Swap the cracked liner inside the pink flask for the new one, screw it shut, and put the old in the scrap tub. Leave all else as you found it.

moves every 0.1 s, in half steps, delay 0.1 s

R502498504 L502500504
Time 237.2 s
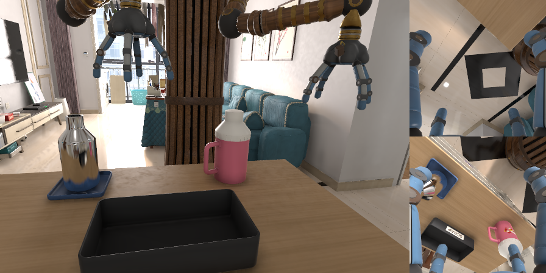C516 R446508439500600500599500513195t500390679i609500679m500609679r391500679e369454507 L611522447500600500401500487195t500610679i610500679m500390679r390500679e525459507

R503500503
Re505494497 L502500501e507492498
Re506488500 L502500501e507484501
Re506482502 Le509478502
Re507480504 Le507476504
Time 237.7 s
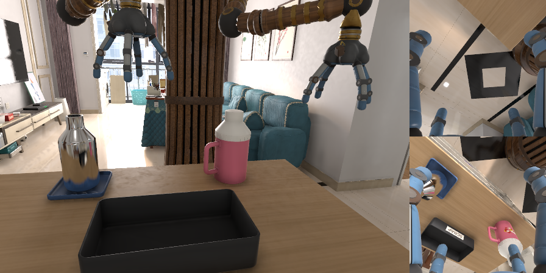C516 R446508438500600500599500513195t500390679i609500679m500609679r391500679e370453508 L611522447500600500401500487195t500610679i610500679m500390679r390500679e526458508

Re507476504 Le509474505
Re507474504 Le510472506
Re509472505 Le510470506
Re509474505 Le510470503
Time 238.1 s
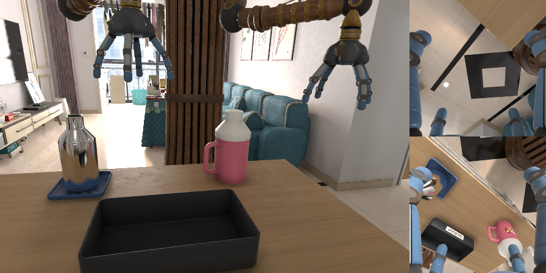C516 R446508438500600500599500513195t500390679i609500679m500609679r391500679e370448509 L611522447500600500401500487195t500610679i610500679m500390679r390500679e527453509

Re507476504 Le509472502
Re507480501 Le509476502
R500496503e507484501 L500496503e509482502
Re507488498 Le507486501
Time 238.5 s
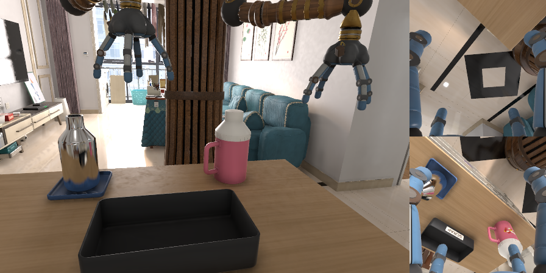C516 R447508439500600500599500513195t500390679i609500679m500609679r391500679e372442512 L611522447500600500401500487195t500610679i610500679m500390679r390500679e528447511

hold
hold
hold
hold
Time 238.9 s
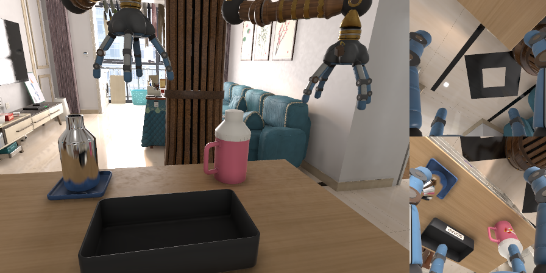C516 R446508438500600500599500513195t500390679i609500679m500609679r391500679e372441512 L611522447500600500401500487195t500610679i610500679m500390679r390500679e528446511

hold
B503500500
B509500500
B517500500
B523500500
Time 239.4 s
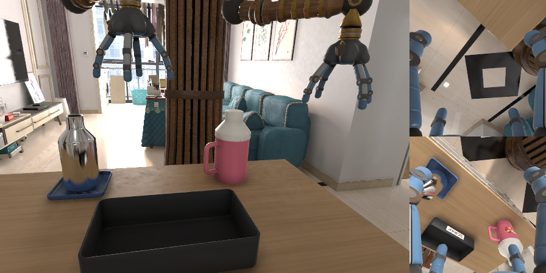C516 R447507437500600500599500513195t500390679i609500679m500609679r391500679e372441508 L611522446500600500401500487195t500610679i610500679m500390679r390500679e529446508

B529500500
B534500500
B537500500
B539500500
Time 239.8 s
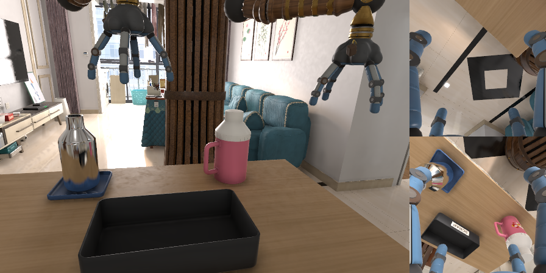C516 R448508425500600500599500513195t500390679i609500679m500609679r391500679e374441498 L612522433500600500401500487195t500610679i610500679m500390679r390500679e530446497

B541500500
B540500500
B538500500
B536500500
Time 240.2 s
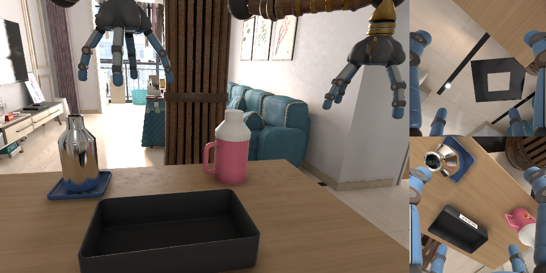C516 R451508405500600500599500513195t500390679i609500679m500609679r391500679e376441477 L615522414500600500401500487195t500610679i610500679m500390679r390500679e533446476

B533500500
B527500500
B521500500
B514500500
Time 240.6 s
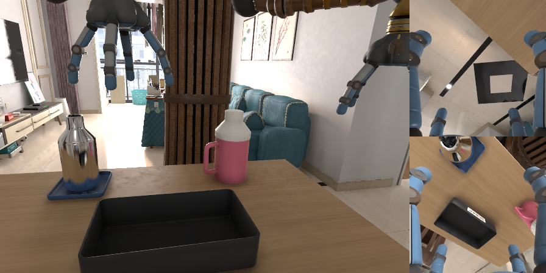C516 R452508392500600501599500513195t500390679i609500679m500609679r391500679e378441465 L617522400500600500401500487195t500610679i610500679m500390679r390500679e534446464

B507500500
R502496507
hold
hold
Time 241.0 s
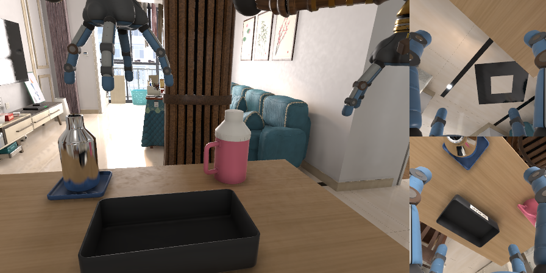C516 R453507390500600500599500513195t500390679i609500679m500609679r391500679e378442463 L617522398500600500401500487195t500610679i610500679m500390679r390500679e534446463

hold
hold
hold
hold
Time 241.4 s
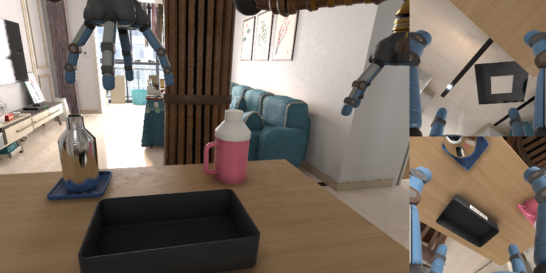C516 R453508390500600500599500513195t500390679i609500679m500609679r391500679e378441463 L617522398500600500401500487195t500610679i610500679m500390679r390500679e535446462

hold
L499498504500504500500i499500500m500501500r501500500
R506502505501500498500t500506500i494500500m500494500r506500500 L488498508500520500500t500494500i494500500m500506500r506500500
R510510506503502497500t500512500i489500500m500489500r511500500 L474498512500540500500t500488500i488500500m500512500r512500500
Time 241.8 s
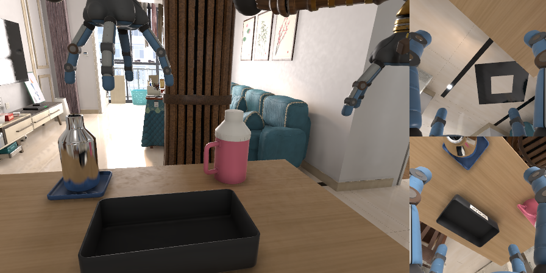C516 R453508390500600500599500513195t500390679i609500679m500609679r391500679e378441463 L617522398500600500401500488195t500610679i610500679m500390679r390500679e534446462

R516516509505502494500t500511500i489500500m500489500r511500500 L457500516500564500500t500489500i488500500m500512500r512500500
R521520510507502492500t500508500i489500500m500489500r511500500 L445500521500584500500t500492500i489500500m500511500r511500500
R526526512508504491500t500505500i489500500m500489500r511500500 L439500524499592502500t500494500i489500500m500511500r511500500e485544558
R531532513509504489500t500505500i489500500m500489500r511500500 L435500526500596503500t500495500i489500500m500511500r511500500e489542559
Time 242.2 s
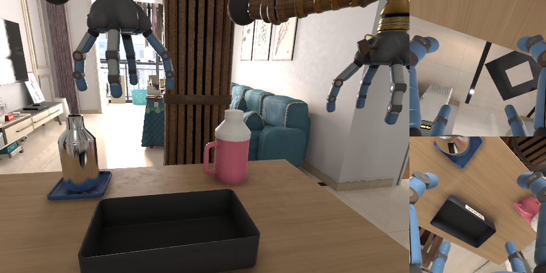C516 R457512391505600505599495511171t500404679i594500679m500594679r406500679e381445464 L606522401501600500409501542170t500596679i594500679m500406679r406500679e529456476

R534534516510504488500t500506500i489500500m500489500r511500500 L435502526502596501500t500494500i489500500m500511500r511500500e498542561
R534534516512504486500t500507500i489500500m500489500r511500500 L437502525502596501500t500493500i489500500m500511500r511500500e506540563
R535536514510504488500t500508500i489500500m500489500r511500500 L437502525502596501500t500492500i490500500m500510500r510500500e512538560
R534536513510504488500t500508500i489500500m500489500r511500500 L437500525500596503500t500491500i496500500m500504500r504500500
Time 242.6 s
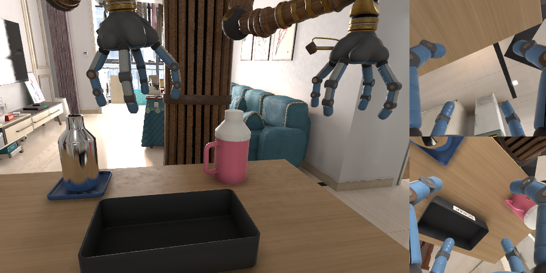C516 R463519394513598513599486508152t500411679i582500679m500582679r418500679e385448464 L593522406501600500453501588151t500589679i582500679m500418679r418500679e529464488

R534536516510506488500t500509500i489500500m500489500r511500500 L437500525502598504500t500491500i496500500m500504500r504500500
R534534516510506488500t500509500i489500500m500489500r511500500 L437502525503598503500t500495500i499500500m500501500r501500500
R534536516510504488500t500509500i488500500m500488500r512500500 L435502523502596501500t500497500i489500499m500511499r511500499e525524548
R532536515510504488500t500509500i488500500m500488500r512500500 L437500525500596503500t500501500i499500500m500501500r501500500e523520544
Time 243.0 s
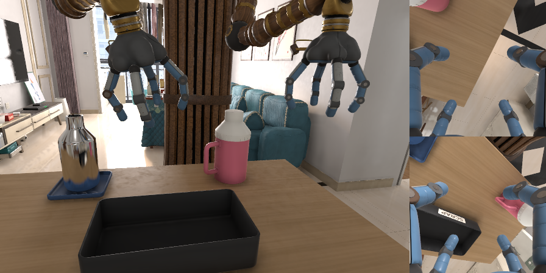C516 R471528397524595522597475502124t500424679i567500679m500567679r433500679e392453466 L577522411501600500534499594134t500578679i576500679m500424679r424500679e535474506

R532536515510504488500t500510500i488500500m500488500r512500500 L437500525500596503500t500500499i499500500m500501500r501500500e524516539
R534536516510504488500t500512500i487500500m500487500r513500500 L437500525500596503500t500497499i504500500m500496500r496500500e524514534
R534534516510504488500t500512500i487500500m500487500r513500500 L437500525502596501500t500496500
R532536515512504489500t500512500i487500500m500487500r513500500 L437500525502596501500
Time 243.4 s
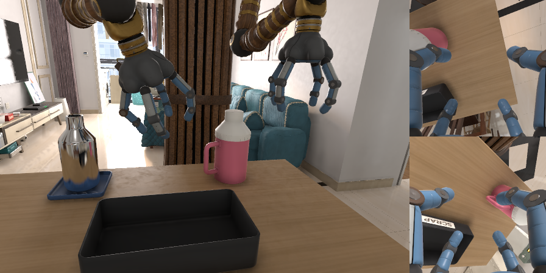C516 R479536400533590529594467496095t500437679i552500679m500552679r448500679e399456466 L563522415501600499589499546130t500577678i574500679m500426679r426500679e541478516

R532536515512504489500t500513500i487500500m500487500r513500500 L437500525502596501500
R534536516510504488500t500513499i487500499m500487499r513500499 L437500525502596501500
R534536516510506488500t500513499i493500499m500493499r507500499 L435500523502596501500
R532536515512506489500t500513500i494500500m500494500r506500500 L435500523500596503500
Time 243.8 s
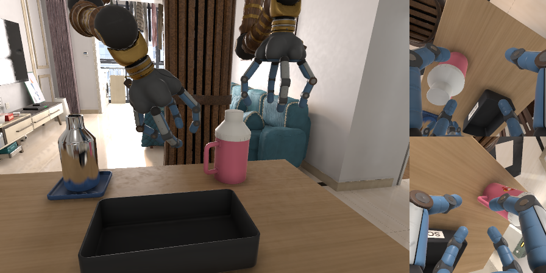C516 R486545404542583537591459490064t500454679i537500679m500537679r463500679e406459465 L548522420501600500596499474129t500575679i575500679m500425679r425500679e546480522

R531534513512504489500t500512500i497500500m500497500r503500500 L437498525500596503500
R532534515511502491500t500504498i490500497m500490497r510500497 L437498525502596501500
R528530513509502492500t500501500i499500500m500499500r501500500 L438500523502594501500
R522524511507504492500t500503499i496500498m500496498r504500498 L441500523502590501500
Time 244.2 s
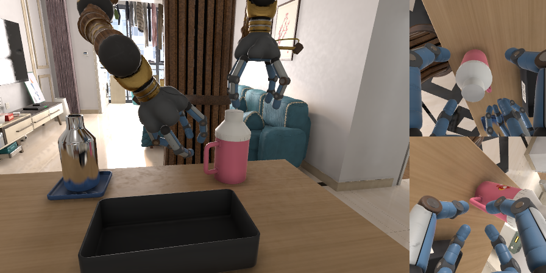C516 R493552407549576543587454484045t500465678i530500678m500530678r470500678e415459461 L533522425501600500553499415129t500575679i575500679m500425679r425500679e547481525

R516516509505504494500t500511497i489500495m500489495r511500495 L452500519500572500500
R512510508504502495500t500502501i503500501m500503501r497500501 L467498514499550502500
R506504505 L485498508500526503500
R503500503 L496498505
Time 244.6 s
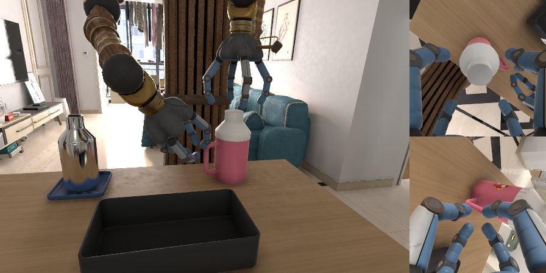C516 R496556408553572546585451480033t500472677i524500675m500524675r476500675e418459460 L525522428501600500509499400129t500575679i575500679m500425679r425500679e548481526

hold
Rt500499500
hold
hold
R500498506 L503498503
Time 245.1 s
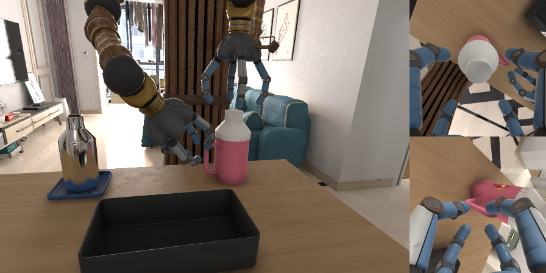C516 R497556408553572545585451480046t500467679i533500679m500533679r467500679e418459460 L524522428500600500506500400129t500575679i575500679m500425679r425500679e547481526

R502496507 L505498504
hold
hold
hold
R509516505 L502522501t500498500i497500500m500503500r503500500
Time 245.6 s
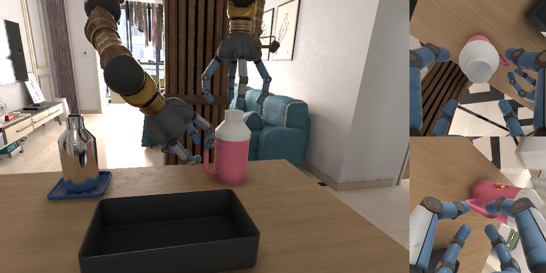C516 R497556408553572545585451480046t500467679i533500679m500533679r467500679e418459461 L524522428500600500506500400129t500575679i575500679m500425679r425500679e548481526

R518534510 L501548498t500492500i488500500m500512500r512500500
R523540517 L503562500t500498500i497500500m500503500r503500500
R523536520t500503500i498500500m500498500r502500500 L503564500i501500500m500499500r499500500
R521532518t500505500i495500500m500495500r505500500e532494488 L503560503t500502500
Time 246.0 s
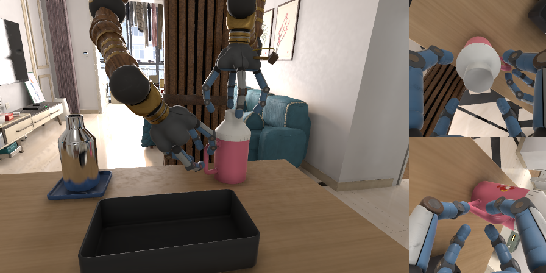C516 R500562410553572546585451480046t500467679i533500679m500533679r467500679e423459460 L524531427500600500506500400117t500570679i568500679m500432679r432500679e549481527

R520524517t500505500e527494487 L502552504t500497500i496500500m500504500r504500500
R512512510t500505500i495500500m500495500r505500500e518496492 L500546503t500495500i495500500m500505500r505500500
R503504508t500505500i495500500m500495500r505500500e510500495 L499540502t500495500i495500500m500505500r505500500
Rt500505500i495500500m500495500r505500500e508498494 L499524502t500495500i495500500m500505500r505500500
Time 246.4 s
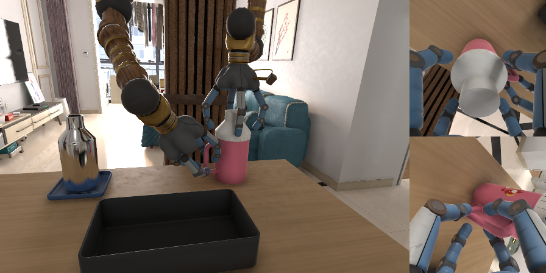C516 R503568413553572546585451480035t500473679i528500679m500528679r472500679e428459459 L525543427500600501506501400117t500569679i568500679m500432679r432500679e550481528

R502498504t500505500i495500500m500495500r505500500 L500508503t500495500i495500500m500505500r505500500
Rt500505500i495500500m500495500r505500500 Lt500495500i495500500m500505500r505500500
Rt500505500i495500500m500495500r505500500 Lt500499500i495500500m500505500r505500500
R500498503t500505500i494500500m500494500r506500500 Li501500500m500505500r499500500
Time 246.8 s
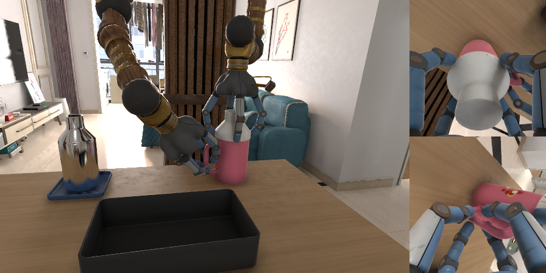C516 R504568413553572545585451480023t500479679i522500679m500522679r478500679e428459459 L524547427500600500506500400106t500564679i563500679m500438679r437500679e550481529

Rt500501500i494500500m500494500r506500500 Lt500495499i494500499m500506499r506500499
Ri494500499m500494499r501500499 L502498501500496500500t500484497i480500496m500519496r521500496
Rt500500499i494500499m500498499 L502498501500476500500t500475493i466500490m500532490r534500490
Rt500507497i493500496m500492496r510500495 L500498503500452500500t500473492i463500488m500536488r537501488
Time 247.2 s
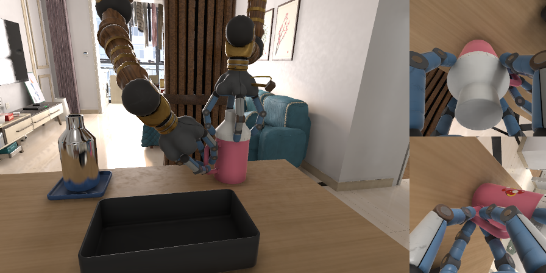C516 R504568413553572545585451480016t500481680i516500679m500517680r480501680e428459459 L524547427500600500510500400102t500562679i561500679m501440679r439499679e550481529

Rt500515492i481500488m501478487r525499487 L503498503498428499500m498537488
Rt500522487i472500479m501466477r537498477 L504496501498410499500t500475493i462499488m496537488r535505489
Rt500521486i470500477m501464474r538497474 L503496500498404499500
Rt500520487 L503498500498404499500i463499488
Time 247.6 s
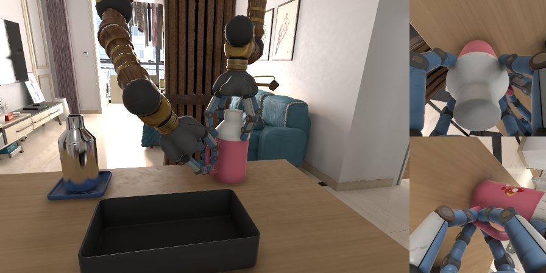C516 R504568413553572545585451480010t500487677i512500677m500517680r481503680e428459459 L524547428500600500553500415101t500561678i561500679m502440679r440498678e550481529

L501496498498404499500
Ri471501478 L501496498498402499500e487500497
L501498498498402499500
L500496500497396500500
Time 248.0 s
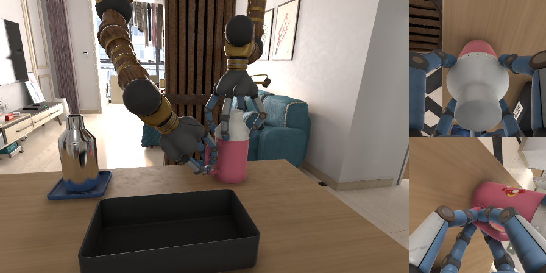C516 R504568413552572545585451480009t500487677i512499677m499516679r481503679e427460460 L524547427500600501597500477101t500561678i560499678m500440678r439499678e549481529

R499496504501498498500 L500496500497400500500
L500498500500404500500
R499496504 L501498498500404500500
L501496498498404499500
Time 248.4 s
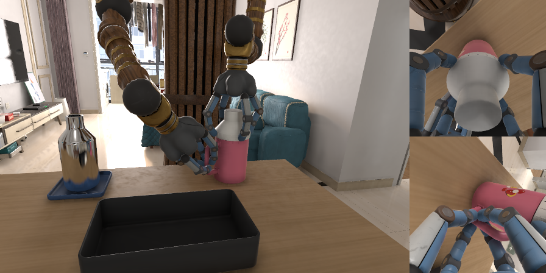C516 R504568413552572545585451480009t500487677i512500677m499516679r481503679e427460459 L524546427500600501586500551101t500561678i560499678m500440678r439499678e549481528

L503498500498404499500
L503498500497404500500
L503498500497402500500
L503498500500402500500
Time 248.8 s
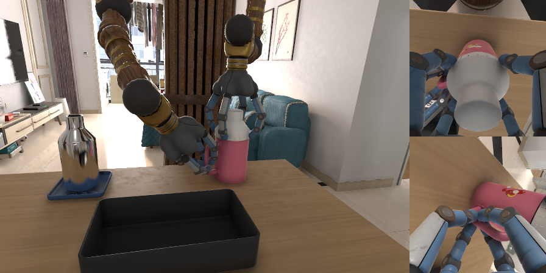C516 R504568413552572545585451480009t500487677i512500677m499516679r481503679e427460459 L524546427500600500538500592101t500561678i560499678m500440678r439499678e549481528

L503498500500404500500
L503498500497404500500
L504498501497404500500e492500501
L504498501497404500500
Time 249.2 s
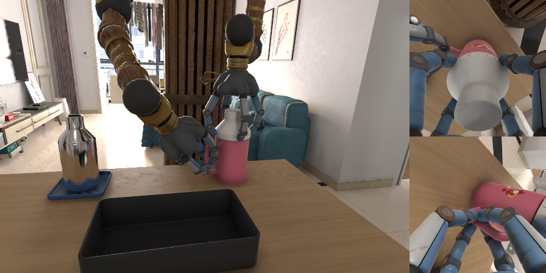C516 R504568413552572545585451480009t500487677i512500677m499516679r481503679e427460459 L524546427500600500458500591101t500561678i560499678m500440678r439500678e548481528

L503498503498400499500
L504498501498402499500
Ri471502478m501466475 L504498501497404500500i464501488m500536488
L505498504497404500500
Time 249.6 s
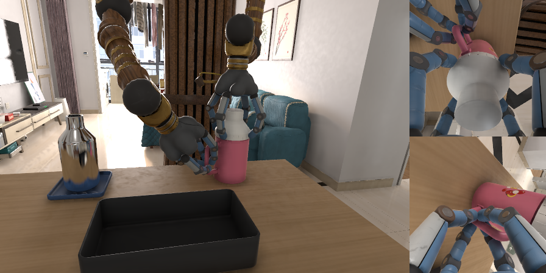C516 R504568413552572545585451480009t500487677i512500677m499516679r481503679e427460459 L524546427500600501412500547101t500561678i560499678m499440678r439500678e548481528

L505498504499406502500
L503496503499408502500
L503496503498408499500
L503498503498408499500
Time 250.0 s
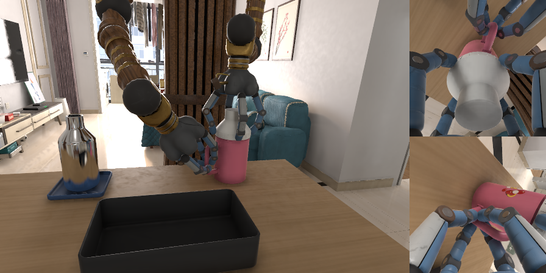C516 R504568413552572545585451480009t500487677i512500677m499516679r481503679e427460459 L524546427500600500403500477101t500561678i560500678m500441678r439500678e548481529

L503498503498410499500
L503496503498422499500
L503498503497438500500t500481496i473500493m500527493r528501493
L503498503497466500500t500493499i490500499m500510499r510501499
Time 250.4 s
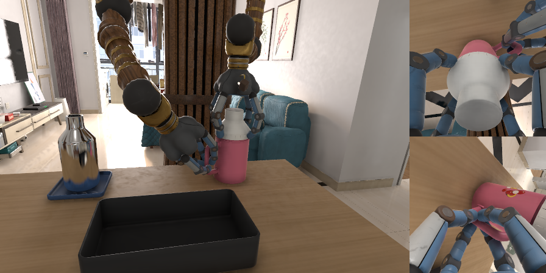C516 R504568413552572545585451480009t500487677i512500677m499516679r481503679e427460460 L524546427500600501437500422101t500561678i560500678m500441678r439500678e548481529

L503498503498488499500t500501500i501500500m500499500r500500501
Lt500501500i501500500r499500500
L502498501500504500500t500501500i502500500m500499500r499500500
Rt501519487i471503478r538496474 L502498501500526500500t500502500i502500500m500498500r499500500
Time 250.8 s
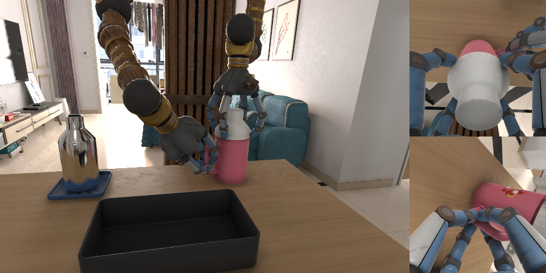C516 R504568413552572545585451480009t500487677i512500677m499516679r481503679e427460460 L525546427500600500451500413106t500564679i562500679m499438679r436500679e548481529

L500498503498550499500t500505500i506500500m501493500r496500500
L502500504498572499500t500506500i507500500m501491500r494499499
Rt501514491i478503485m501472482r531496481 L502500504500588500500t500504500m501494500r494499499
Rt501512493i480503487m500475484r529495483 L500498503500596500500r497500500
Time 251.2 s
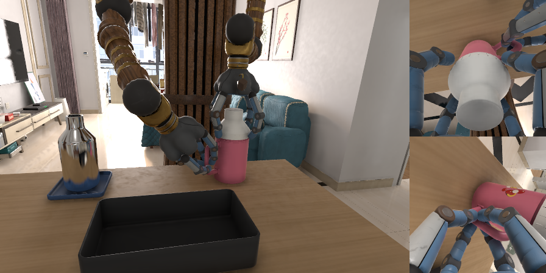C516 R504568413552572545585451480009t500487677i512500677m499516679r481503679e427460460 L525546427501600500424500434116t500568679i567500679m500433679r432500679e549481529

L500498503500596500500
Rt501513492 L500498503500596500500r501500500
L500498503500594500500r501500500e487498497
L500498503500594500500
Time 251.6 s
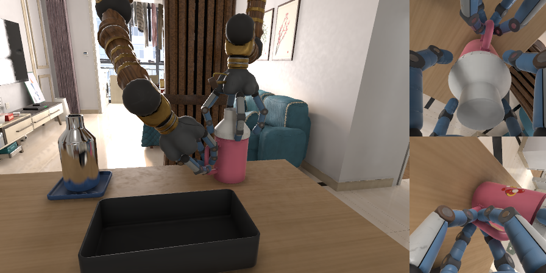C516 R504568413552572545585451480010t500487677i512500677m499516679r481502680e427460459 L525546427501600500401501511120t500570679i569500679m500430679r430500679e549481529

L497498503500600500500
L502500501500596500500
L502500501500594500500
L502498501500596500500
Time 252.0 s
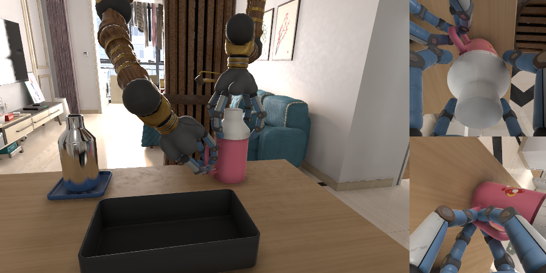C516 R504568413552572545585451480010t500487677i512500677m499516679r481502680e427459459 L524546427500600500427500568120t500570679i569500679m500430679r430500679e549481529

L500498503500596500500
L500498503500594500500
L500498503500594500500
L500498503500596500500
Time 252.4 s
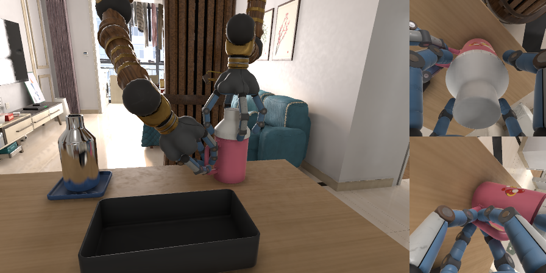C516 R504568413552572545585451480010t500487677i512500677m499516679r481502680e427459459 L524545427500600500501500600120t500570679i569500679m500430679r430500679e550481529

L500500503500596500500
L500500503500594500500
L500498503500594500500
L500498503498596499500
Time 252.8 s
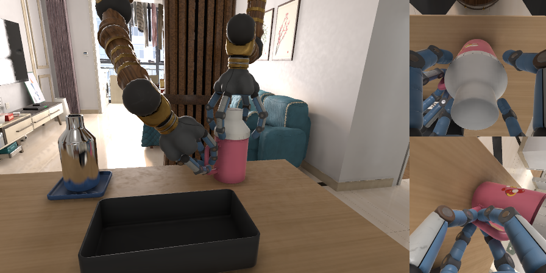C516 R504568413552572545585451480010t500487677i512500677m499516679r481502680e427459459 L524546427499600500567500574120t500570679i569500679m500430679r430500679e550481529

L500498503498590499500t500496500i496500500m500504500r504500500
L500498503500576500500t500495500i495500500m500505500r505500500
L502498501500556500500t500495500i495500500r505500500
L502500501500528500500t500495500i495500500m500505500r505500500
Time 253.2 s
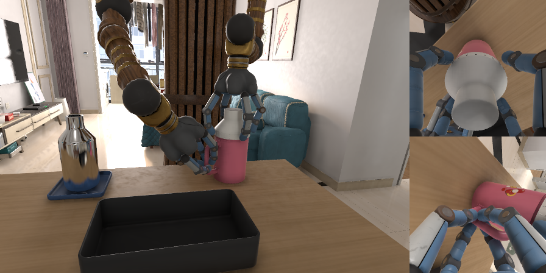C516 R504568413552572545585451480010t500487677i512500677m499516679r481502680e427459459 L524545427500600500597500525114t500567679i567500679m500433679r433500679e550481529

Lt500495500i500501500m500505500r505500500
Lt500495500i500501500m499500500r505500500
Lt500495500m500499500r505500500
L502498504498492499500t500501500r505500500
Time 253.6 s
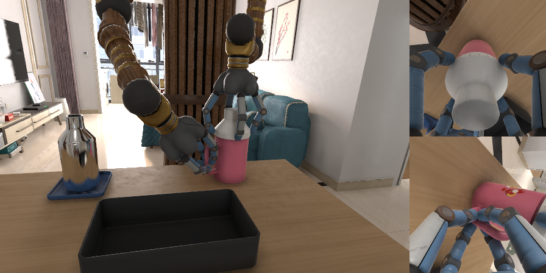C516 R504568413552572545585451480010t500487677i512500677m499516679r481502680e427459459 L524546427500600500599500512106t500561679i565500679m500435679r438500679e550481529

Rt501513492i480504486r529496482 L502498504498470499500t500494499i490500499m500511499r509500499
Rt501513492 L500498503500446500500t500484496i475500495m500526494r522501494
Rt501513492 L502498504500424500500t500475493i463499490m500538490r535501489
Rt501513492 L502498504500410500500t500475493i463499489m500538489r536501488
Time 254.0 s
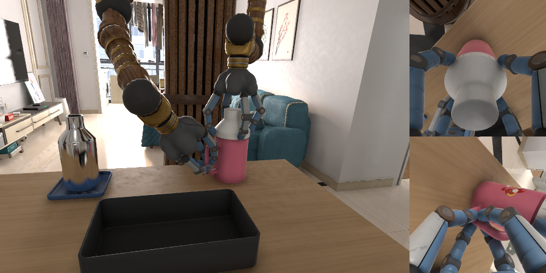C516 R504568413552572545585451480010t500487677i512500677m499516679r481503680e427459459 L524546427500600500591500541102t500559679i564501679m500437679r442499678e550481529

Rt501513492 L503498503500406500500
Rt501513492 L503498503499404502500m499537489r534501488
Rt501513492 L500498503499404502500
Rt501513492 L500498503500404500500i463498489
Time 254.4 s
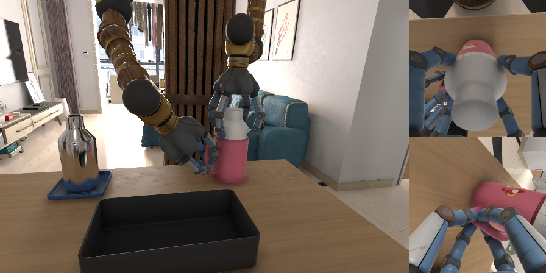C516 R504568413552572545585451480010t500487677i512500677m499516679r481503680e428459459 L525545428500600500541500591101t500558678i563501679m501437679r442499678e550481529

Rt501513492 L502498501500404500500
Rt502513492 L502498501497406500500e490500499
Rt502513492m501475484 L500498503497406500500
Rt502514491i478505485m501474483r531496480 L499498504498394499500
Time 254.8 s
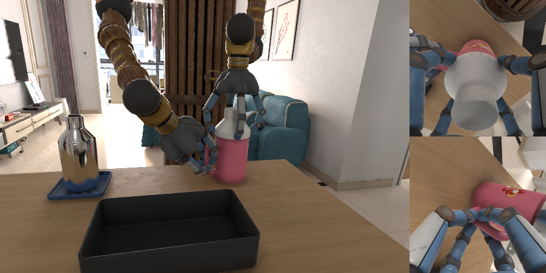C516 R504568413552572545585451480010t500487677i512500677m499516679r481502680e428459459 L525545428500600500484500599101t500558678i563501679m501437679r442499678e550481529

Rt502513492i480505486m501475484r530496481 L500498503500394500500
Rt502513492 L502498501499402502500
Rt502513492 L500498503498404499500
Rt502514491i478504485m501473483r531495480 L500498503498404499500
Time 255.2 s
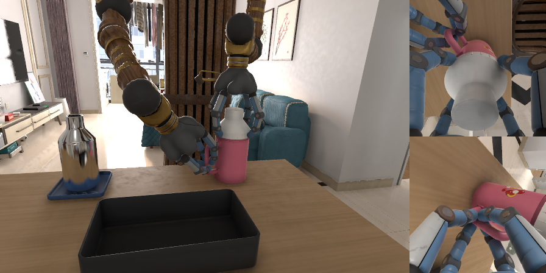C516 R504568413552572545585451480010t500487677i512500677m499516679r481503680e427460459 L524545428500600500419499559101t500558678i563501679m501438679r442500678e549481529

Rt502515491i476504484m501472482r533496479 L502498501498404499500
Rt502514492i478504485m501473483r531495480 L503498503500406500500
Rt502516490i475504482m501470480r534496477 L503498503500406500500
Rt502518488i472504480m500467477r537496474 L503498503498404499500
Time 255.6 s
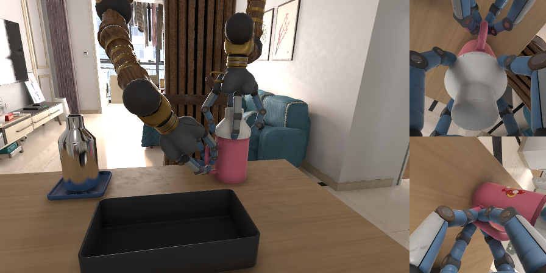C516 R504568413552572545585451480010t500487677i512500677m500516679r481503679e427460459 L524545428499600500402500481101t500559679i563501679m501438679r442500678e549481529

Rt502519487i471504478m500466475r538496473 L503498503498404499500
Rt502519487 L503498503500412500500
Rt502519488r538495473 L503498503500426500500
Rt502518488 L502494504501450498500
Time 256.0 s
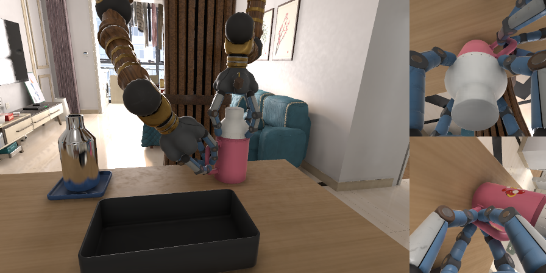C516 R504568413552572545585451480009t500487677i512500677m499516679r481503679e427460460 L524545427499600500436499423101t500559679i563501679m500438679r442500678e549481529

Rt502518488 L502490504501478498500
Rt502519488 L502488504498494499500
Rt502519488
Rt502519488 L502496504500502500500
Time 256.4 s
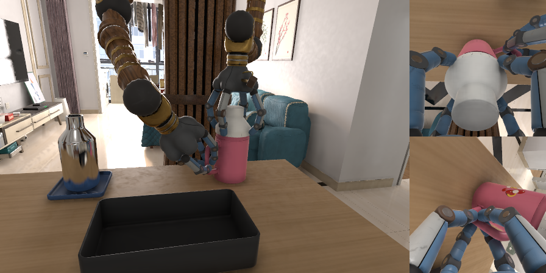C516 R504568413552572545585451480009t500487677i512500677m499516679r481503679e427460460 L524543427500600499450499413101t500558679i563500678m500438679r442500678e549481529

Rt502519488
Rt502519488 Lt500475492i464501489m500536489r534498488
Rt501511494i483502489m500480488r523497487 L503488503
Rt500501499i498500499m500498499r502500499 L503466503
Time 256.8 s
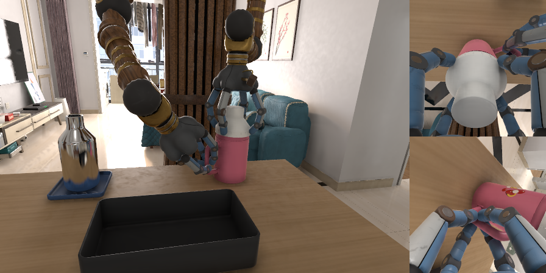C516 R504568413552572545585451480009t500487677i512500677m499516679r481503679e427460460 L524543428500600500450500414101t500558678i563499678m499438679r442500678e549481529

R496494502t500499500i501500500m500501500r499500500 L502440504e477498493
Rt500498500i501500500m500501500r499500500 L499420504i464502489e468496488
R499494502t500498499i502500499m500501499r499500499 L504420501
R499494502t500498499i502500499m500501499r499500499 L519438493
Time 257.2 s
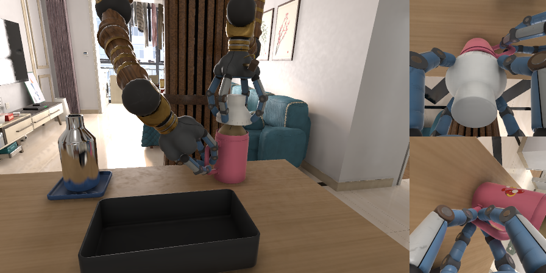C516 R503568413552572545585451480015t500485677i514500678m499520680r478503680e427459459 L524529428500600499450499414101t500558678i563499678m500438678r442500678e546481528

Rt500492501i510500500m501507499r493498499 L540462484
R499496502t500485502i517500501m501514498r489498500 L569484472i464503489m500536489r534498489
R494488498t500481502i520500502m501520498r485498500 L588496465
R487474491t500485501i516500501m500514500r488498500 L596500462
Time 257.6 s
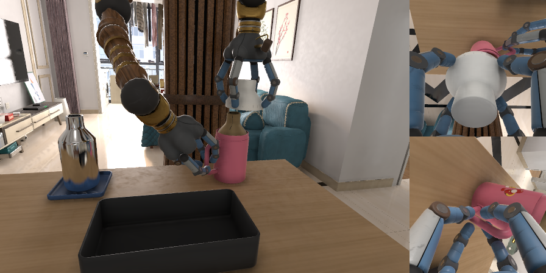C516 R503567413553572546585451480036t500473678i526500678m500529678r471502679e426459459 L535522423500600500450500414101t500558678i563500678m500438678r442500678e542480523

R479458485499500502500m500507501 L598498460
R477446483496500505500 L599498461
R480440486491500511500 L595498463
R490440497486498520500 L585498465
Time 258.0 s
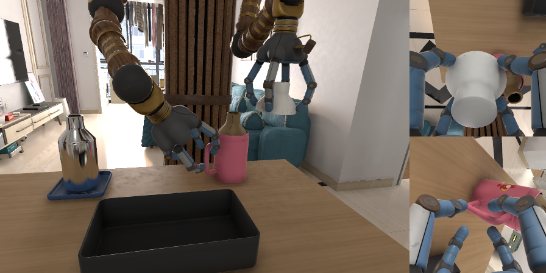C516 R498558408551575543586453481058t500462679i538500678m500539679r462500679e417460462 L556523414499600501450500414101t500558678i563500678m500438678r442500678e538477512

R497440503482498524500 L580498468i463504489
R506438508477498527500 L584498467
R514434512473500532500 L592498463
R532432525473500535500 L582498465
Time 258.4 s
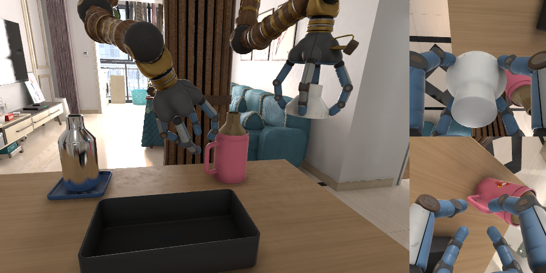C516 R497545408535589530594467488058t500462679i539500678m500539679r461500679e408461467 L575523406499600501450500414101t500558678i563500678m500438678r442499678e538472500

R551434539474500533500 L563498475
R566444552478498526500 L536498486
R574452558482498521500 L513498498
R578458562486498520500 L500498503
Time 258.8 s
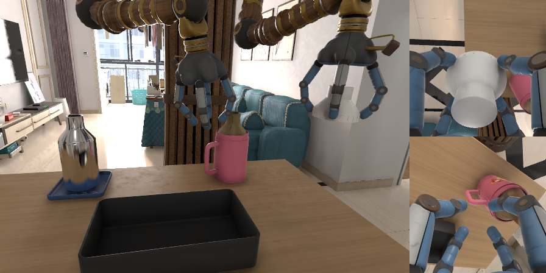C516 R506533414516598513599485492058t500462679i539500678m500539679r461500679e409460466 L586523401499600501450500414101t500558678i563500678m500438678r442499678e540470493

R576460562487500518500
R562468551487500515500
R547476538491500511500
R527484521495500506500
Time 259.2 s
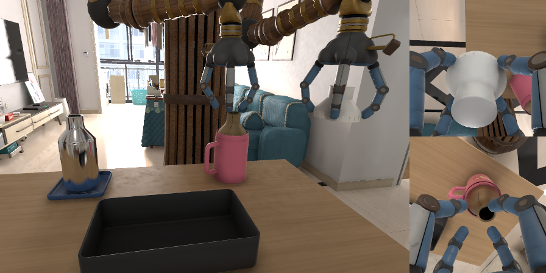C516 R522524427502600501600499493058t500462679i539500678m500539679r461500679e424460460 L586523401500600500450500414101t500558678i563500678m500438678r442499678e540470494

R509494508 Li463505489r534498489
hold
hold
hold
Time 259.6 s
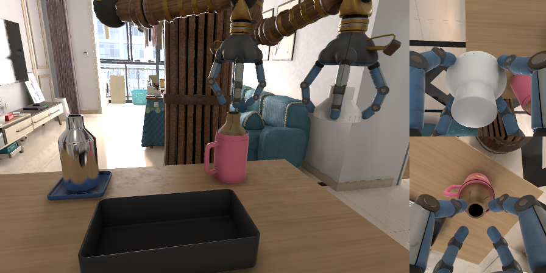C516 R525523428500600500600500493058t500462679i539500678m500539679r461500679e425459459 L586523401500600500450500414101t500558678i563500678m501438678r442499678e540470494

hold
hold
L497498503
hold
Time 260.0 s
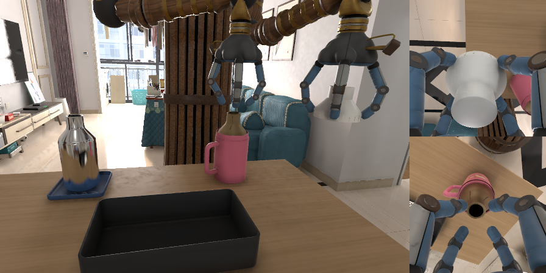C516 R524523428500600500600500493058t500462679i539500678m500539679r461500679e425459459 L586523401500600500450500414101t500558678i563500678m501438678r442499678e540470494

hold
hold
R496512502t500503500i497500500m500497500r503500500
R496528502t500504498i495500498m500494498r506500498
R497536503t500502500i499500500m500498500r502500500
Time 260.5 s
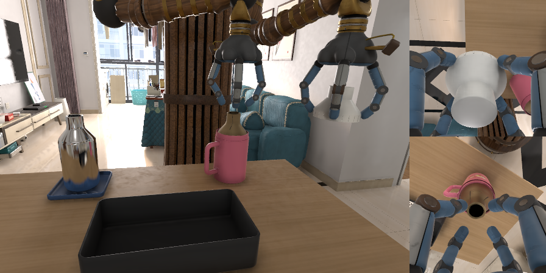C516 R524525428500600500600500493055t500463679i537500678m500538679r463500679e425460460 L586523401500600500450500414101t500558678i563500678m501438678r442499678e540470494

R500538503t500502499i498500499m500497499r503500499
R499536504t500505498i493500498m500492497r508500497
R499530504t500503500i498500501m500497500r503500500e502500501
R499516502i499500502m500498502r502500502 Li463506489m498536489
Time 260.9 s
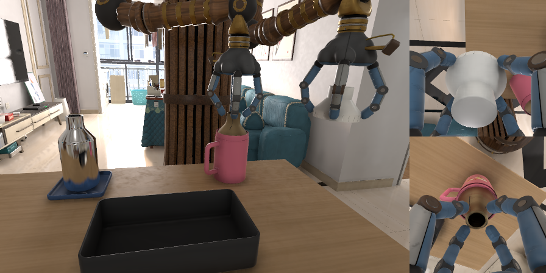C516 R524534428500600500600500493044t500468677i532500677m500531677r469500677e425461462 L586523401500600500450500414101t500558678i563500678m501438678r442499678e540470494

R499504502t500501502i499500502m500500502r495500502
R497500503500502500500t500503501i496500501m500497501
R499498502500504500500t500504500i495500500m500495500
Rt500505500i494500500m500495500
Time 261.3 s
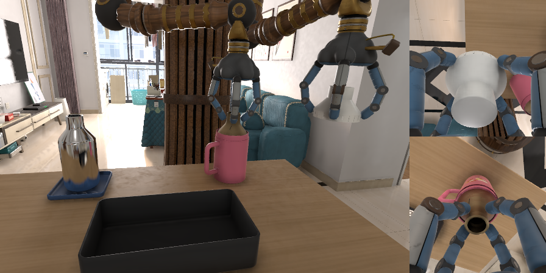C516 R524535428500600500600500492041t500470679i531500679m500530679r465500679e425461462 L586523401500600500450500414101t500558678i563500678m501438678r442499678e540470494

Rt500505500i494500500m500499500
Rt500499500i494500500
Rt500502499i497500499m500496499r502500500
R499496502t500508497i491500495m500487495r510500497
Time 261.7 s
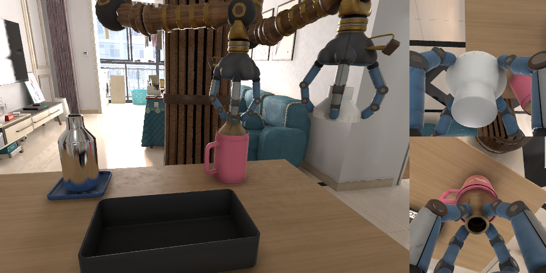C516 R524535428500600500600500491039t500471679i526500680m500530680r464500679e425461462 L586523401500600500450500414101t500558678i563500678m501438678r442499678e540470494

R499476502t500513494i486500492m500482491r515500493
R499450502m501483492r513500494
R500424503t500513494i486500493m501481491r513500494
R499408504t500514493i484500491m501480489r514500493
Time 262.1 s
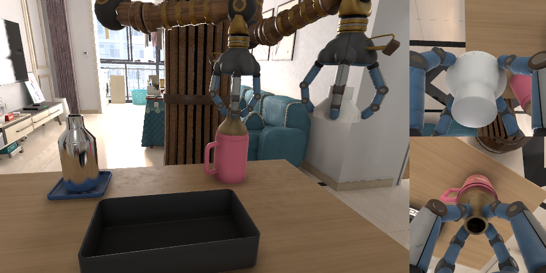C516 R524530428500600500600500491035t500473679i524500678m500528679r469500678e425461461 L586523401500600500450500414101t500558678i563500678m501438678r442499678e540470494

R499402504t500515492i482500490m500477488r516500492e502476467
R500402503e501468459
R502402501e495446438
R499404502m501478489e487420417
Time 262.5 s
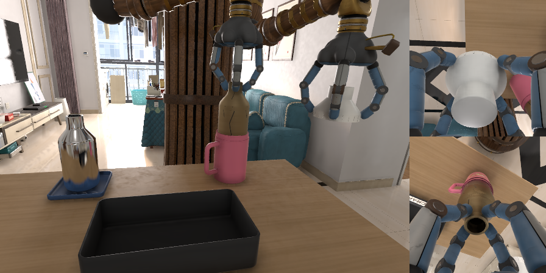C516 R524507428500600500600500491034t500473679i524500678m500527679r469500677e424453452 L586523401500600500450500414101t500558678i563500678m501438678r442499678e540470494

R486416501e474412420
R469432502e460416434
R439458506e430416450
R411482508e406434477
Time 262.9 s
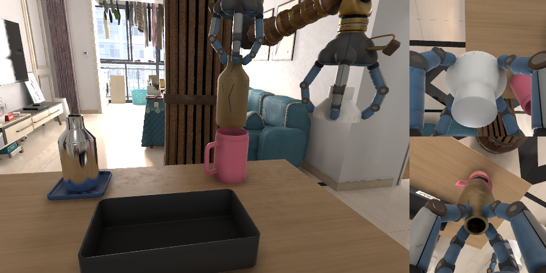C516 R520491428500600499600500491034t500473679i524500678m500528679r469500677e414435438 L586523401500600500450500414101t500558678i563501678m501438678r442499678e540470494

R397506506e397470512
R396526508e402496537
R405548506e414508548 Li463507488
R417564505e426512550
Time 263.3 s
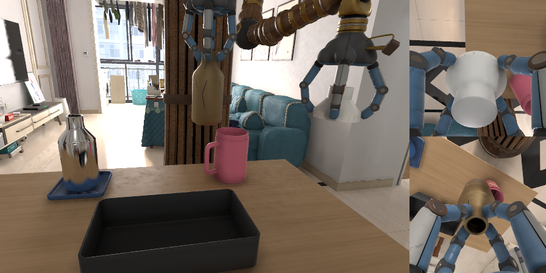C516 R498495429501600499600499491034t500474679i524500678m500528679r469500677e393432444 L586523401500600500450500414101t500558678i563501678m501438678r442499678e540470494

R424572506e434512549
R427574506r515499493e440508549
R427574506e446512554
R427572506e451520563
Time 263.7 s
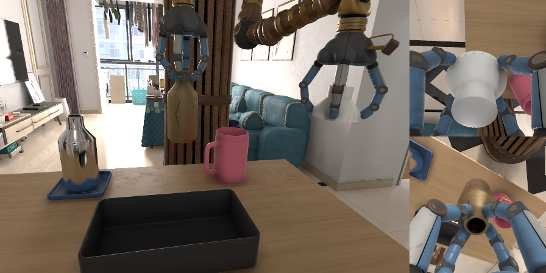C516 R483509429500600500600500491035t500474679i524500678m500528679r469500677e381434453 L586523401500600500450500414101t500559678i563501678m501438678r442499678e540470494

R427572506
R428570507
R442558506
R459540504
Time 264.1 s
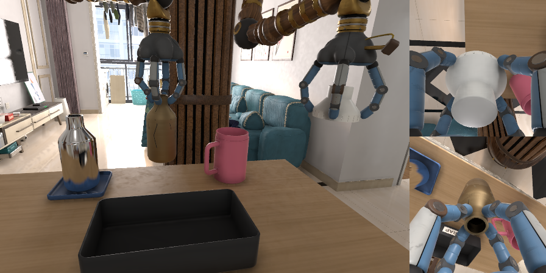C516 R465528430500600500600500491035t500474679i524500678m500528679r469500677e369437468 L586523401500600500450500414101t500559678i563501678m501438678r442499678e540470494

R479520503i483500491m501477488
hold
hold
hold
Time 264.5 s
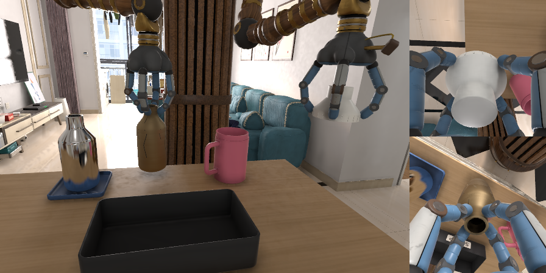C516 R460532430500600500600500491034t500474679i524500678m500528679r469500677e367437469 L586523401500600500450500414101t500559678i563501678m501438678r442499678e540470494

hold
hold
hold
R503496503
hold
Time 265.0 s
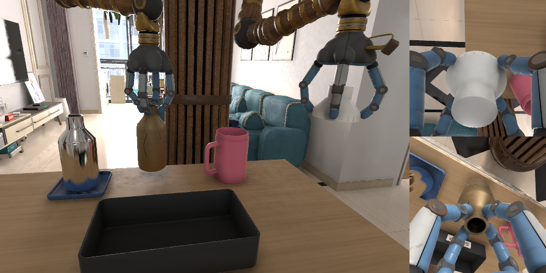C516 R461532430500600500600500491034t500474679i524500678m500528679r469500677e367437469 L586523401500600500450500414101t500559678i563501678m501438678r442499678e540470494

Lm497536489r533499489
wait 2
R503506503
R503516503
R502520504
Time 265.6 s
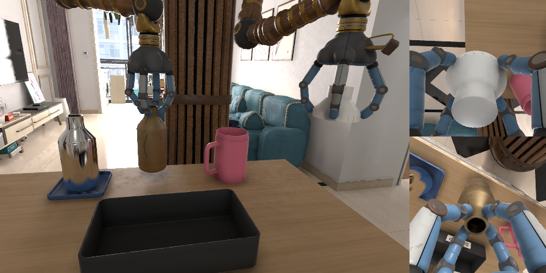C516 R461534430500600500600500491034t500474679i524500678m500528679r469500677e368438469 L586523401500600500450500414101t500559678i563501678m500438678r442500678e540470494

R502520504t500511494i487500493m501482491r511499495
R502512501500498500500t500504498i496500498m500494497r504500498
R502502501t500499500i501500500m500501500r499500500
Rt500499500i501500500r499500500
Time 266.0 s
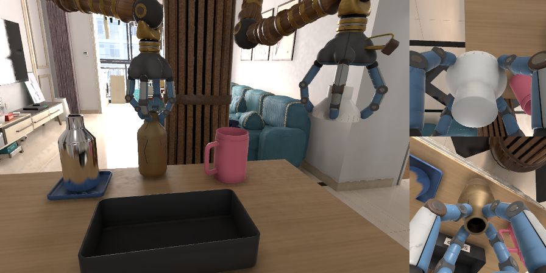C516 R461537430500600500600500492036t500473679i524500678m500528679r468500677e369439470 L586523401500600500450500414101t500559678i563501678m500438678r442500678e540470494

Rt500499500i501500500m500502500r498500500
Rt500498500i502500500m500502500r498500500
Rt500494500i507500500m500507500r494500501
Rt500490500i514500500m500509500r490500501
Rt500492500i512500500r493500501
Rt500496500i507500501
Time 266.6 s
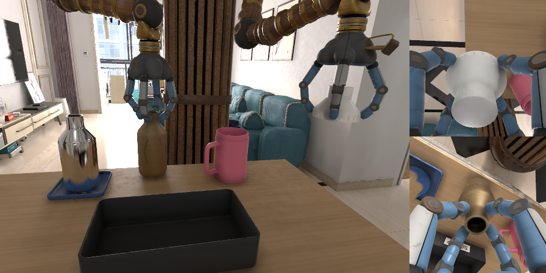C516 R461537430500600500600500492050t500465679i532500678m500535679r462500678e369439470 L586523401500600500450500414101t500559678i563501678m500438678r442500678e540470494

R502494504r501500501
R502474504r503500500 Li463508489m497535490
R499454502i499500500r503500500
R491444495
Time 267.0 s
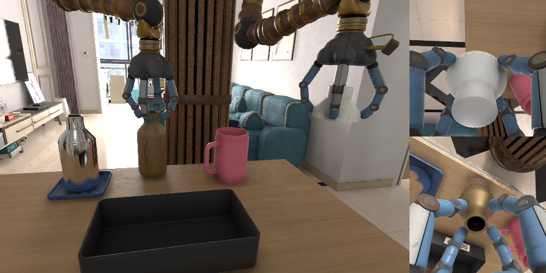C516 R461534430500600500600500492058t500461679i539500679m500539679r460500679e367437469 L586523401500600500450500414101t500559678i563501678m500438678r442500678e540470494

R476446488
R453464475
R432486463
R417496455
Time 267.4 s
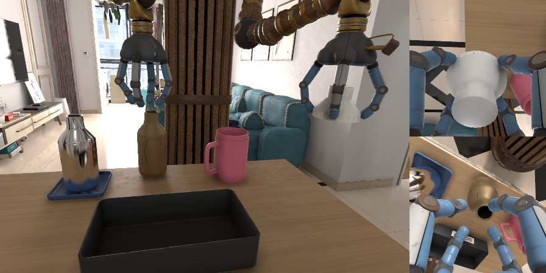C516 R455525427500600500600500492058t500461679i539500679m500539679r461500679e363432470 L586523401500600500450500414101t500559678i563501678m500438678r442500678e540470494

R413498454
R413498454
R414496453
R415496451
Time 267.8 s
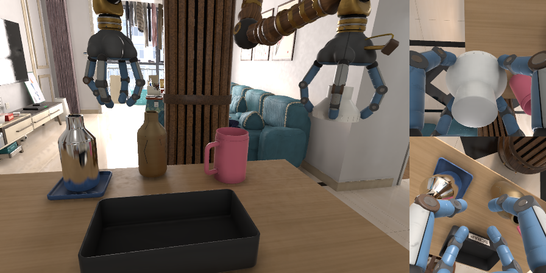C516 R434525414500600501600500492058t500461679i539500679m500539679r461500679e353423474 L586523401500600500450500414101t500559678i563501678m500438678r442500678e540470494

R417498455
R432498465
R451496474
R475496486
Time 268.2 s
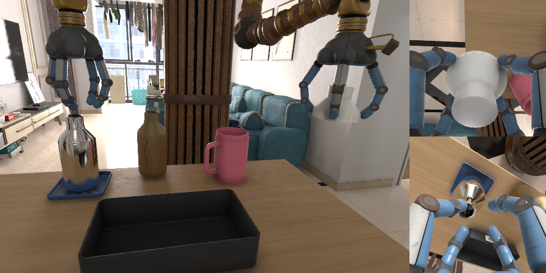C516 R419524406500600501600500492058t500461679i539500679m500539679r461500679e350420476 L586523401500600500450500414101t500559678i563501678m500438678r442500678e540470494

hold
hold
hold
hold
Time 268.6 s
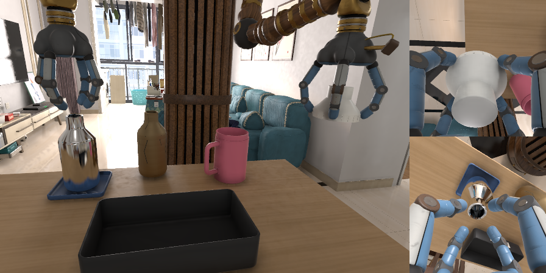C516 R415524404500600500600500492058t500461679i539500679m500539679r461500679e349419477 L586523401500600500450500414101t500559678i563501678m500438678r442500678e540470494

R502514504t500503500i497500500m500497500r503500500e505502491
R502528501t500503499i495500498m500495498r504500499
R502534501t500508497i489500495m500488495r510500496
R504536501t500504500i497500500m500496500r504500500
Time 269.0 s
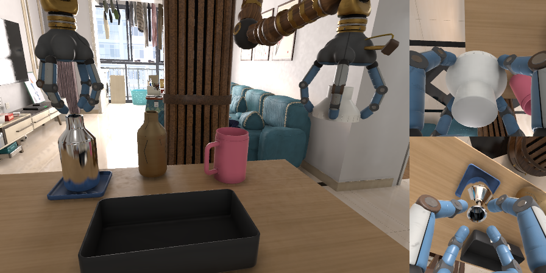C516 R415528404500600501600500492052t500464678i535500678m500536678r464500678e350421476 L586523401500600500450500414101t500559678i563501678m500438678r442500678e540470494

R503534503i499500501m500498501
R503528503t500501501i500500502m500500502r500500502
R502516501t500504501i497500501m500497501r503500501
Rt500504500i496500500m500496500r504500500
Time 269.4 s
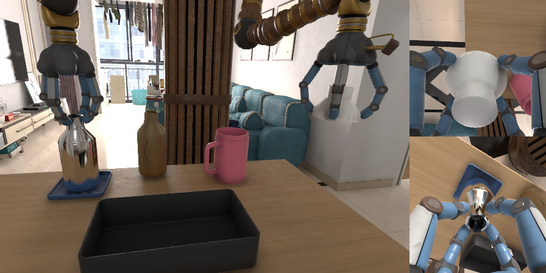C516 R415535403500600501600500492045t500468679i532500678m500532678r467500679e352424476 L586523401500600500450500414101t500559678i563501678m500438678r442500678e540470494

R500498503497502500500t500505500i496500500m500495500r505500500
R502498504t500505500i495500500m500495500r505500500
R502498504500502500500t500500499m500500499r500500499
Rt500504498i496500498m500494497r506500497
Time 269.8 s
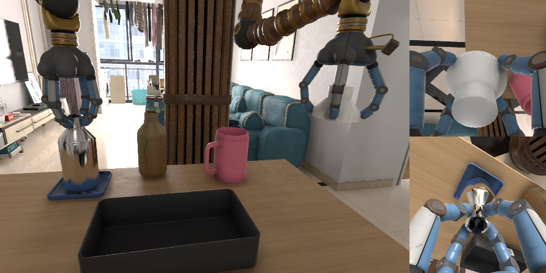C516 R415536403500600500600500491037t500472680i528500679m500529680r470500680e352424476 L586523401500600500450500414101t500559678i563501678m500438678r442500678e540470494

Rt500509495i489500494m500486493r514500493
Rt500511495i487500493m500484493r517500493
R503492503
R506468502r515500493
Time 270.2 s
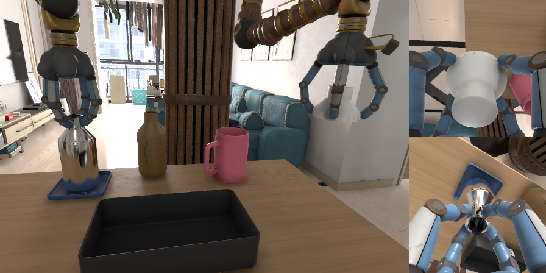C516 R415536403500600500600500491035t500473678i527500678m500528679r472500679e352424476 L586523401500600500450500414101t500559678i563501678m500438678r442500678e540470494

R513442503t500511495i486501493m499484493r516500493
R536426502t500512494i484501492m499482491r518500491
R560424501t500513494i482501491m499480490r520500490
R582432499t500514493i481500490m499479489r521500489e525486450
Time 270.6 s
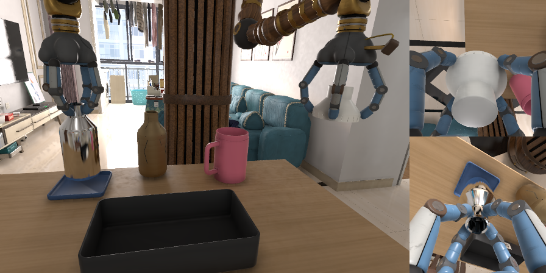C516 R419526403500600500600500491035t500473678i527500678m500528679r472500679e351421475 L586523401500600500450500414101t500559678i563501678m500438678r442500678e540470494

R595446500e535492441
R601452499
R601452499
R599450501
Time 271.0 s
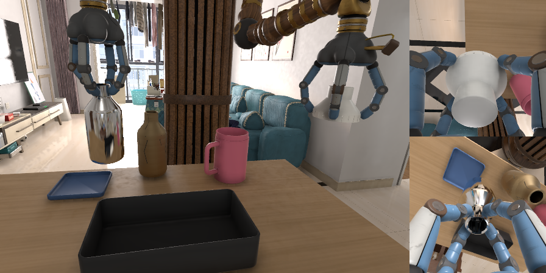C516 R438514403500600500600500491035t500473678i526500678m500528679r472500679e357419464 L586523401500600500450500414101t500559678i563501678m500438678r442500678e540470494

R598450503
R598450503e559496437
R599452501e565494437
R601454502e568496440 Li464509488m497534490r533498490
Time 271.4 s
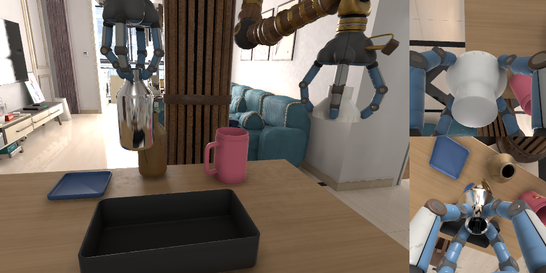C516 R462502403500600500600500491035t500473678i526500678m500528679r472500679e372419449 L586523401500600500450500414101t500559678i563501678m500438678r442500678e540470494

R601456505e572496443
R600460512e574498448
R602468522e577502453
R602478535e578506459
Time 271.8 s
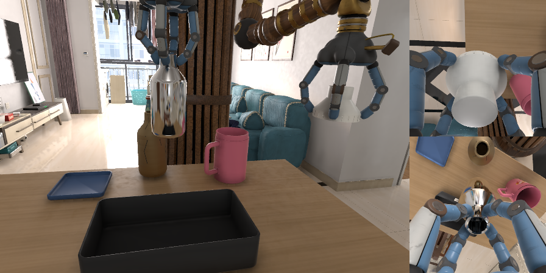C516 R484494404500600500600500491035t500473678i526500678m500528679r472500679e388418438 L586523401500600500450500414101t500559678i563502678m500438678r442500678e540470494

R600484544e580508466
R595494552e577514474
R591502560e578518480
R587506564e577522484
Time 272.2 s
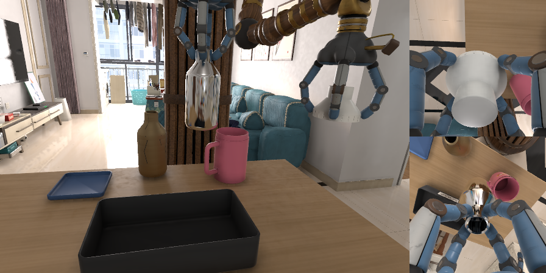C516 R503492412500600500600500491035t500473678i526500678m500527679r472500679e401420433 L586523401500600500450500414101t500559678i563502678m500438678r442500678e540470494

R583508563e576520489
R571508556e565516492
R553504543e549512495
R527500523e525506498
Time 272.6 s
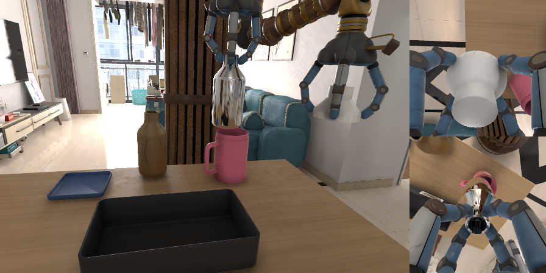C516 R521494425499600500600501491035t500473678i526500678m500527679r472500679e417424430 L586523401500600500450500414101t500559678i563502678m500438678r442500678e540470494

hold
hold
R497498503
hold
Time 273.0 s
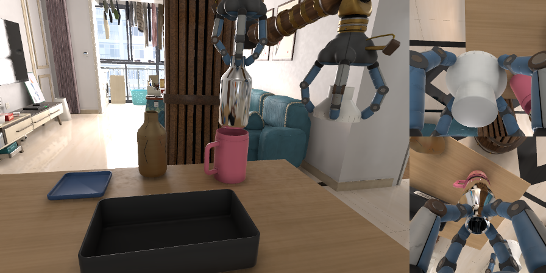C516 R524494428500600500600500491035t500473678i526500678m500527679r472500679e420425430 L586523401500600500450500414101t500559678i563502678m500438678r442500678e540470494

hold
R499518502
R497540500
R497556500
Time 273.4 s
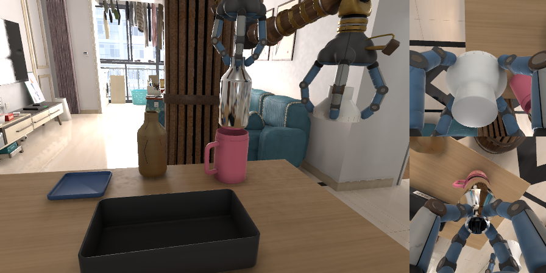C516 R524498428500600500600500491035t500473678i526500678m500527679r472500679e420427431 L586523401500600500450500414101t500559678i563502678m500438678r442500678e540470494

R497562500
R497570503e504524514
R499576504e507524514
R500580503e508528518
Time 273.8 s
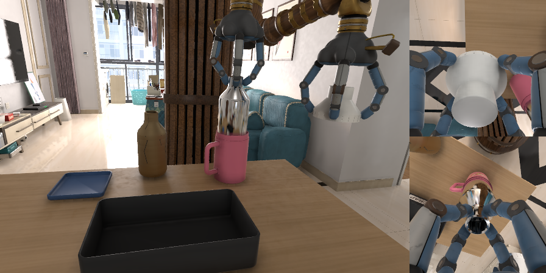C516 R524513428500600500600500491035t500473678i526500678m500527679r472500679e421433435 L586523401500600500450500414101t500559678i563502678m500438678r442500678e540470494

R500578503e510530519 Li464508488m496534490r533499490
R499566504e510524516
R499554504e510520513
R499540502e506514511
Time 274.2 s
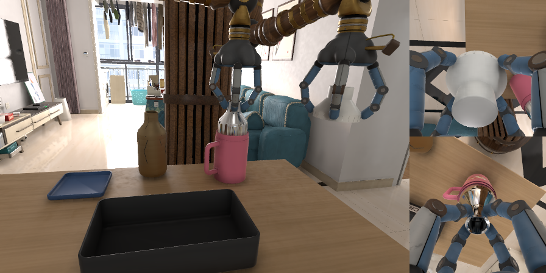C516 R524529428500600500600500491035t500473678i526500678m500527679r472500679e423438438 L586523401500600500450500414101t500559678i563501678m500438678r442500678e540470494

R499530502t500510496i486500493m499484493r516500493e506510508
R499514502t500503499i495500498m500495498r506500498
R499502504500498500500t500499500i501500500m500501500r499500500
Ri501500500m500501500r499500500
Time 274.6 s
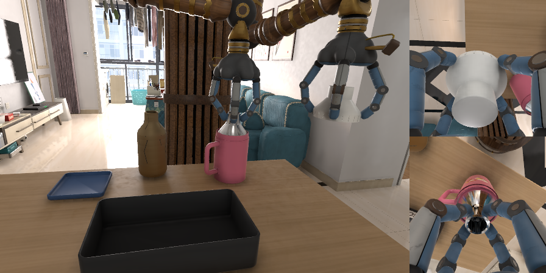C516 R524535428500600500600500491036t500472679i527500678m500528679r471500679e423440440 L586523401500600500450500414101t500559678i563501678m500438678r442500678e540470494

Rt500498499i501500499m500502499r498500499
Rt500498499i502500499r498500499
Rt500494500i506500500m500506500r495500500
R499498502t500492500i510500500m500509500r492500500
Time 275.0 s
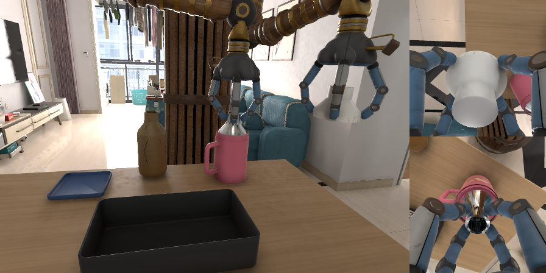C516 R524535428500600500600500492040t500470678i529500678m500530678r469500678e423440440 L586523401500600500450500414101t500559678i563501678m500438678r442500678e540470494

Rt500493501i508500501
Rm500504500r496500500
R496498502
hold
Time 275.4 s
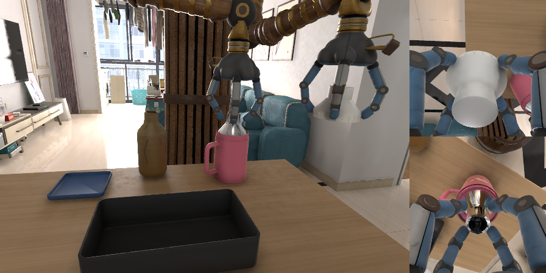C516 R524535428500600500600500492057t500462679i538500679m500538678r462500679e423440440 L586523401500600500450500414101t500559678i563501678m500438678r442500678e540470494

hold
hold
R500478503
R499456502t500503499i497500500m500498500r502500500 L496498505
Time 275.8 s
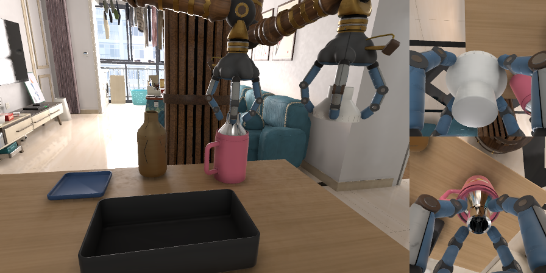C516 R523535428500600500600500492057t500462679i538500679m500538678r462500679e423439439 L586523401500600500450500414101t500559678i563501678m500438678r442500678e540470494

R490450494505498494500t500505499i495500500m500496500r504500500 L480498511
R479460485512498486500t500505500r504500500 L458498522500498500500
R461484472520498480500m500496500r504500500 L431498531
R448506463526498472500t500502499i495500498m500496498r505500498 L412498541500498500500
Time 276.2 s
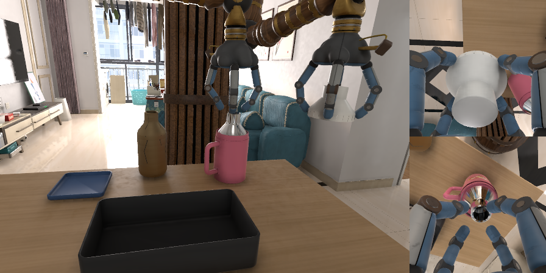C516 R521526425506600506600494493049t500467679i534500679m500535678r465500679e413437440 L580523404500600500450500413101t500559678i563501678m500438678r442500678e539473501

R441516458530496468500t500501500i499500500m500499500r501500500 L404498544500498500500
R443518456530496465500m500499501e447516534 L404500544502496501500
R443524456529498467500t500499501r499500501e465518531 L407500544
R447530457529498467500 L410502544502498501500
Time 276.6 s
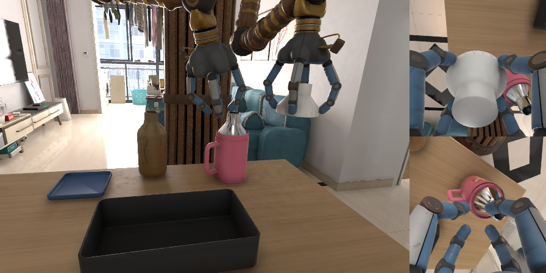C516 R511528418526593526597476492046t500468679i532500678m500533678r467500678e402440446 L562523412501600499452500412101t500559678i563501678m500438678r442500678e539476512

R453542462526498470500 L415502540502498501500
R459554468522498474500 L421500537
R468568475515498479500 L419500539500498503500
R479582485510498485500 L414500542500496503500
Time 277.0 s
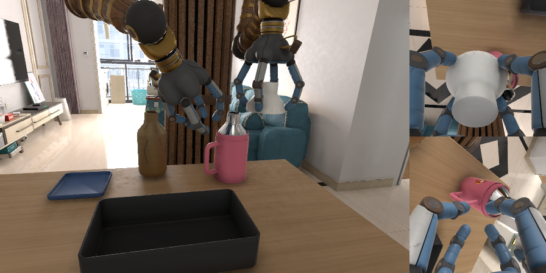C516 R501537409545578544589456486046t500467679i532500679m500532679r467500679e403446451 L543523420501600499453500412101t500559678i563501678m500438678r442500678e542479522

R490580494505500494500 L422500538
R496566499e560504486 L440500530
R500542503e539500489 L463500521
R502516501e518500494 L487498510
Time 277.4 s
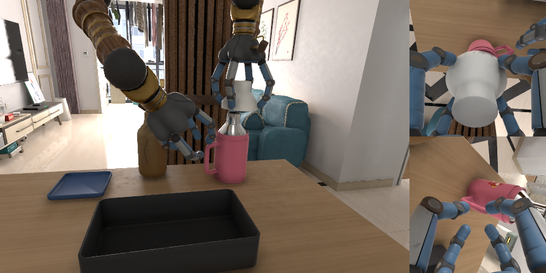C516 R497555407551571549585450484046t500467679i532500679m500532679r467500679e418450450 L525523427501600499455499411101t500559678i563501678m500438678r442500678e545480528

Re507500495
L500498503502500501500
hold
hold
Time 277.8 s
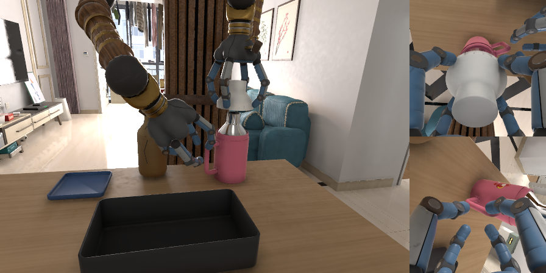C516 R497556406550572548586451484046t500467679i532500679m500532679r467500679e418450450 L524523428500600500455500411101t500559678i563501678m500438678r442500678e544481527

hold
R503496505 L504498501
hold
R502498504 L503500503
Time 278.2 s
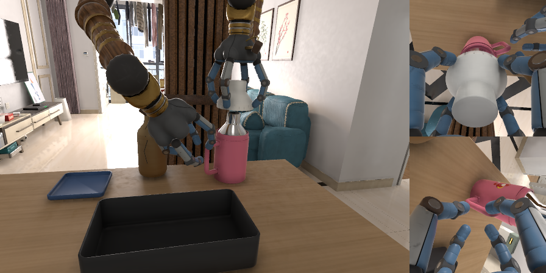C516 R498556407550572548586451484046t500467679i532500679m500532679r467500679e418450450 L524523428500600500455500411101t500559678i563501678m500438678r442500678e544481527

hold
hold
R509516511 L499508502
R517534517500498500500 L496520502
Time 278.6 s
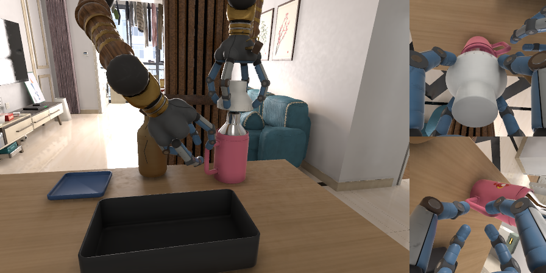C516 R498557407550572548586451484046t500467679i532500679m500532679r467500679e419450450 L524524428500600500455500411101t500559678i563501678m500438678r442500678e544481527

R520538523 L499530502i464509489m497533491r534499490
R521536521t500503500i498500500m500497500r502500500 L502532501
R521532521t500505500i495500500m500495500r504500500 L500534503
R519524521t500505500m500495500r504500500 L500534503
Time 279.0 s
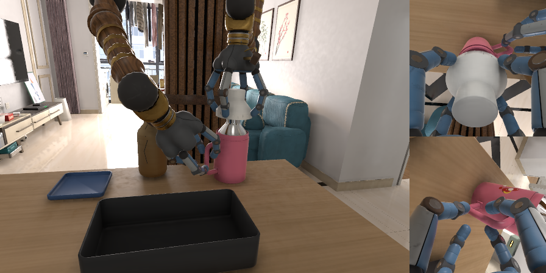C516 R502565411550572549586451485043t500469679i532500679m500531679r468500679e426452451 L523531427500600500455500411101t500559678i563502678m500439678r442500678e545481528

R511512515t500505500i495500500m500494500r505500500 L500534503
R505504507t500505500i495500500m500494500r505500500 L500532503
Rt500505500i495500500m500494500r505500500 L500528503
Rt500505500i495500500m500494500r505500500 L500522503
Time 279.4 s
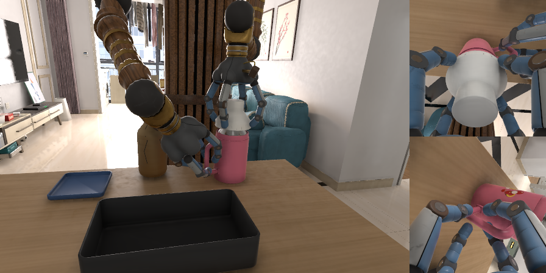C516 R504568413550572549586451485028t500476679i525500679m500523679r474500679e430453452 L523539428500600500455500411101t500559678i563502678m500439678r442500678e547481529

Rt500505500i495500500m500494500r505500500 L503512503
Rt500505500i495500500m500494500r505500500 L503504503
Rt500505500i495500500m500494499r505500500
Rt500506500i494500500m500493499r505500500
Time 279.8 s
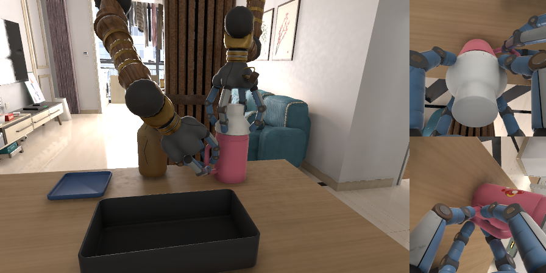C516 R504568412550572549586451485017t500481679i520500679m500518680r479500679e430453452 L523541427500600500455500411101t500559678i563502678m500439678r442500678e548481529

R502498504t500500499i494500500m500498499r503500500
Ri494500500r500500499
Rt500504498i498500498m500495498r503500498
Rt500514494i486501491m500483491r516500492 L500500503500506500500
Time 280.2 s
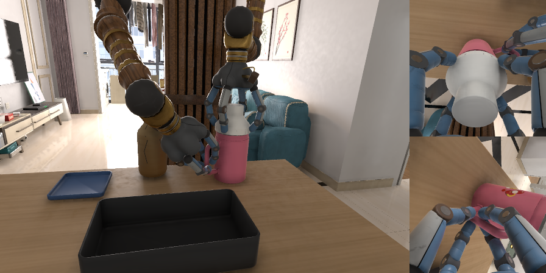C516 R504568413550572549586451485015t500482679i515499680m500516680r480500679e430453452 L523541427500600500455500411101t500559678i563502678m500439678r442500678e548481529

Rt500522488i475501482m500472482r528500483 L500504503500516500500
Rt500526484i467500476m500464474r535499476 L500504500500526500500
L501500498500532500500
Ri469500477 L504500501500536500500
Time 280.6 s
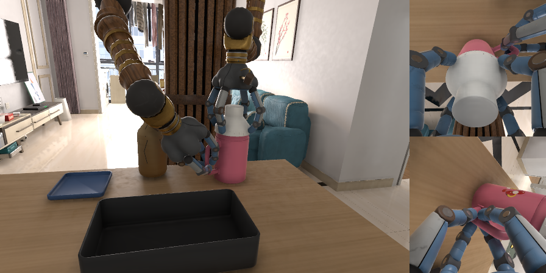C516 R504568412549572548586451485010t500485679i513500678m500515679r482502678e430454452 L523542427500600500440500420101t500559678i563502678m500439678r442500678e547481528

Rr534496476 L505500507499532502500
L502500510499506502500
L498500509500478500500
L493498502500464500500
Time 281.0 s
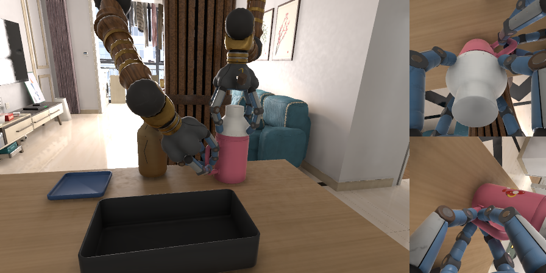C516 R504568412549573548586451485010t500485679i513500678m500515679r482502678e429454452 L524542428500600500435500424101t500559678i563502678m500439678r442500678e549481529

L494500498500464500500
L500504500500472500500
L504508501499480502500
L503506503499488502500
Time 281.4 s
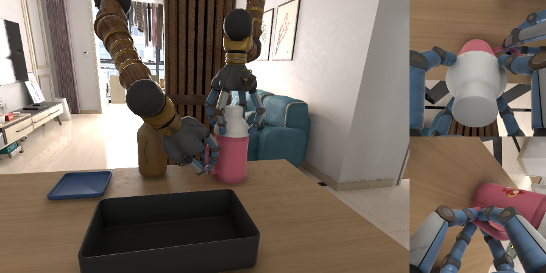C516 R504568412549573548586451485010t500485679i513500678m500515679r483502678e430453452 L523543427500600500454500411101t500559678i563502678m500439678r442500678e548481529

Ri470501478r534495476
hold
hold
hold
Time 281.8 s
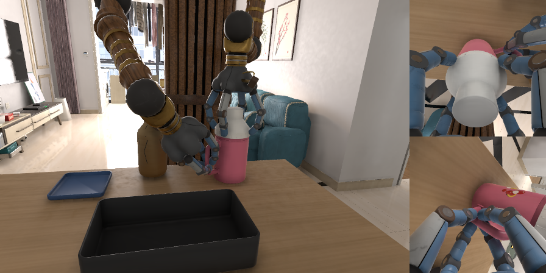C516 R504568412549573548586451485010t500485679i513500678m500515679r483502678e429453452 L523544428500600500455501411101t500559678i563502678m500439678r442500679e548481529

L500498503499524502500
Rm500464474r534494476 L502498504499550502500
L502498504499572502500
L503498503499588502500
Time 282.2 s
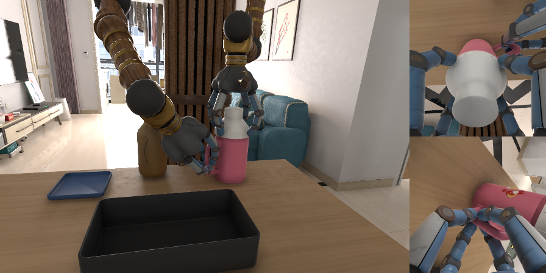C516 R504568412549573548586451485010t500485679i513500678m500515679r483502678e429454452 L523544428501600500434501425101t500559678i563502678m500439678r442500679e548481529

L503498503499594502500
Rt499523485i470502478r534493476 L502498504499596502500
L502498504499596502500
L503498503499596502500
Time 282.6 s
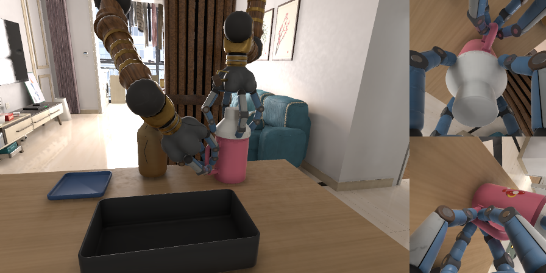C516 R504568412549573548586451485010t500485679i513500678m500515679r483502678e429454452 L524544428501600500400501496101t500559678i563502678m500439678r442500679e550481529

L503498503502596501500
L503498503502596501500e487498497
L502498501499594502500
Rt499524485r534492476 L500500503500598500500
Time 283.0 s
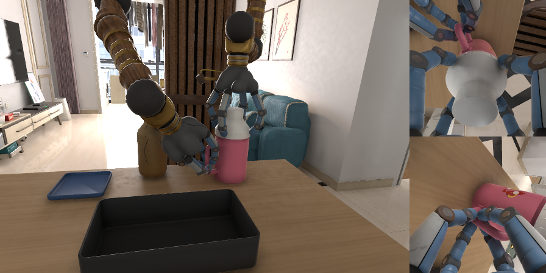C516 R504568413549573548586451485010t500485679i513500678m500515679r483502678e429453452 L524544428500600500417500555101t500559678i563502678m500439678r442500679e549481529

L503498503500596500500
L502498501500592500500
L502500501500592500500
L502498501500592500500
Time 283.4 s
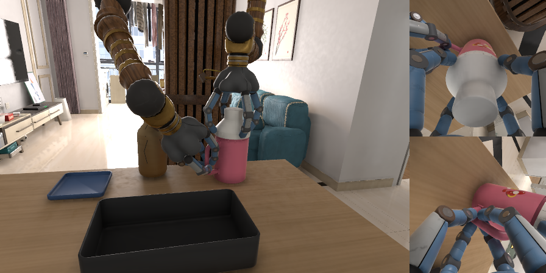C516 R504568413549573548586451485010t500485679i513500678m500514679r482502678e430453452 L524544428500600499483501599101t500559678i563502678m500439678r442501679e550481529

L502498501500592500500
L500500500500592500500
Rt499524485r534491476 L500498500500594500500
L500498500500596500500
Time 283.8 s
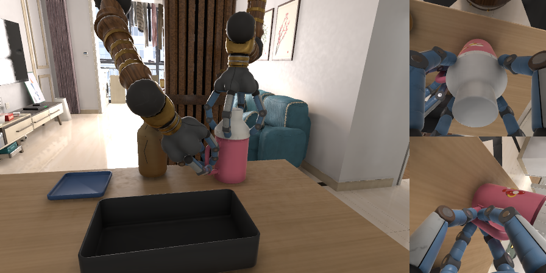C516 R504568413549573548586451485010t500485679i513500678m500514679r482502678e430453452 L525544427500600500552501585101t500560678i563502678m500439678r442501679e550481529

Rt499524485 L499498502500596500500
Rt499524485i470503478 L499498502498594499500
Rt499524485r534490476 L499498502498594499500
Rt499524485 L499498502498596499500
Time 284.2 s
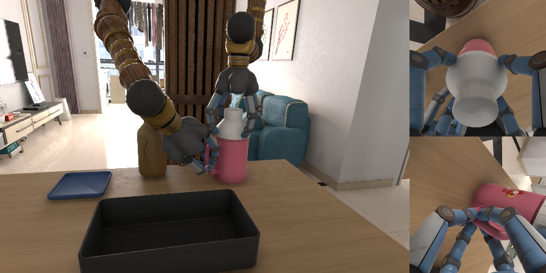C516 R504568412549573548586451485010t500485679i513500678m500514679r482502678e429453452 L524545427500600500596500529101t500560678i563502678m500439678r442501679e550481529

Rt499524485 L499498502498596499500
Rt499524485 L499498502498596499500
Rt499524485 L499498502498596499500
Rt499524485 L497498503498596499500
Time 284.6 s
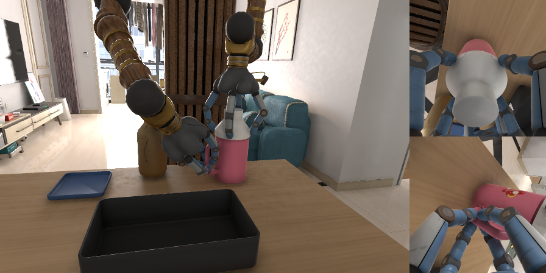C516 R504568412549573548586451485010t500485679i513500678m500514679r482502678e429454452 L524545427500600500594500466101t500560678i563502678m500439678r442501679e549481528

Rt498524485r534489476 L499498504498594499500
Rt498524485i470503479 L499498504497594500500
Rt498524485 L499498504497596500500
Rt498524485 L499498504497588500500
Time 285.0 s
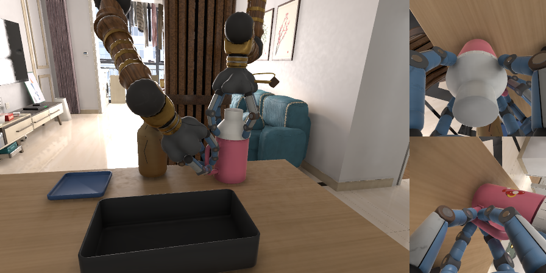C516 R504568412549573548586451485010t500485679i513500678m500514679r482502678e429454452 L523545427500600500539500408101t500560678i563502678m500439678r442501679e550481528

Rt498524485 L499498504499572502500
Rt498524485i470504478 L500498503499550502500t500485496i480504495m498518496r520499495
Rt498524485 L500498503497522500500t500499500i498500500m500502500r502500500
Rt498524485 L500498503497506500500t500501500i501500500m500499500r499500500
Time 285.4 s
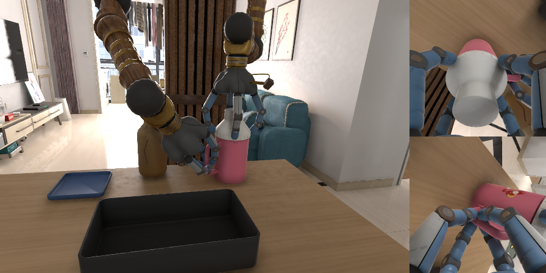C516 R504568412549573548586451485010t500485679i513500678m500514679r482502678e429453452 L523545427500600501502501400102t500560678i564502678m500439678r442501679e550481528

Rt498524485r534488476 Lt500501500i501500500m500499500r499500500
Rt498524485 L500498503499490502500t500501500i501500500m500498500r498499500
Rt498524485i471504479 L502498504500466500500t500502500i501501500m500498500r498500500
Rt498524485 L503500503500442500500t500508500i507500500m499492500r490500500
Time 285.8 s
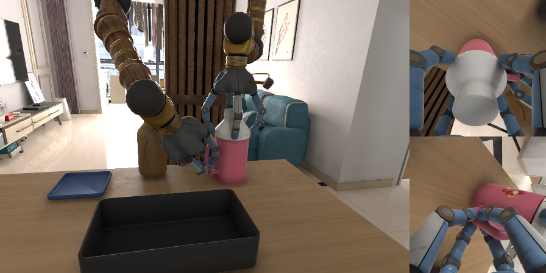C516 R504568412549573548586451485010t500485679i513500678m500514679r482502678e429453452 L523545427500600500512500401108t500563679i566502678m501436679r439501679e550481528

Rt498524485 L503500503500422500500t500508500i507499500m499493500r491500500e490500499
Rt498524485m501465475 L502498504500412500500t500505500i505498500m500496500
Rt498524485 L499498504500402500500t500501500i500498500
Rt498524485 L503498503498404499500i498499500r499499500
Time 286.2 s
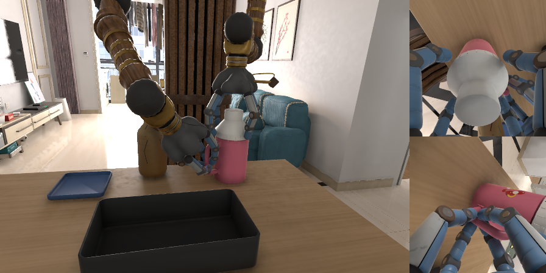C516 R504568412549573548586451485010t500485679i513500678m500514679r482502678e429454452 L523545427500600500562500422121t500570679i572501678m500430679r431501679e550481529

Rt498524485 L503500503500408500500
Rt498524485 L502498504499408502500
Rt498524485r534487476 L502498504500408500500
Rt498524485 L500498503500408500500
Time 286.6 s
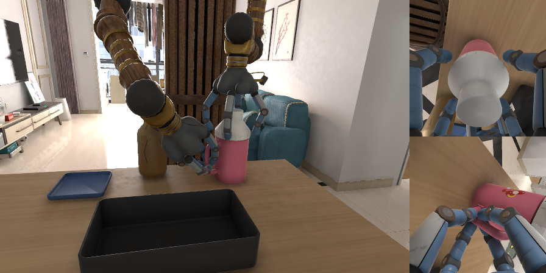C516 R504568412549573548586451485010t500485679i513500678m500514679r482502678e429454452 L524545428500600500600500491120t500570679i571500678m500430679r431500679e550481529

R499496504t498524485 L502500501500408500500
Rt498524485 L503500503500408500500
Rt498524485 L502498504500406500500
Rt498524485r534487475 L502498504499406502500
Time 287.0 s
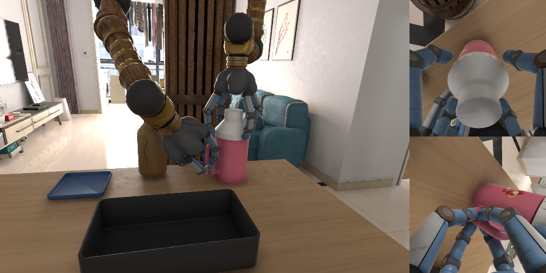C516 R504568412549572548586451485010t500485679i513500678m500514679r482502678e429454452 L524545428501600500581500558120t500570679i571500678m500430679r431500679e550481529

Rt498524485 L502498504499408502500
Rt498524485 L502500504500408500500
Rt498524485r534486475 L502500501502408501500
Rt498524485i471505479 L502498501499408502500
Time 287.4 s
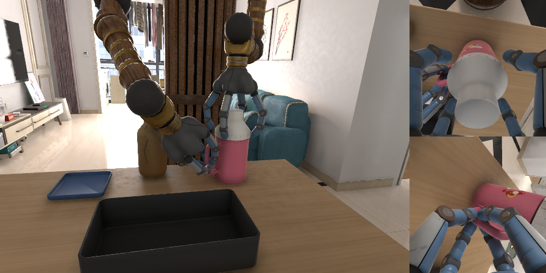C516 R504568413549573548586451485010t500485679i513500678m500514679r482502678e429454452 L524545428501600500532500595120t500570679i571500678m500430679r431500679e550481529

Rt498524485 L502498504500408500500
Rt498524485m501466475 L502498504500408500500
Rt498524485 L502498504499408502500e489498498
Rt498524485 L502498504499408502500
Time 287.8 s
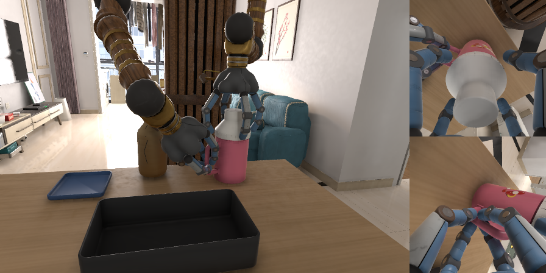C516 R504568413549572548586451485010t500485679i513500678m500514679r482502678e429454452 L524545428500600500459500591120t500570679i571500678m500430679r431500679e550481529

Rt498524485 L499500504500396500500
Rt498524485 L500500503500404500500t500495500i495500500m500505500r505500500
Rt498524485 L502498501500428500500
Rt498524485r534485475 L502498501499452502500t500495500i495500500m500505500r505500500
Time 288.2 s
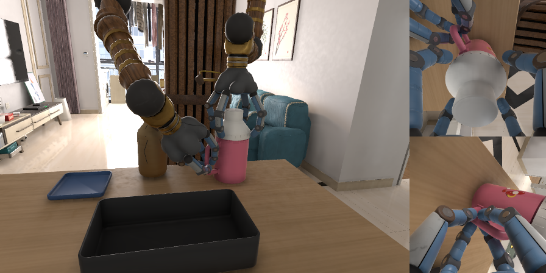C516 R504568413549572548586451485010t500485679i513500678m500514679r482502678e429453452 L524545428500600500410500544114t500567679i567500679m500433679r434500679e549481530

Rt497524485 L500498503499478502500t500495500i495500500m500505500r505500500
Rt497524485 Lt500495500i495500500m500505500r505500500
Rt497524485 Lt500495500i500500501m500505500r505500500
Rt497524485i472505480 Lt500499500i501500500m499500500r505500500
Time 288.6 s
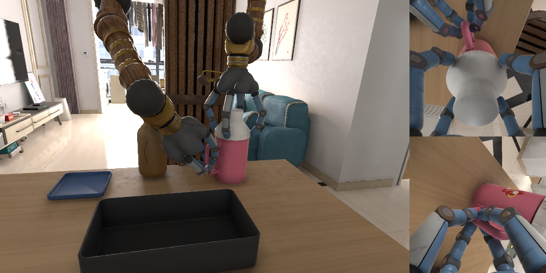C516 R504568413549572548586451485010t500485679i513500678m500514679r482502678e429453452 L524545428500600500406500535105t500562679i565500679m500437679r439500679e550481530

Rt497524485 L502500504500512500500t500501500m500499500r505500500
Rt497524485 L503500503500534500500t500496499i493500499m500506499r506500499
Rt497524485 L502500501500558500500t500485497i478500496m500521496r519500495
Rt497524485 L502500501500578500500t500476494i465501491m500534491r532500490
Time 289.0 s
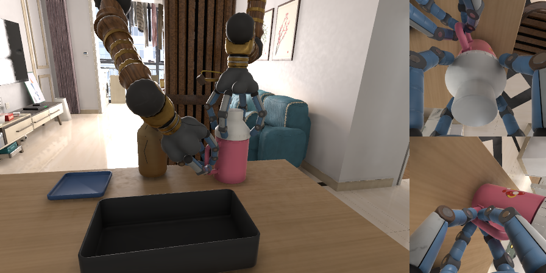C516 R504568413549572548586451485010t500485679i513500678m500514679r482502678e429453452 L524545428500600500418500557103t500561679i565499679m500438679r442500679e550481530

Rt497524485 L502498501500590500500t500474492i461501489m501538488r536500487
Rt497524485 L502498501500594500500i462501489
Rt497524485 L502498501498594499500t500475493
Rt497524485r534484475 L500498503498592499500
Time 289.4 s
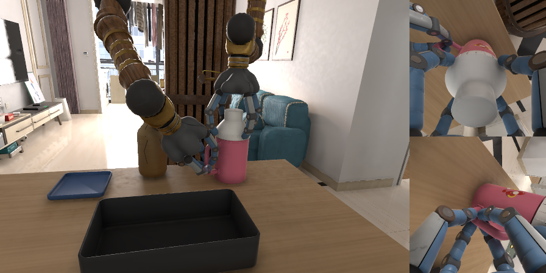C516 R504568412549572548586451485010t500485679i513500678m500514679r482502678e429453452 L525545428500600500465500594101t500559678i564499679m499438679r443500678e550481530

Rt497524485 L500498503500592500500r535499488
Rt497524485 L502498501500594500500
Rt497524485 L502498501500594500500
Rt497524485 L500498503498594499500
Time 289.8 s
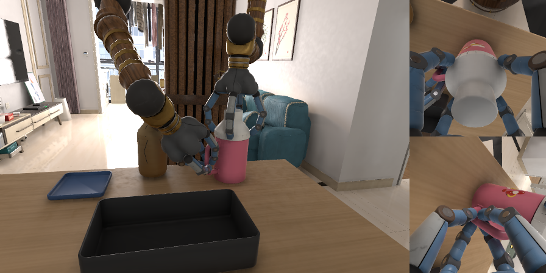C516 R504568413549572548586451486010t500485679i513500678m500514679r482502678e429453452 L525545428499600500543500590101t500559678i564499679m499438679r443500678e550481529

Rt497524485 L499498502498594499500
Rt497524485 L500498503498592499500
Rt497524485 L500498503498592499500
Rt497524485 L502498501500594500500
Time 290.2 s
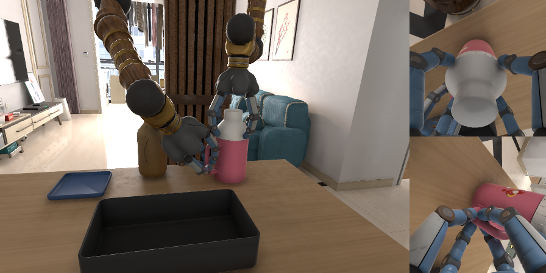C516 R504568413549572548586451486010t500485679i513500678m500514679r482502678e429453452 L525546427500600500592500540101t500559678i564499679m499438679r443500679e550481529

Rt497524485 L500498503500594500500
Rt497524485 L500498503498592499500
Rt497524485 L500498503498592499500
Rt497524485 L500498506498592499500
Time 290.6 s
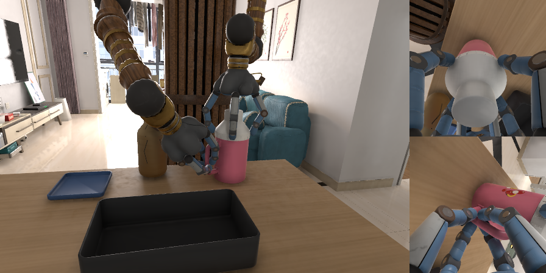C516 R504568413549572548586451486010t500485679i513500678m500514679r482502678e429453452 L524546427500600500598500479101t500559678i564499679m499438678r443500679e550481529

Rt497524485 L502498504498582499500
Rt497524485 L502498504500566500500
Rt497524485 L502498504500552500500i463503489m503537488r536498487
Rt497524485 L500498506497544500500r535497488
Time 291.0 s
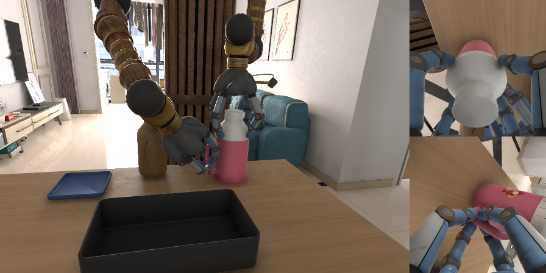C516 R504568413549572548586451485010t500485679i513500678m500514679r483501678e429454452 L524546427500600500568500427101t500560678i563498679m498439678r442501679e550481528

Rt497524485 L500498506499542502500
Rt497524485 L500498506500540500500
Rt497524485 L500498506500528500500i464504490m506536489r536495488
Rt497524485
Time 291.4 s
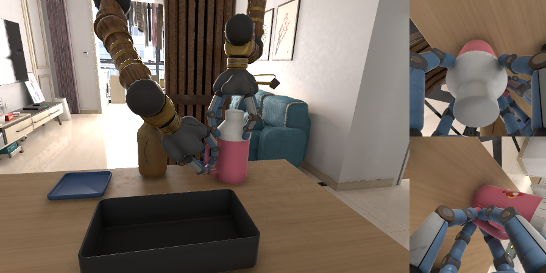C516 R504568413549572548586451485010t500484679i513500679m500514679r483501678e429454452 L524546427501600499548499412101t500561679i562498678m496440678r442503679e550481528

Rt497524485m501467476 Li465505489m507535489r536493487
Rt497524485 L499498507502506501500
Rt497524485
Rt497521487i475503483m501471480r530487479 Lt500477494i470504492m504530492r531493490
Rt499509495i489502494m500487493r513496493 Lt500490498i487502498m503513498r514497497
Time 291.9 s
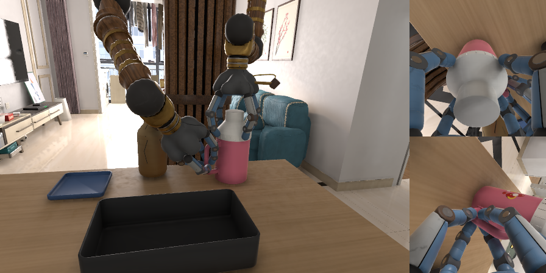C516 R504568413549572548586451485011t500484679i514500679m500514679r483501678e429454452 L524546426501600500548499412101t500561679i563499678m496440678r441503679e550481528

R501494498t500499500i501500500m500501500r499500500 L498498509502504501500t500501500i500500501m500500501r500500501
R500494497t500499500 Lt500501500i501500500m500499500r499500500
Rt500499500i501500500m500501500r498500500 L499498507500502500500t500501500i502500500m501498500r499499500
Rt500499499i501501499m500501499r498500499 L500480506500500500500t500501500m501498500r499499500
R499494502t500496499i504501499m500504499r496500500 L500454503499498502500t500503500i504500500m501496500r497498500
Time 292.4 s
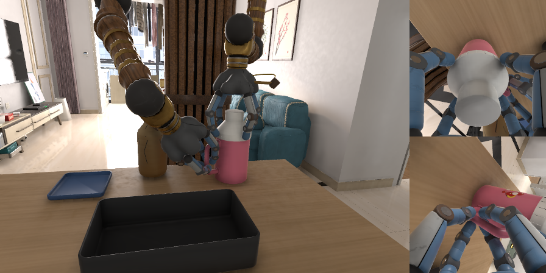C516 R504568412549572549586451485016t500481680i517500680m500517680r481501679e430453452 L524545427501600500548499412107t500565679i565499679m496438679r438504679e550481529

Rt500490499i511501498m500511498r490500500 L500428503499496502500t500509500i509501500m502490500r488498500
R496494502t500487500i519500499m500518499r486499501 L500414503502494501500t500501500i502501500m502498500r496498500
R490482497t500485500i519500500m500519499r482499500 L508416499503492500500t500503500i505501500m502495500r494498499
R480464486t500489500i513500501m500513500r488499500 L521430494501492498500t500507500i508501500m502492500r492498499
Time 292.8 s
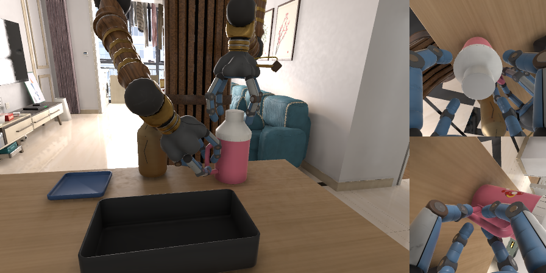C516 R503567412550572549586451485041t500470679i530500678m500530678r470500679e428453451 L524529427499600499551499414117t500569679i570499679m498432679r431502679e549481527

R474450478496500505500m500506501r494500500 L548456484501492498500t500514500i514500500m501485500r486499500
R471442475491500511500 L576480476501492498500t500516500i517500500m501483500r483499500
R474444478483500517500e429476494 L591494470500492500500t500517500i518500500m500482500r482500500
R479450485476498524500 L591500470500494500500t500516500i518500500m500482500r482500500
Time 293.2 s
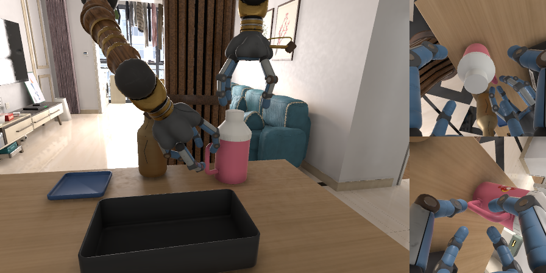C516 R498558407547576546588454487058t500461679i539500678m500539679r461500679e417451451 L534521424500600500555499416144t500582679i583500679m500419679r419500679e548480524

R481454489471498531500 L594500470500492500500t500517500i518500500m500482500r482500500
R479454490468500534500 L600498467500492500500t500514500i515500499m500483499r483500499
R475452495468500534500 L602500467498492499500e488490453
R470450504468500534500 L601500465498492499500t500506500m500495500r495500500
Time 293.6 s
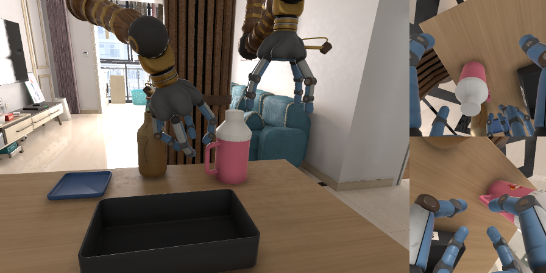C516 R492547402525594524597475496058t500461679i539500678m500539679r461500679e399442449 L557521416499600500560501420193t500606679i608500679m500393679r393500679e547478515

R458448522471500531500e455456485 L601498465500492497500t500504499i501500500
R445448545478500526500 L604498465498492496500t500502499
R437452564486500517500 L591498470497492497500
R435458576494500510500 L571498479497494497500
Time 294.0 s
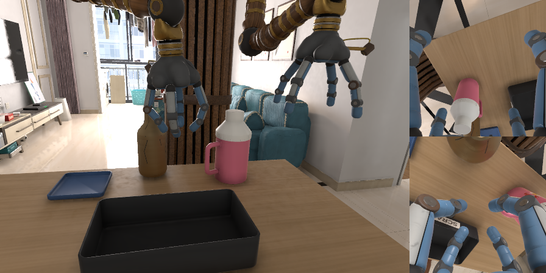C516 R483537406507600506600493498058t500461679i539500678m500539679r461500679e390435448 L577522409499600501564501423195t500610679i610500678m500390679r390500679e547475506

R434462580498498506500 L544498488497496497500
R435464581499498504500 L520498496
R442468571500500506500e443476533
R455476556e458478522
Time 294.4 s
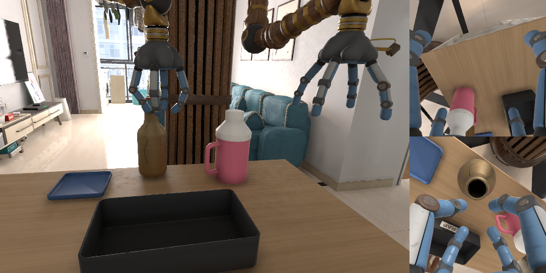C516 R466528424502600499600498499058t500461679i539500678m500539679r461500679e369430460 L588522405500600500566500425195t500610678i610500678m500390679r390500679e548473500

R472486536502500504500
R488494516
hold
hold
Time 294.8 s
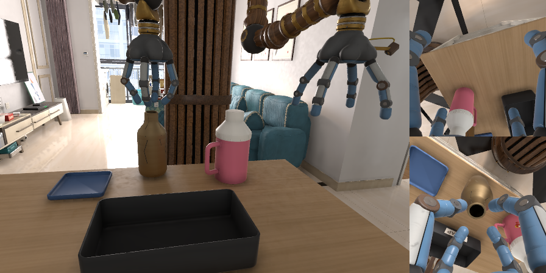C516 R461525430500600499600500499058t500461679i539500678m500539679r461500679e365428462 L587521405500600499566499425195t500610678i610500678m500390679r390500679e548474500

hold
hold
R502498504
L499498504
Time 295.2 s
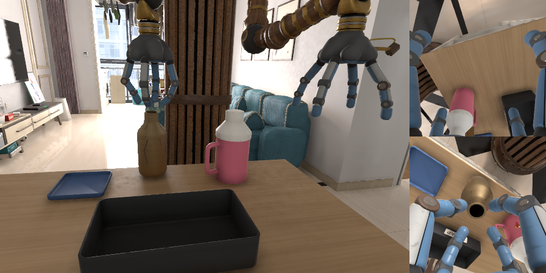C516 R461525430500600500600500499058t500461679i539500678m500539679r461500679e366428462 L588522405500600499566499425195t500610678i610500678m500390679r390500679e548474500

hold
hold
hold
R502512501t500501500m500499500
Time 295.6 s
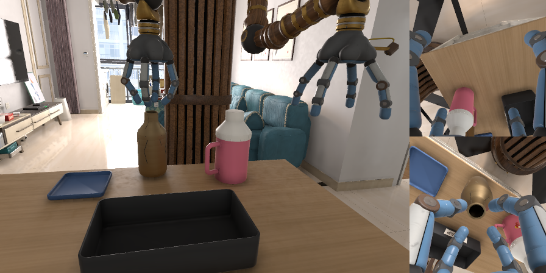C516 R461525430500600500600500499058t500461679i539500678m500539679r461500679e366428462 L587522405500600499566499425195t500610678i610500678m500390679r390500679e548474500

R502526501t500505498i494500498m500493497r506500498
R500536503t500502500i499500500m500498500r502500500
R500538503t500501500i498500500m500498500r502500500
R500536503t500505499i493500498m500493498r507500498
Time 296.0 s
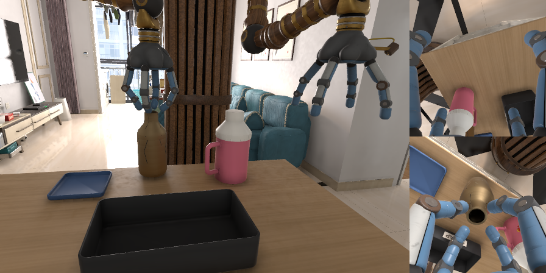C516 R461531430500600500600500499052t500464678i536500678m500536678r464500678e367430463 L587522405500600499566499425195t500610678i610500678m500390679r390500679e548474500

R500530503t500504501i497500501m500497501r503500501
R502516504t500503501i498500501m500497501r503500501
R502504504498502499500t500503501i499500502m500498502r502500502
Rt500505500i496500500m500496500r504500500
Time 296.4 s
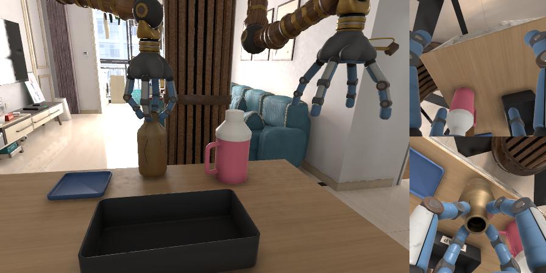C516 R461537430500600500600500499045t500468679i533500679m500532679r467500679e368433464 L587522405500600499566499425195t500610678i610500678m500390679r390500679e548474500

R500498503500502500500t500505500i495500500m500495500r505500500
Rt500505500i495500500m500494500r500500499
Rt500500499i495500500m500499500
Ri495500500
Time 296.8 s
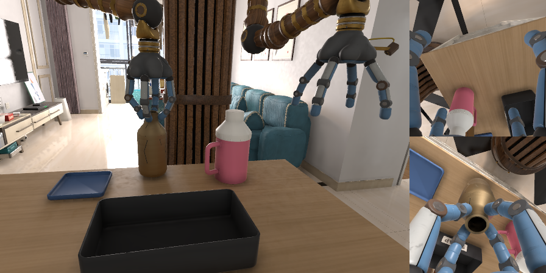C516 R461537430500600500600500497037t500472680i528500679m500529680r469500679e368433464 L587522405500600499566499425195t500610678i610500678m500390679r390500679e548474500

Rt500500499i494500500
Rt500507498i494500497m501490496r507500498
Rt500511496i488500493m501483493r514500494
R502500501t500512495i487500492m501482492r515500493
R502500501m500483492r514500494
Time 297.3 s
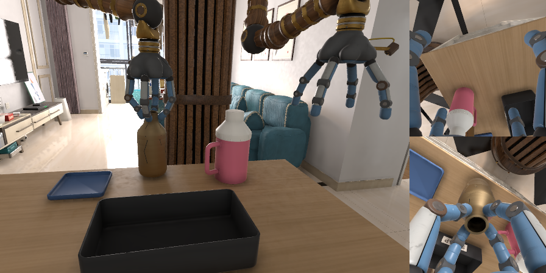C516 R460537430500600500600500497035t500473679i525500679m500528679r470500678e368433464 L587522405500600499566499425195t500610678i610500678m500390679r390500679e548474500

hold
Ri486500493m499483492
Rr514500494
Ri485500492m499482491
R503484500t500512494r515500493
R504456495i484500492m499481491r516499493
R510438479t500513494i483500491m499480490r517499492
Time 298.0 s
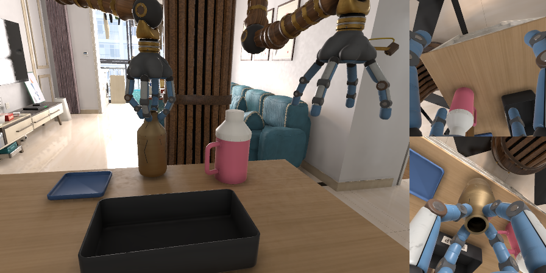C516 R461535429500600500600500497035t500473679i525500678m500528679r470500678e367432463 L587522405500600499566499425195t500610678i610500678m500390679r390500679e548474500

R518432455t500515493i481500490m499478489r519500491
R526440430
R530454413
R535466407t500514493
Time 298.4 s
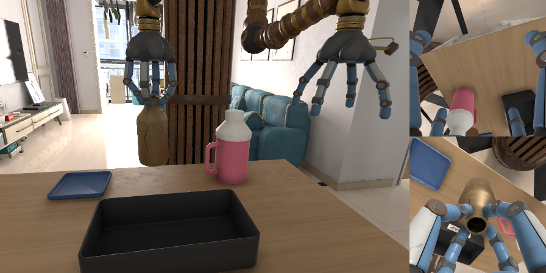C516 R465522417500600500600500497035t500473679i525500678m500528679r470500678e372427454 L587521405500600499566499425195t500610678i610500678m500390679r390500679e548474500

R534468405e552478442
R534466405e552474442 L502498504
R532468404e555476445
R534474405e561478447
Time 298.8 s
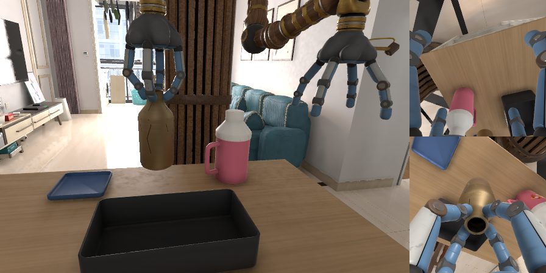C516 R472516396500600501600500497035t500473679i525500678m500528679r470500678e384422442 L587522405500600499566499425195t500610678i610500678m500390679r390500679e548474501

R532478404e567480450
R534486402e576484452
R535494401e580486456
R535502401e589486458
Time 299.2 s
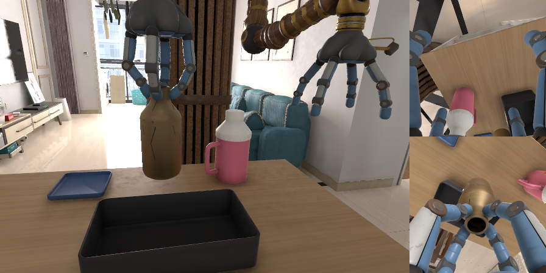C516 R480512374500600501600500497035t500473679i525500678m500528679r470500678e399418432 L587521405500600499566499425195t500610678i610500678m500390679r390500679e548474501

R534508402e596488462
R527510413e595490469
R523510430e588494478
R515506455e564496487
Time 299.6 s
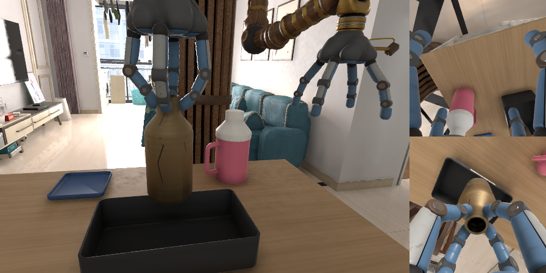C516 R487515353500600502600500497035t500473679i525500678m500528679r470500678e419415425 L587522405500600499566499425195t500610678i610500678m500390679r390500679e548474501

R504502483e532500493
Re513500498
hold
hold
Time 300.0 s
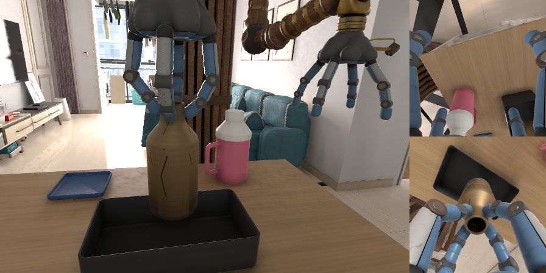C516 R488516349500600501600500497035t500473679i525500678m500528679r470500678e422415425 L588521405500600499566499425195t500610678i610500678m500390679r390500679e548474501

hold
R500516503
R500536503
R502548504
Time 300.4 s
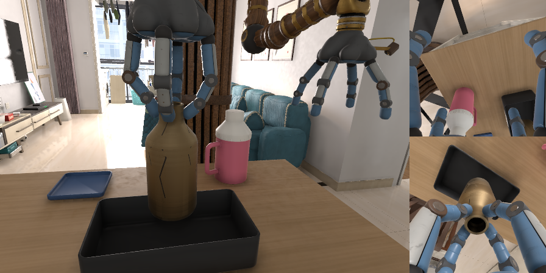C516 R488519349500600500600500497035t500473679i525500678m500528679r470500678e424417426 L587521405500600499566499425195t500610678i610500678m500390679r390500679e548474501

R500552503
R500552506
R499546504
R499536504
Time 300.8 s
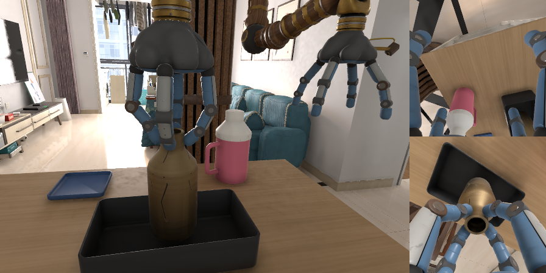C516 R488530349500600501600500497035t500473679i525500678m500528679r470500678e429421427 L588522405500600499566499425195t500610678i610500678m500390679r390500679e548474501

R499526504t500511495i486500492m499483492r515499493
R499512504t500504499i495500498m499494498r505500498
Rt500499500i501500500m500501500r499500500
R499500504500498500500t500499500i501500500m500501500r499500500
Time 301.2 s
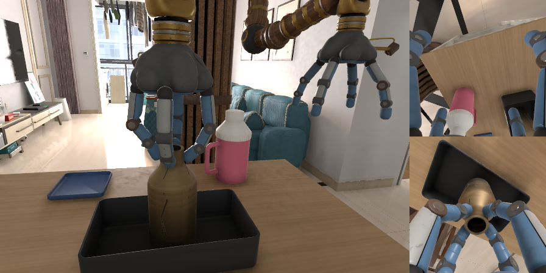C516 R488536349500600500600500497035t500473679i525500678m500528679r470500678e433424428 L588521405500600499566499425195t500610678i610500678m500390679r390500679e548474501

Rt500498500i501500500m500502500r498500500
Rt500498500i502500500m500502500r498500500
R499498502t500494499i507500499m500506499r494500500
Rt500491499i513500499m500509499r491500500
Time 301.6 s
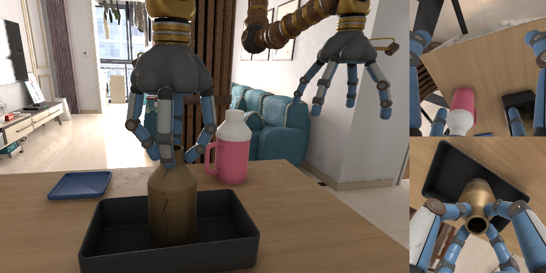C516 R488536349500600501600500498041t500470679i528500679m500531680r467500678e433424428 L587522405500600499566499425195t500610678i610500678m500390679r390500679e548474501

Ri513500500r494500501
Rt500496500i507500500m500504500r498500500
R499494504t500497500i503500500m500503500r499500500
R499474504t500492500i506500500m500508500r493500500e497486492
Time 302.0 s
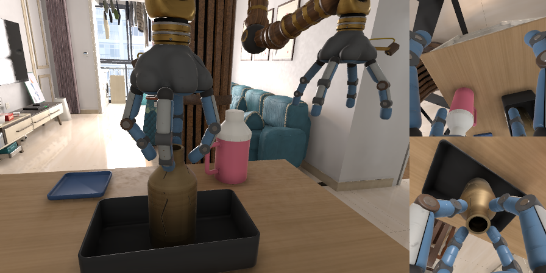C516 R488536349500600500600500498058t500462678i540500678m500539679r460500679e433424428 L587521405500600499566499425195t500610678i610500678m500390679r390500679e548474501

R499450504497500500500t500496500i502500500m500504500r497500500e476476488
R497430513496500499500t500493500i507500500m500507500r493500500e448474493
R493418523493500496500t500490500i510500500m500510500r490500500e426474497
R488420535487500497500t500485500i515500500m500515500r485500500
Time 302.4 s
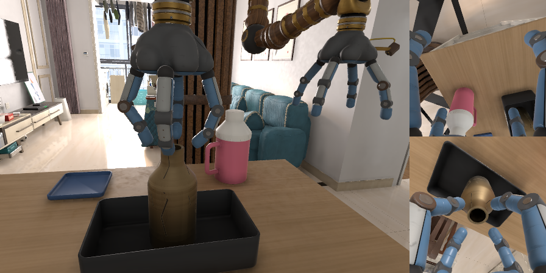C516 R488527350500600498600500498069t500455678i544500678m500544679r456500679e424420427 L588522405500600499566500425195t500610678i610500678m500390679r390500679e548474501

R486428544483500496500t500483500i517500500m500518500r482500500
R488440548484500494500t500483500i518500500m500518500r482500500
R490448542487500494500t500483500i518500500m500518500r482500500
R494460532490500497500t500483500i519500500m500518500r482500500
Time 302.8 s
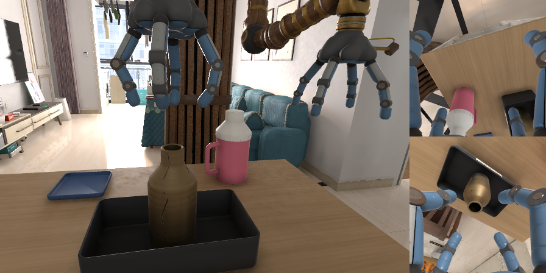C516 R485510358504599484600495498114t500433679i566500678m500566679r434500679e399417432 L587521405500600499566499425195t500610678i610500678m500390679r390500679e548474501

R498480517t500483500i519500500m500519500r481500500
Rt500483500i518500500m500519500r481500500
Rt500485500i518500500m500518499r482500499
R502498501t500484500i518500500m500518499r482500499
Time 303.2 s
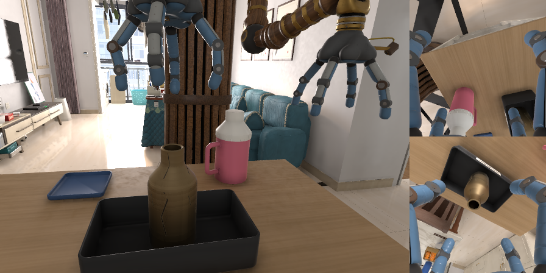C516 R484506361505598481600494499160t500410679i589500679m500590679r410500679e396417433 L587521405500600499566499425195t500610678i610500678m500390679r390500679e548474500

Rt500482500i518500500m500517500r483500500
Rt500488500
Ri505500500
Rt500498500
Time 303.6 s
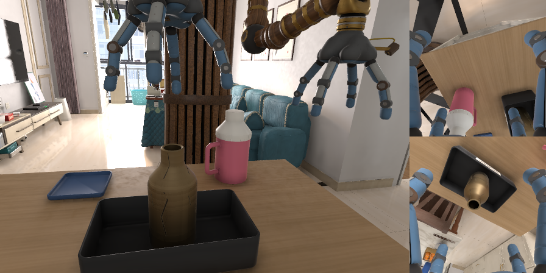C516 R485506361505598481600494499195t500391679i609500679m500609679r391500679e396416433 L587522405500600499566499425195t500610678i610500678m500390679r390500679e548474501

Rt500499500
hold
hold
hold
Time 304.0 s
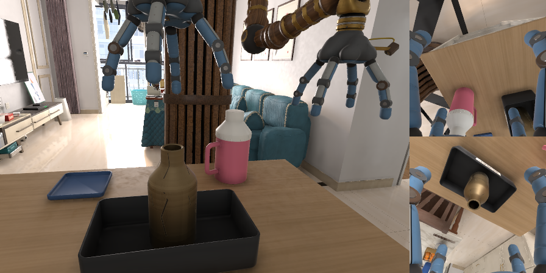C516 R485506361505598481600494499195t500390679i610500679m500609679r391500679e396416433 L587522405500600499566499425195t500610678i610500678m500390679r390500679e548474501

hold
hold
hold
hold
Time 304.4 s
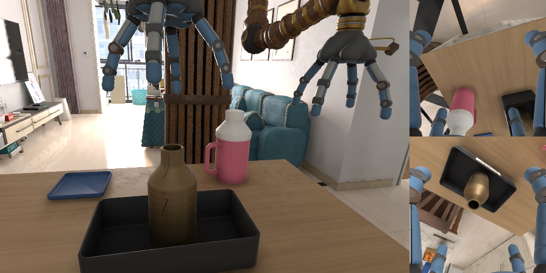C516 R485506361505598481600494499195t500390679i610500679m500609679r391500679e396416433 L587521405500600499566499425195t500610678i610500678m500390679r390500679e548474501

hold
hold
hold
hold
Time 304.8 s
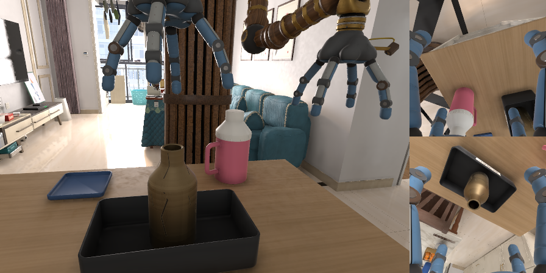C516 R485506361505598481600494499195t500390679i610500679m500609679r391500679e396416433 L587521405500600499566499425195t500610678i610500678m500390679r390500679e548474501

done
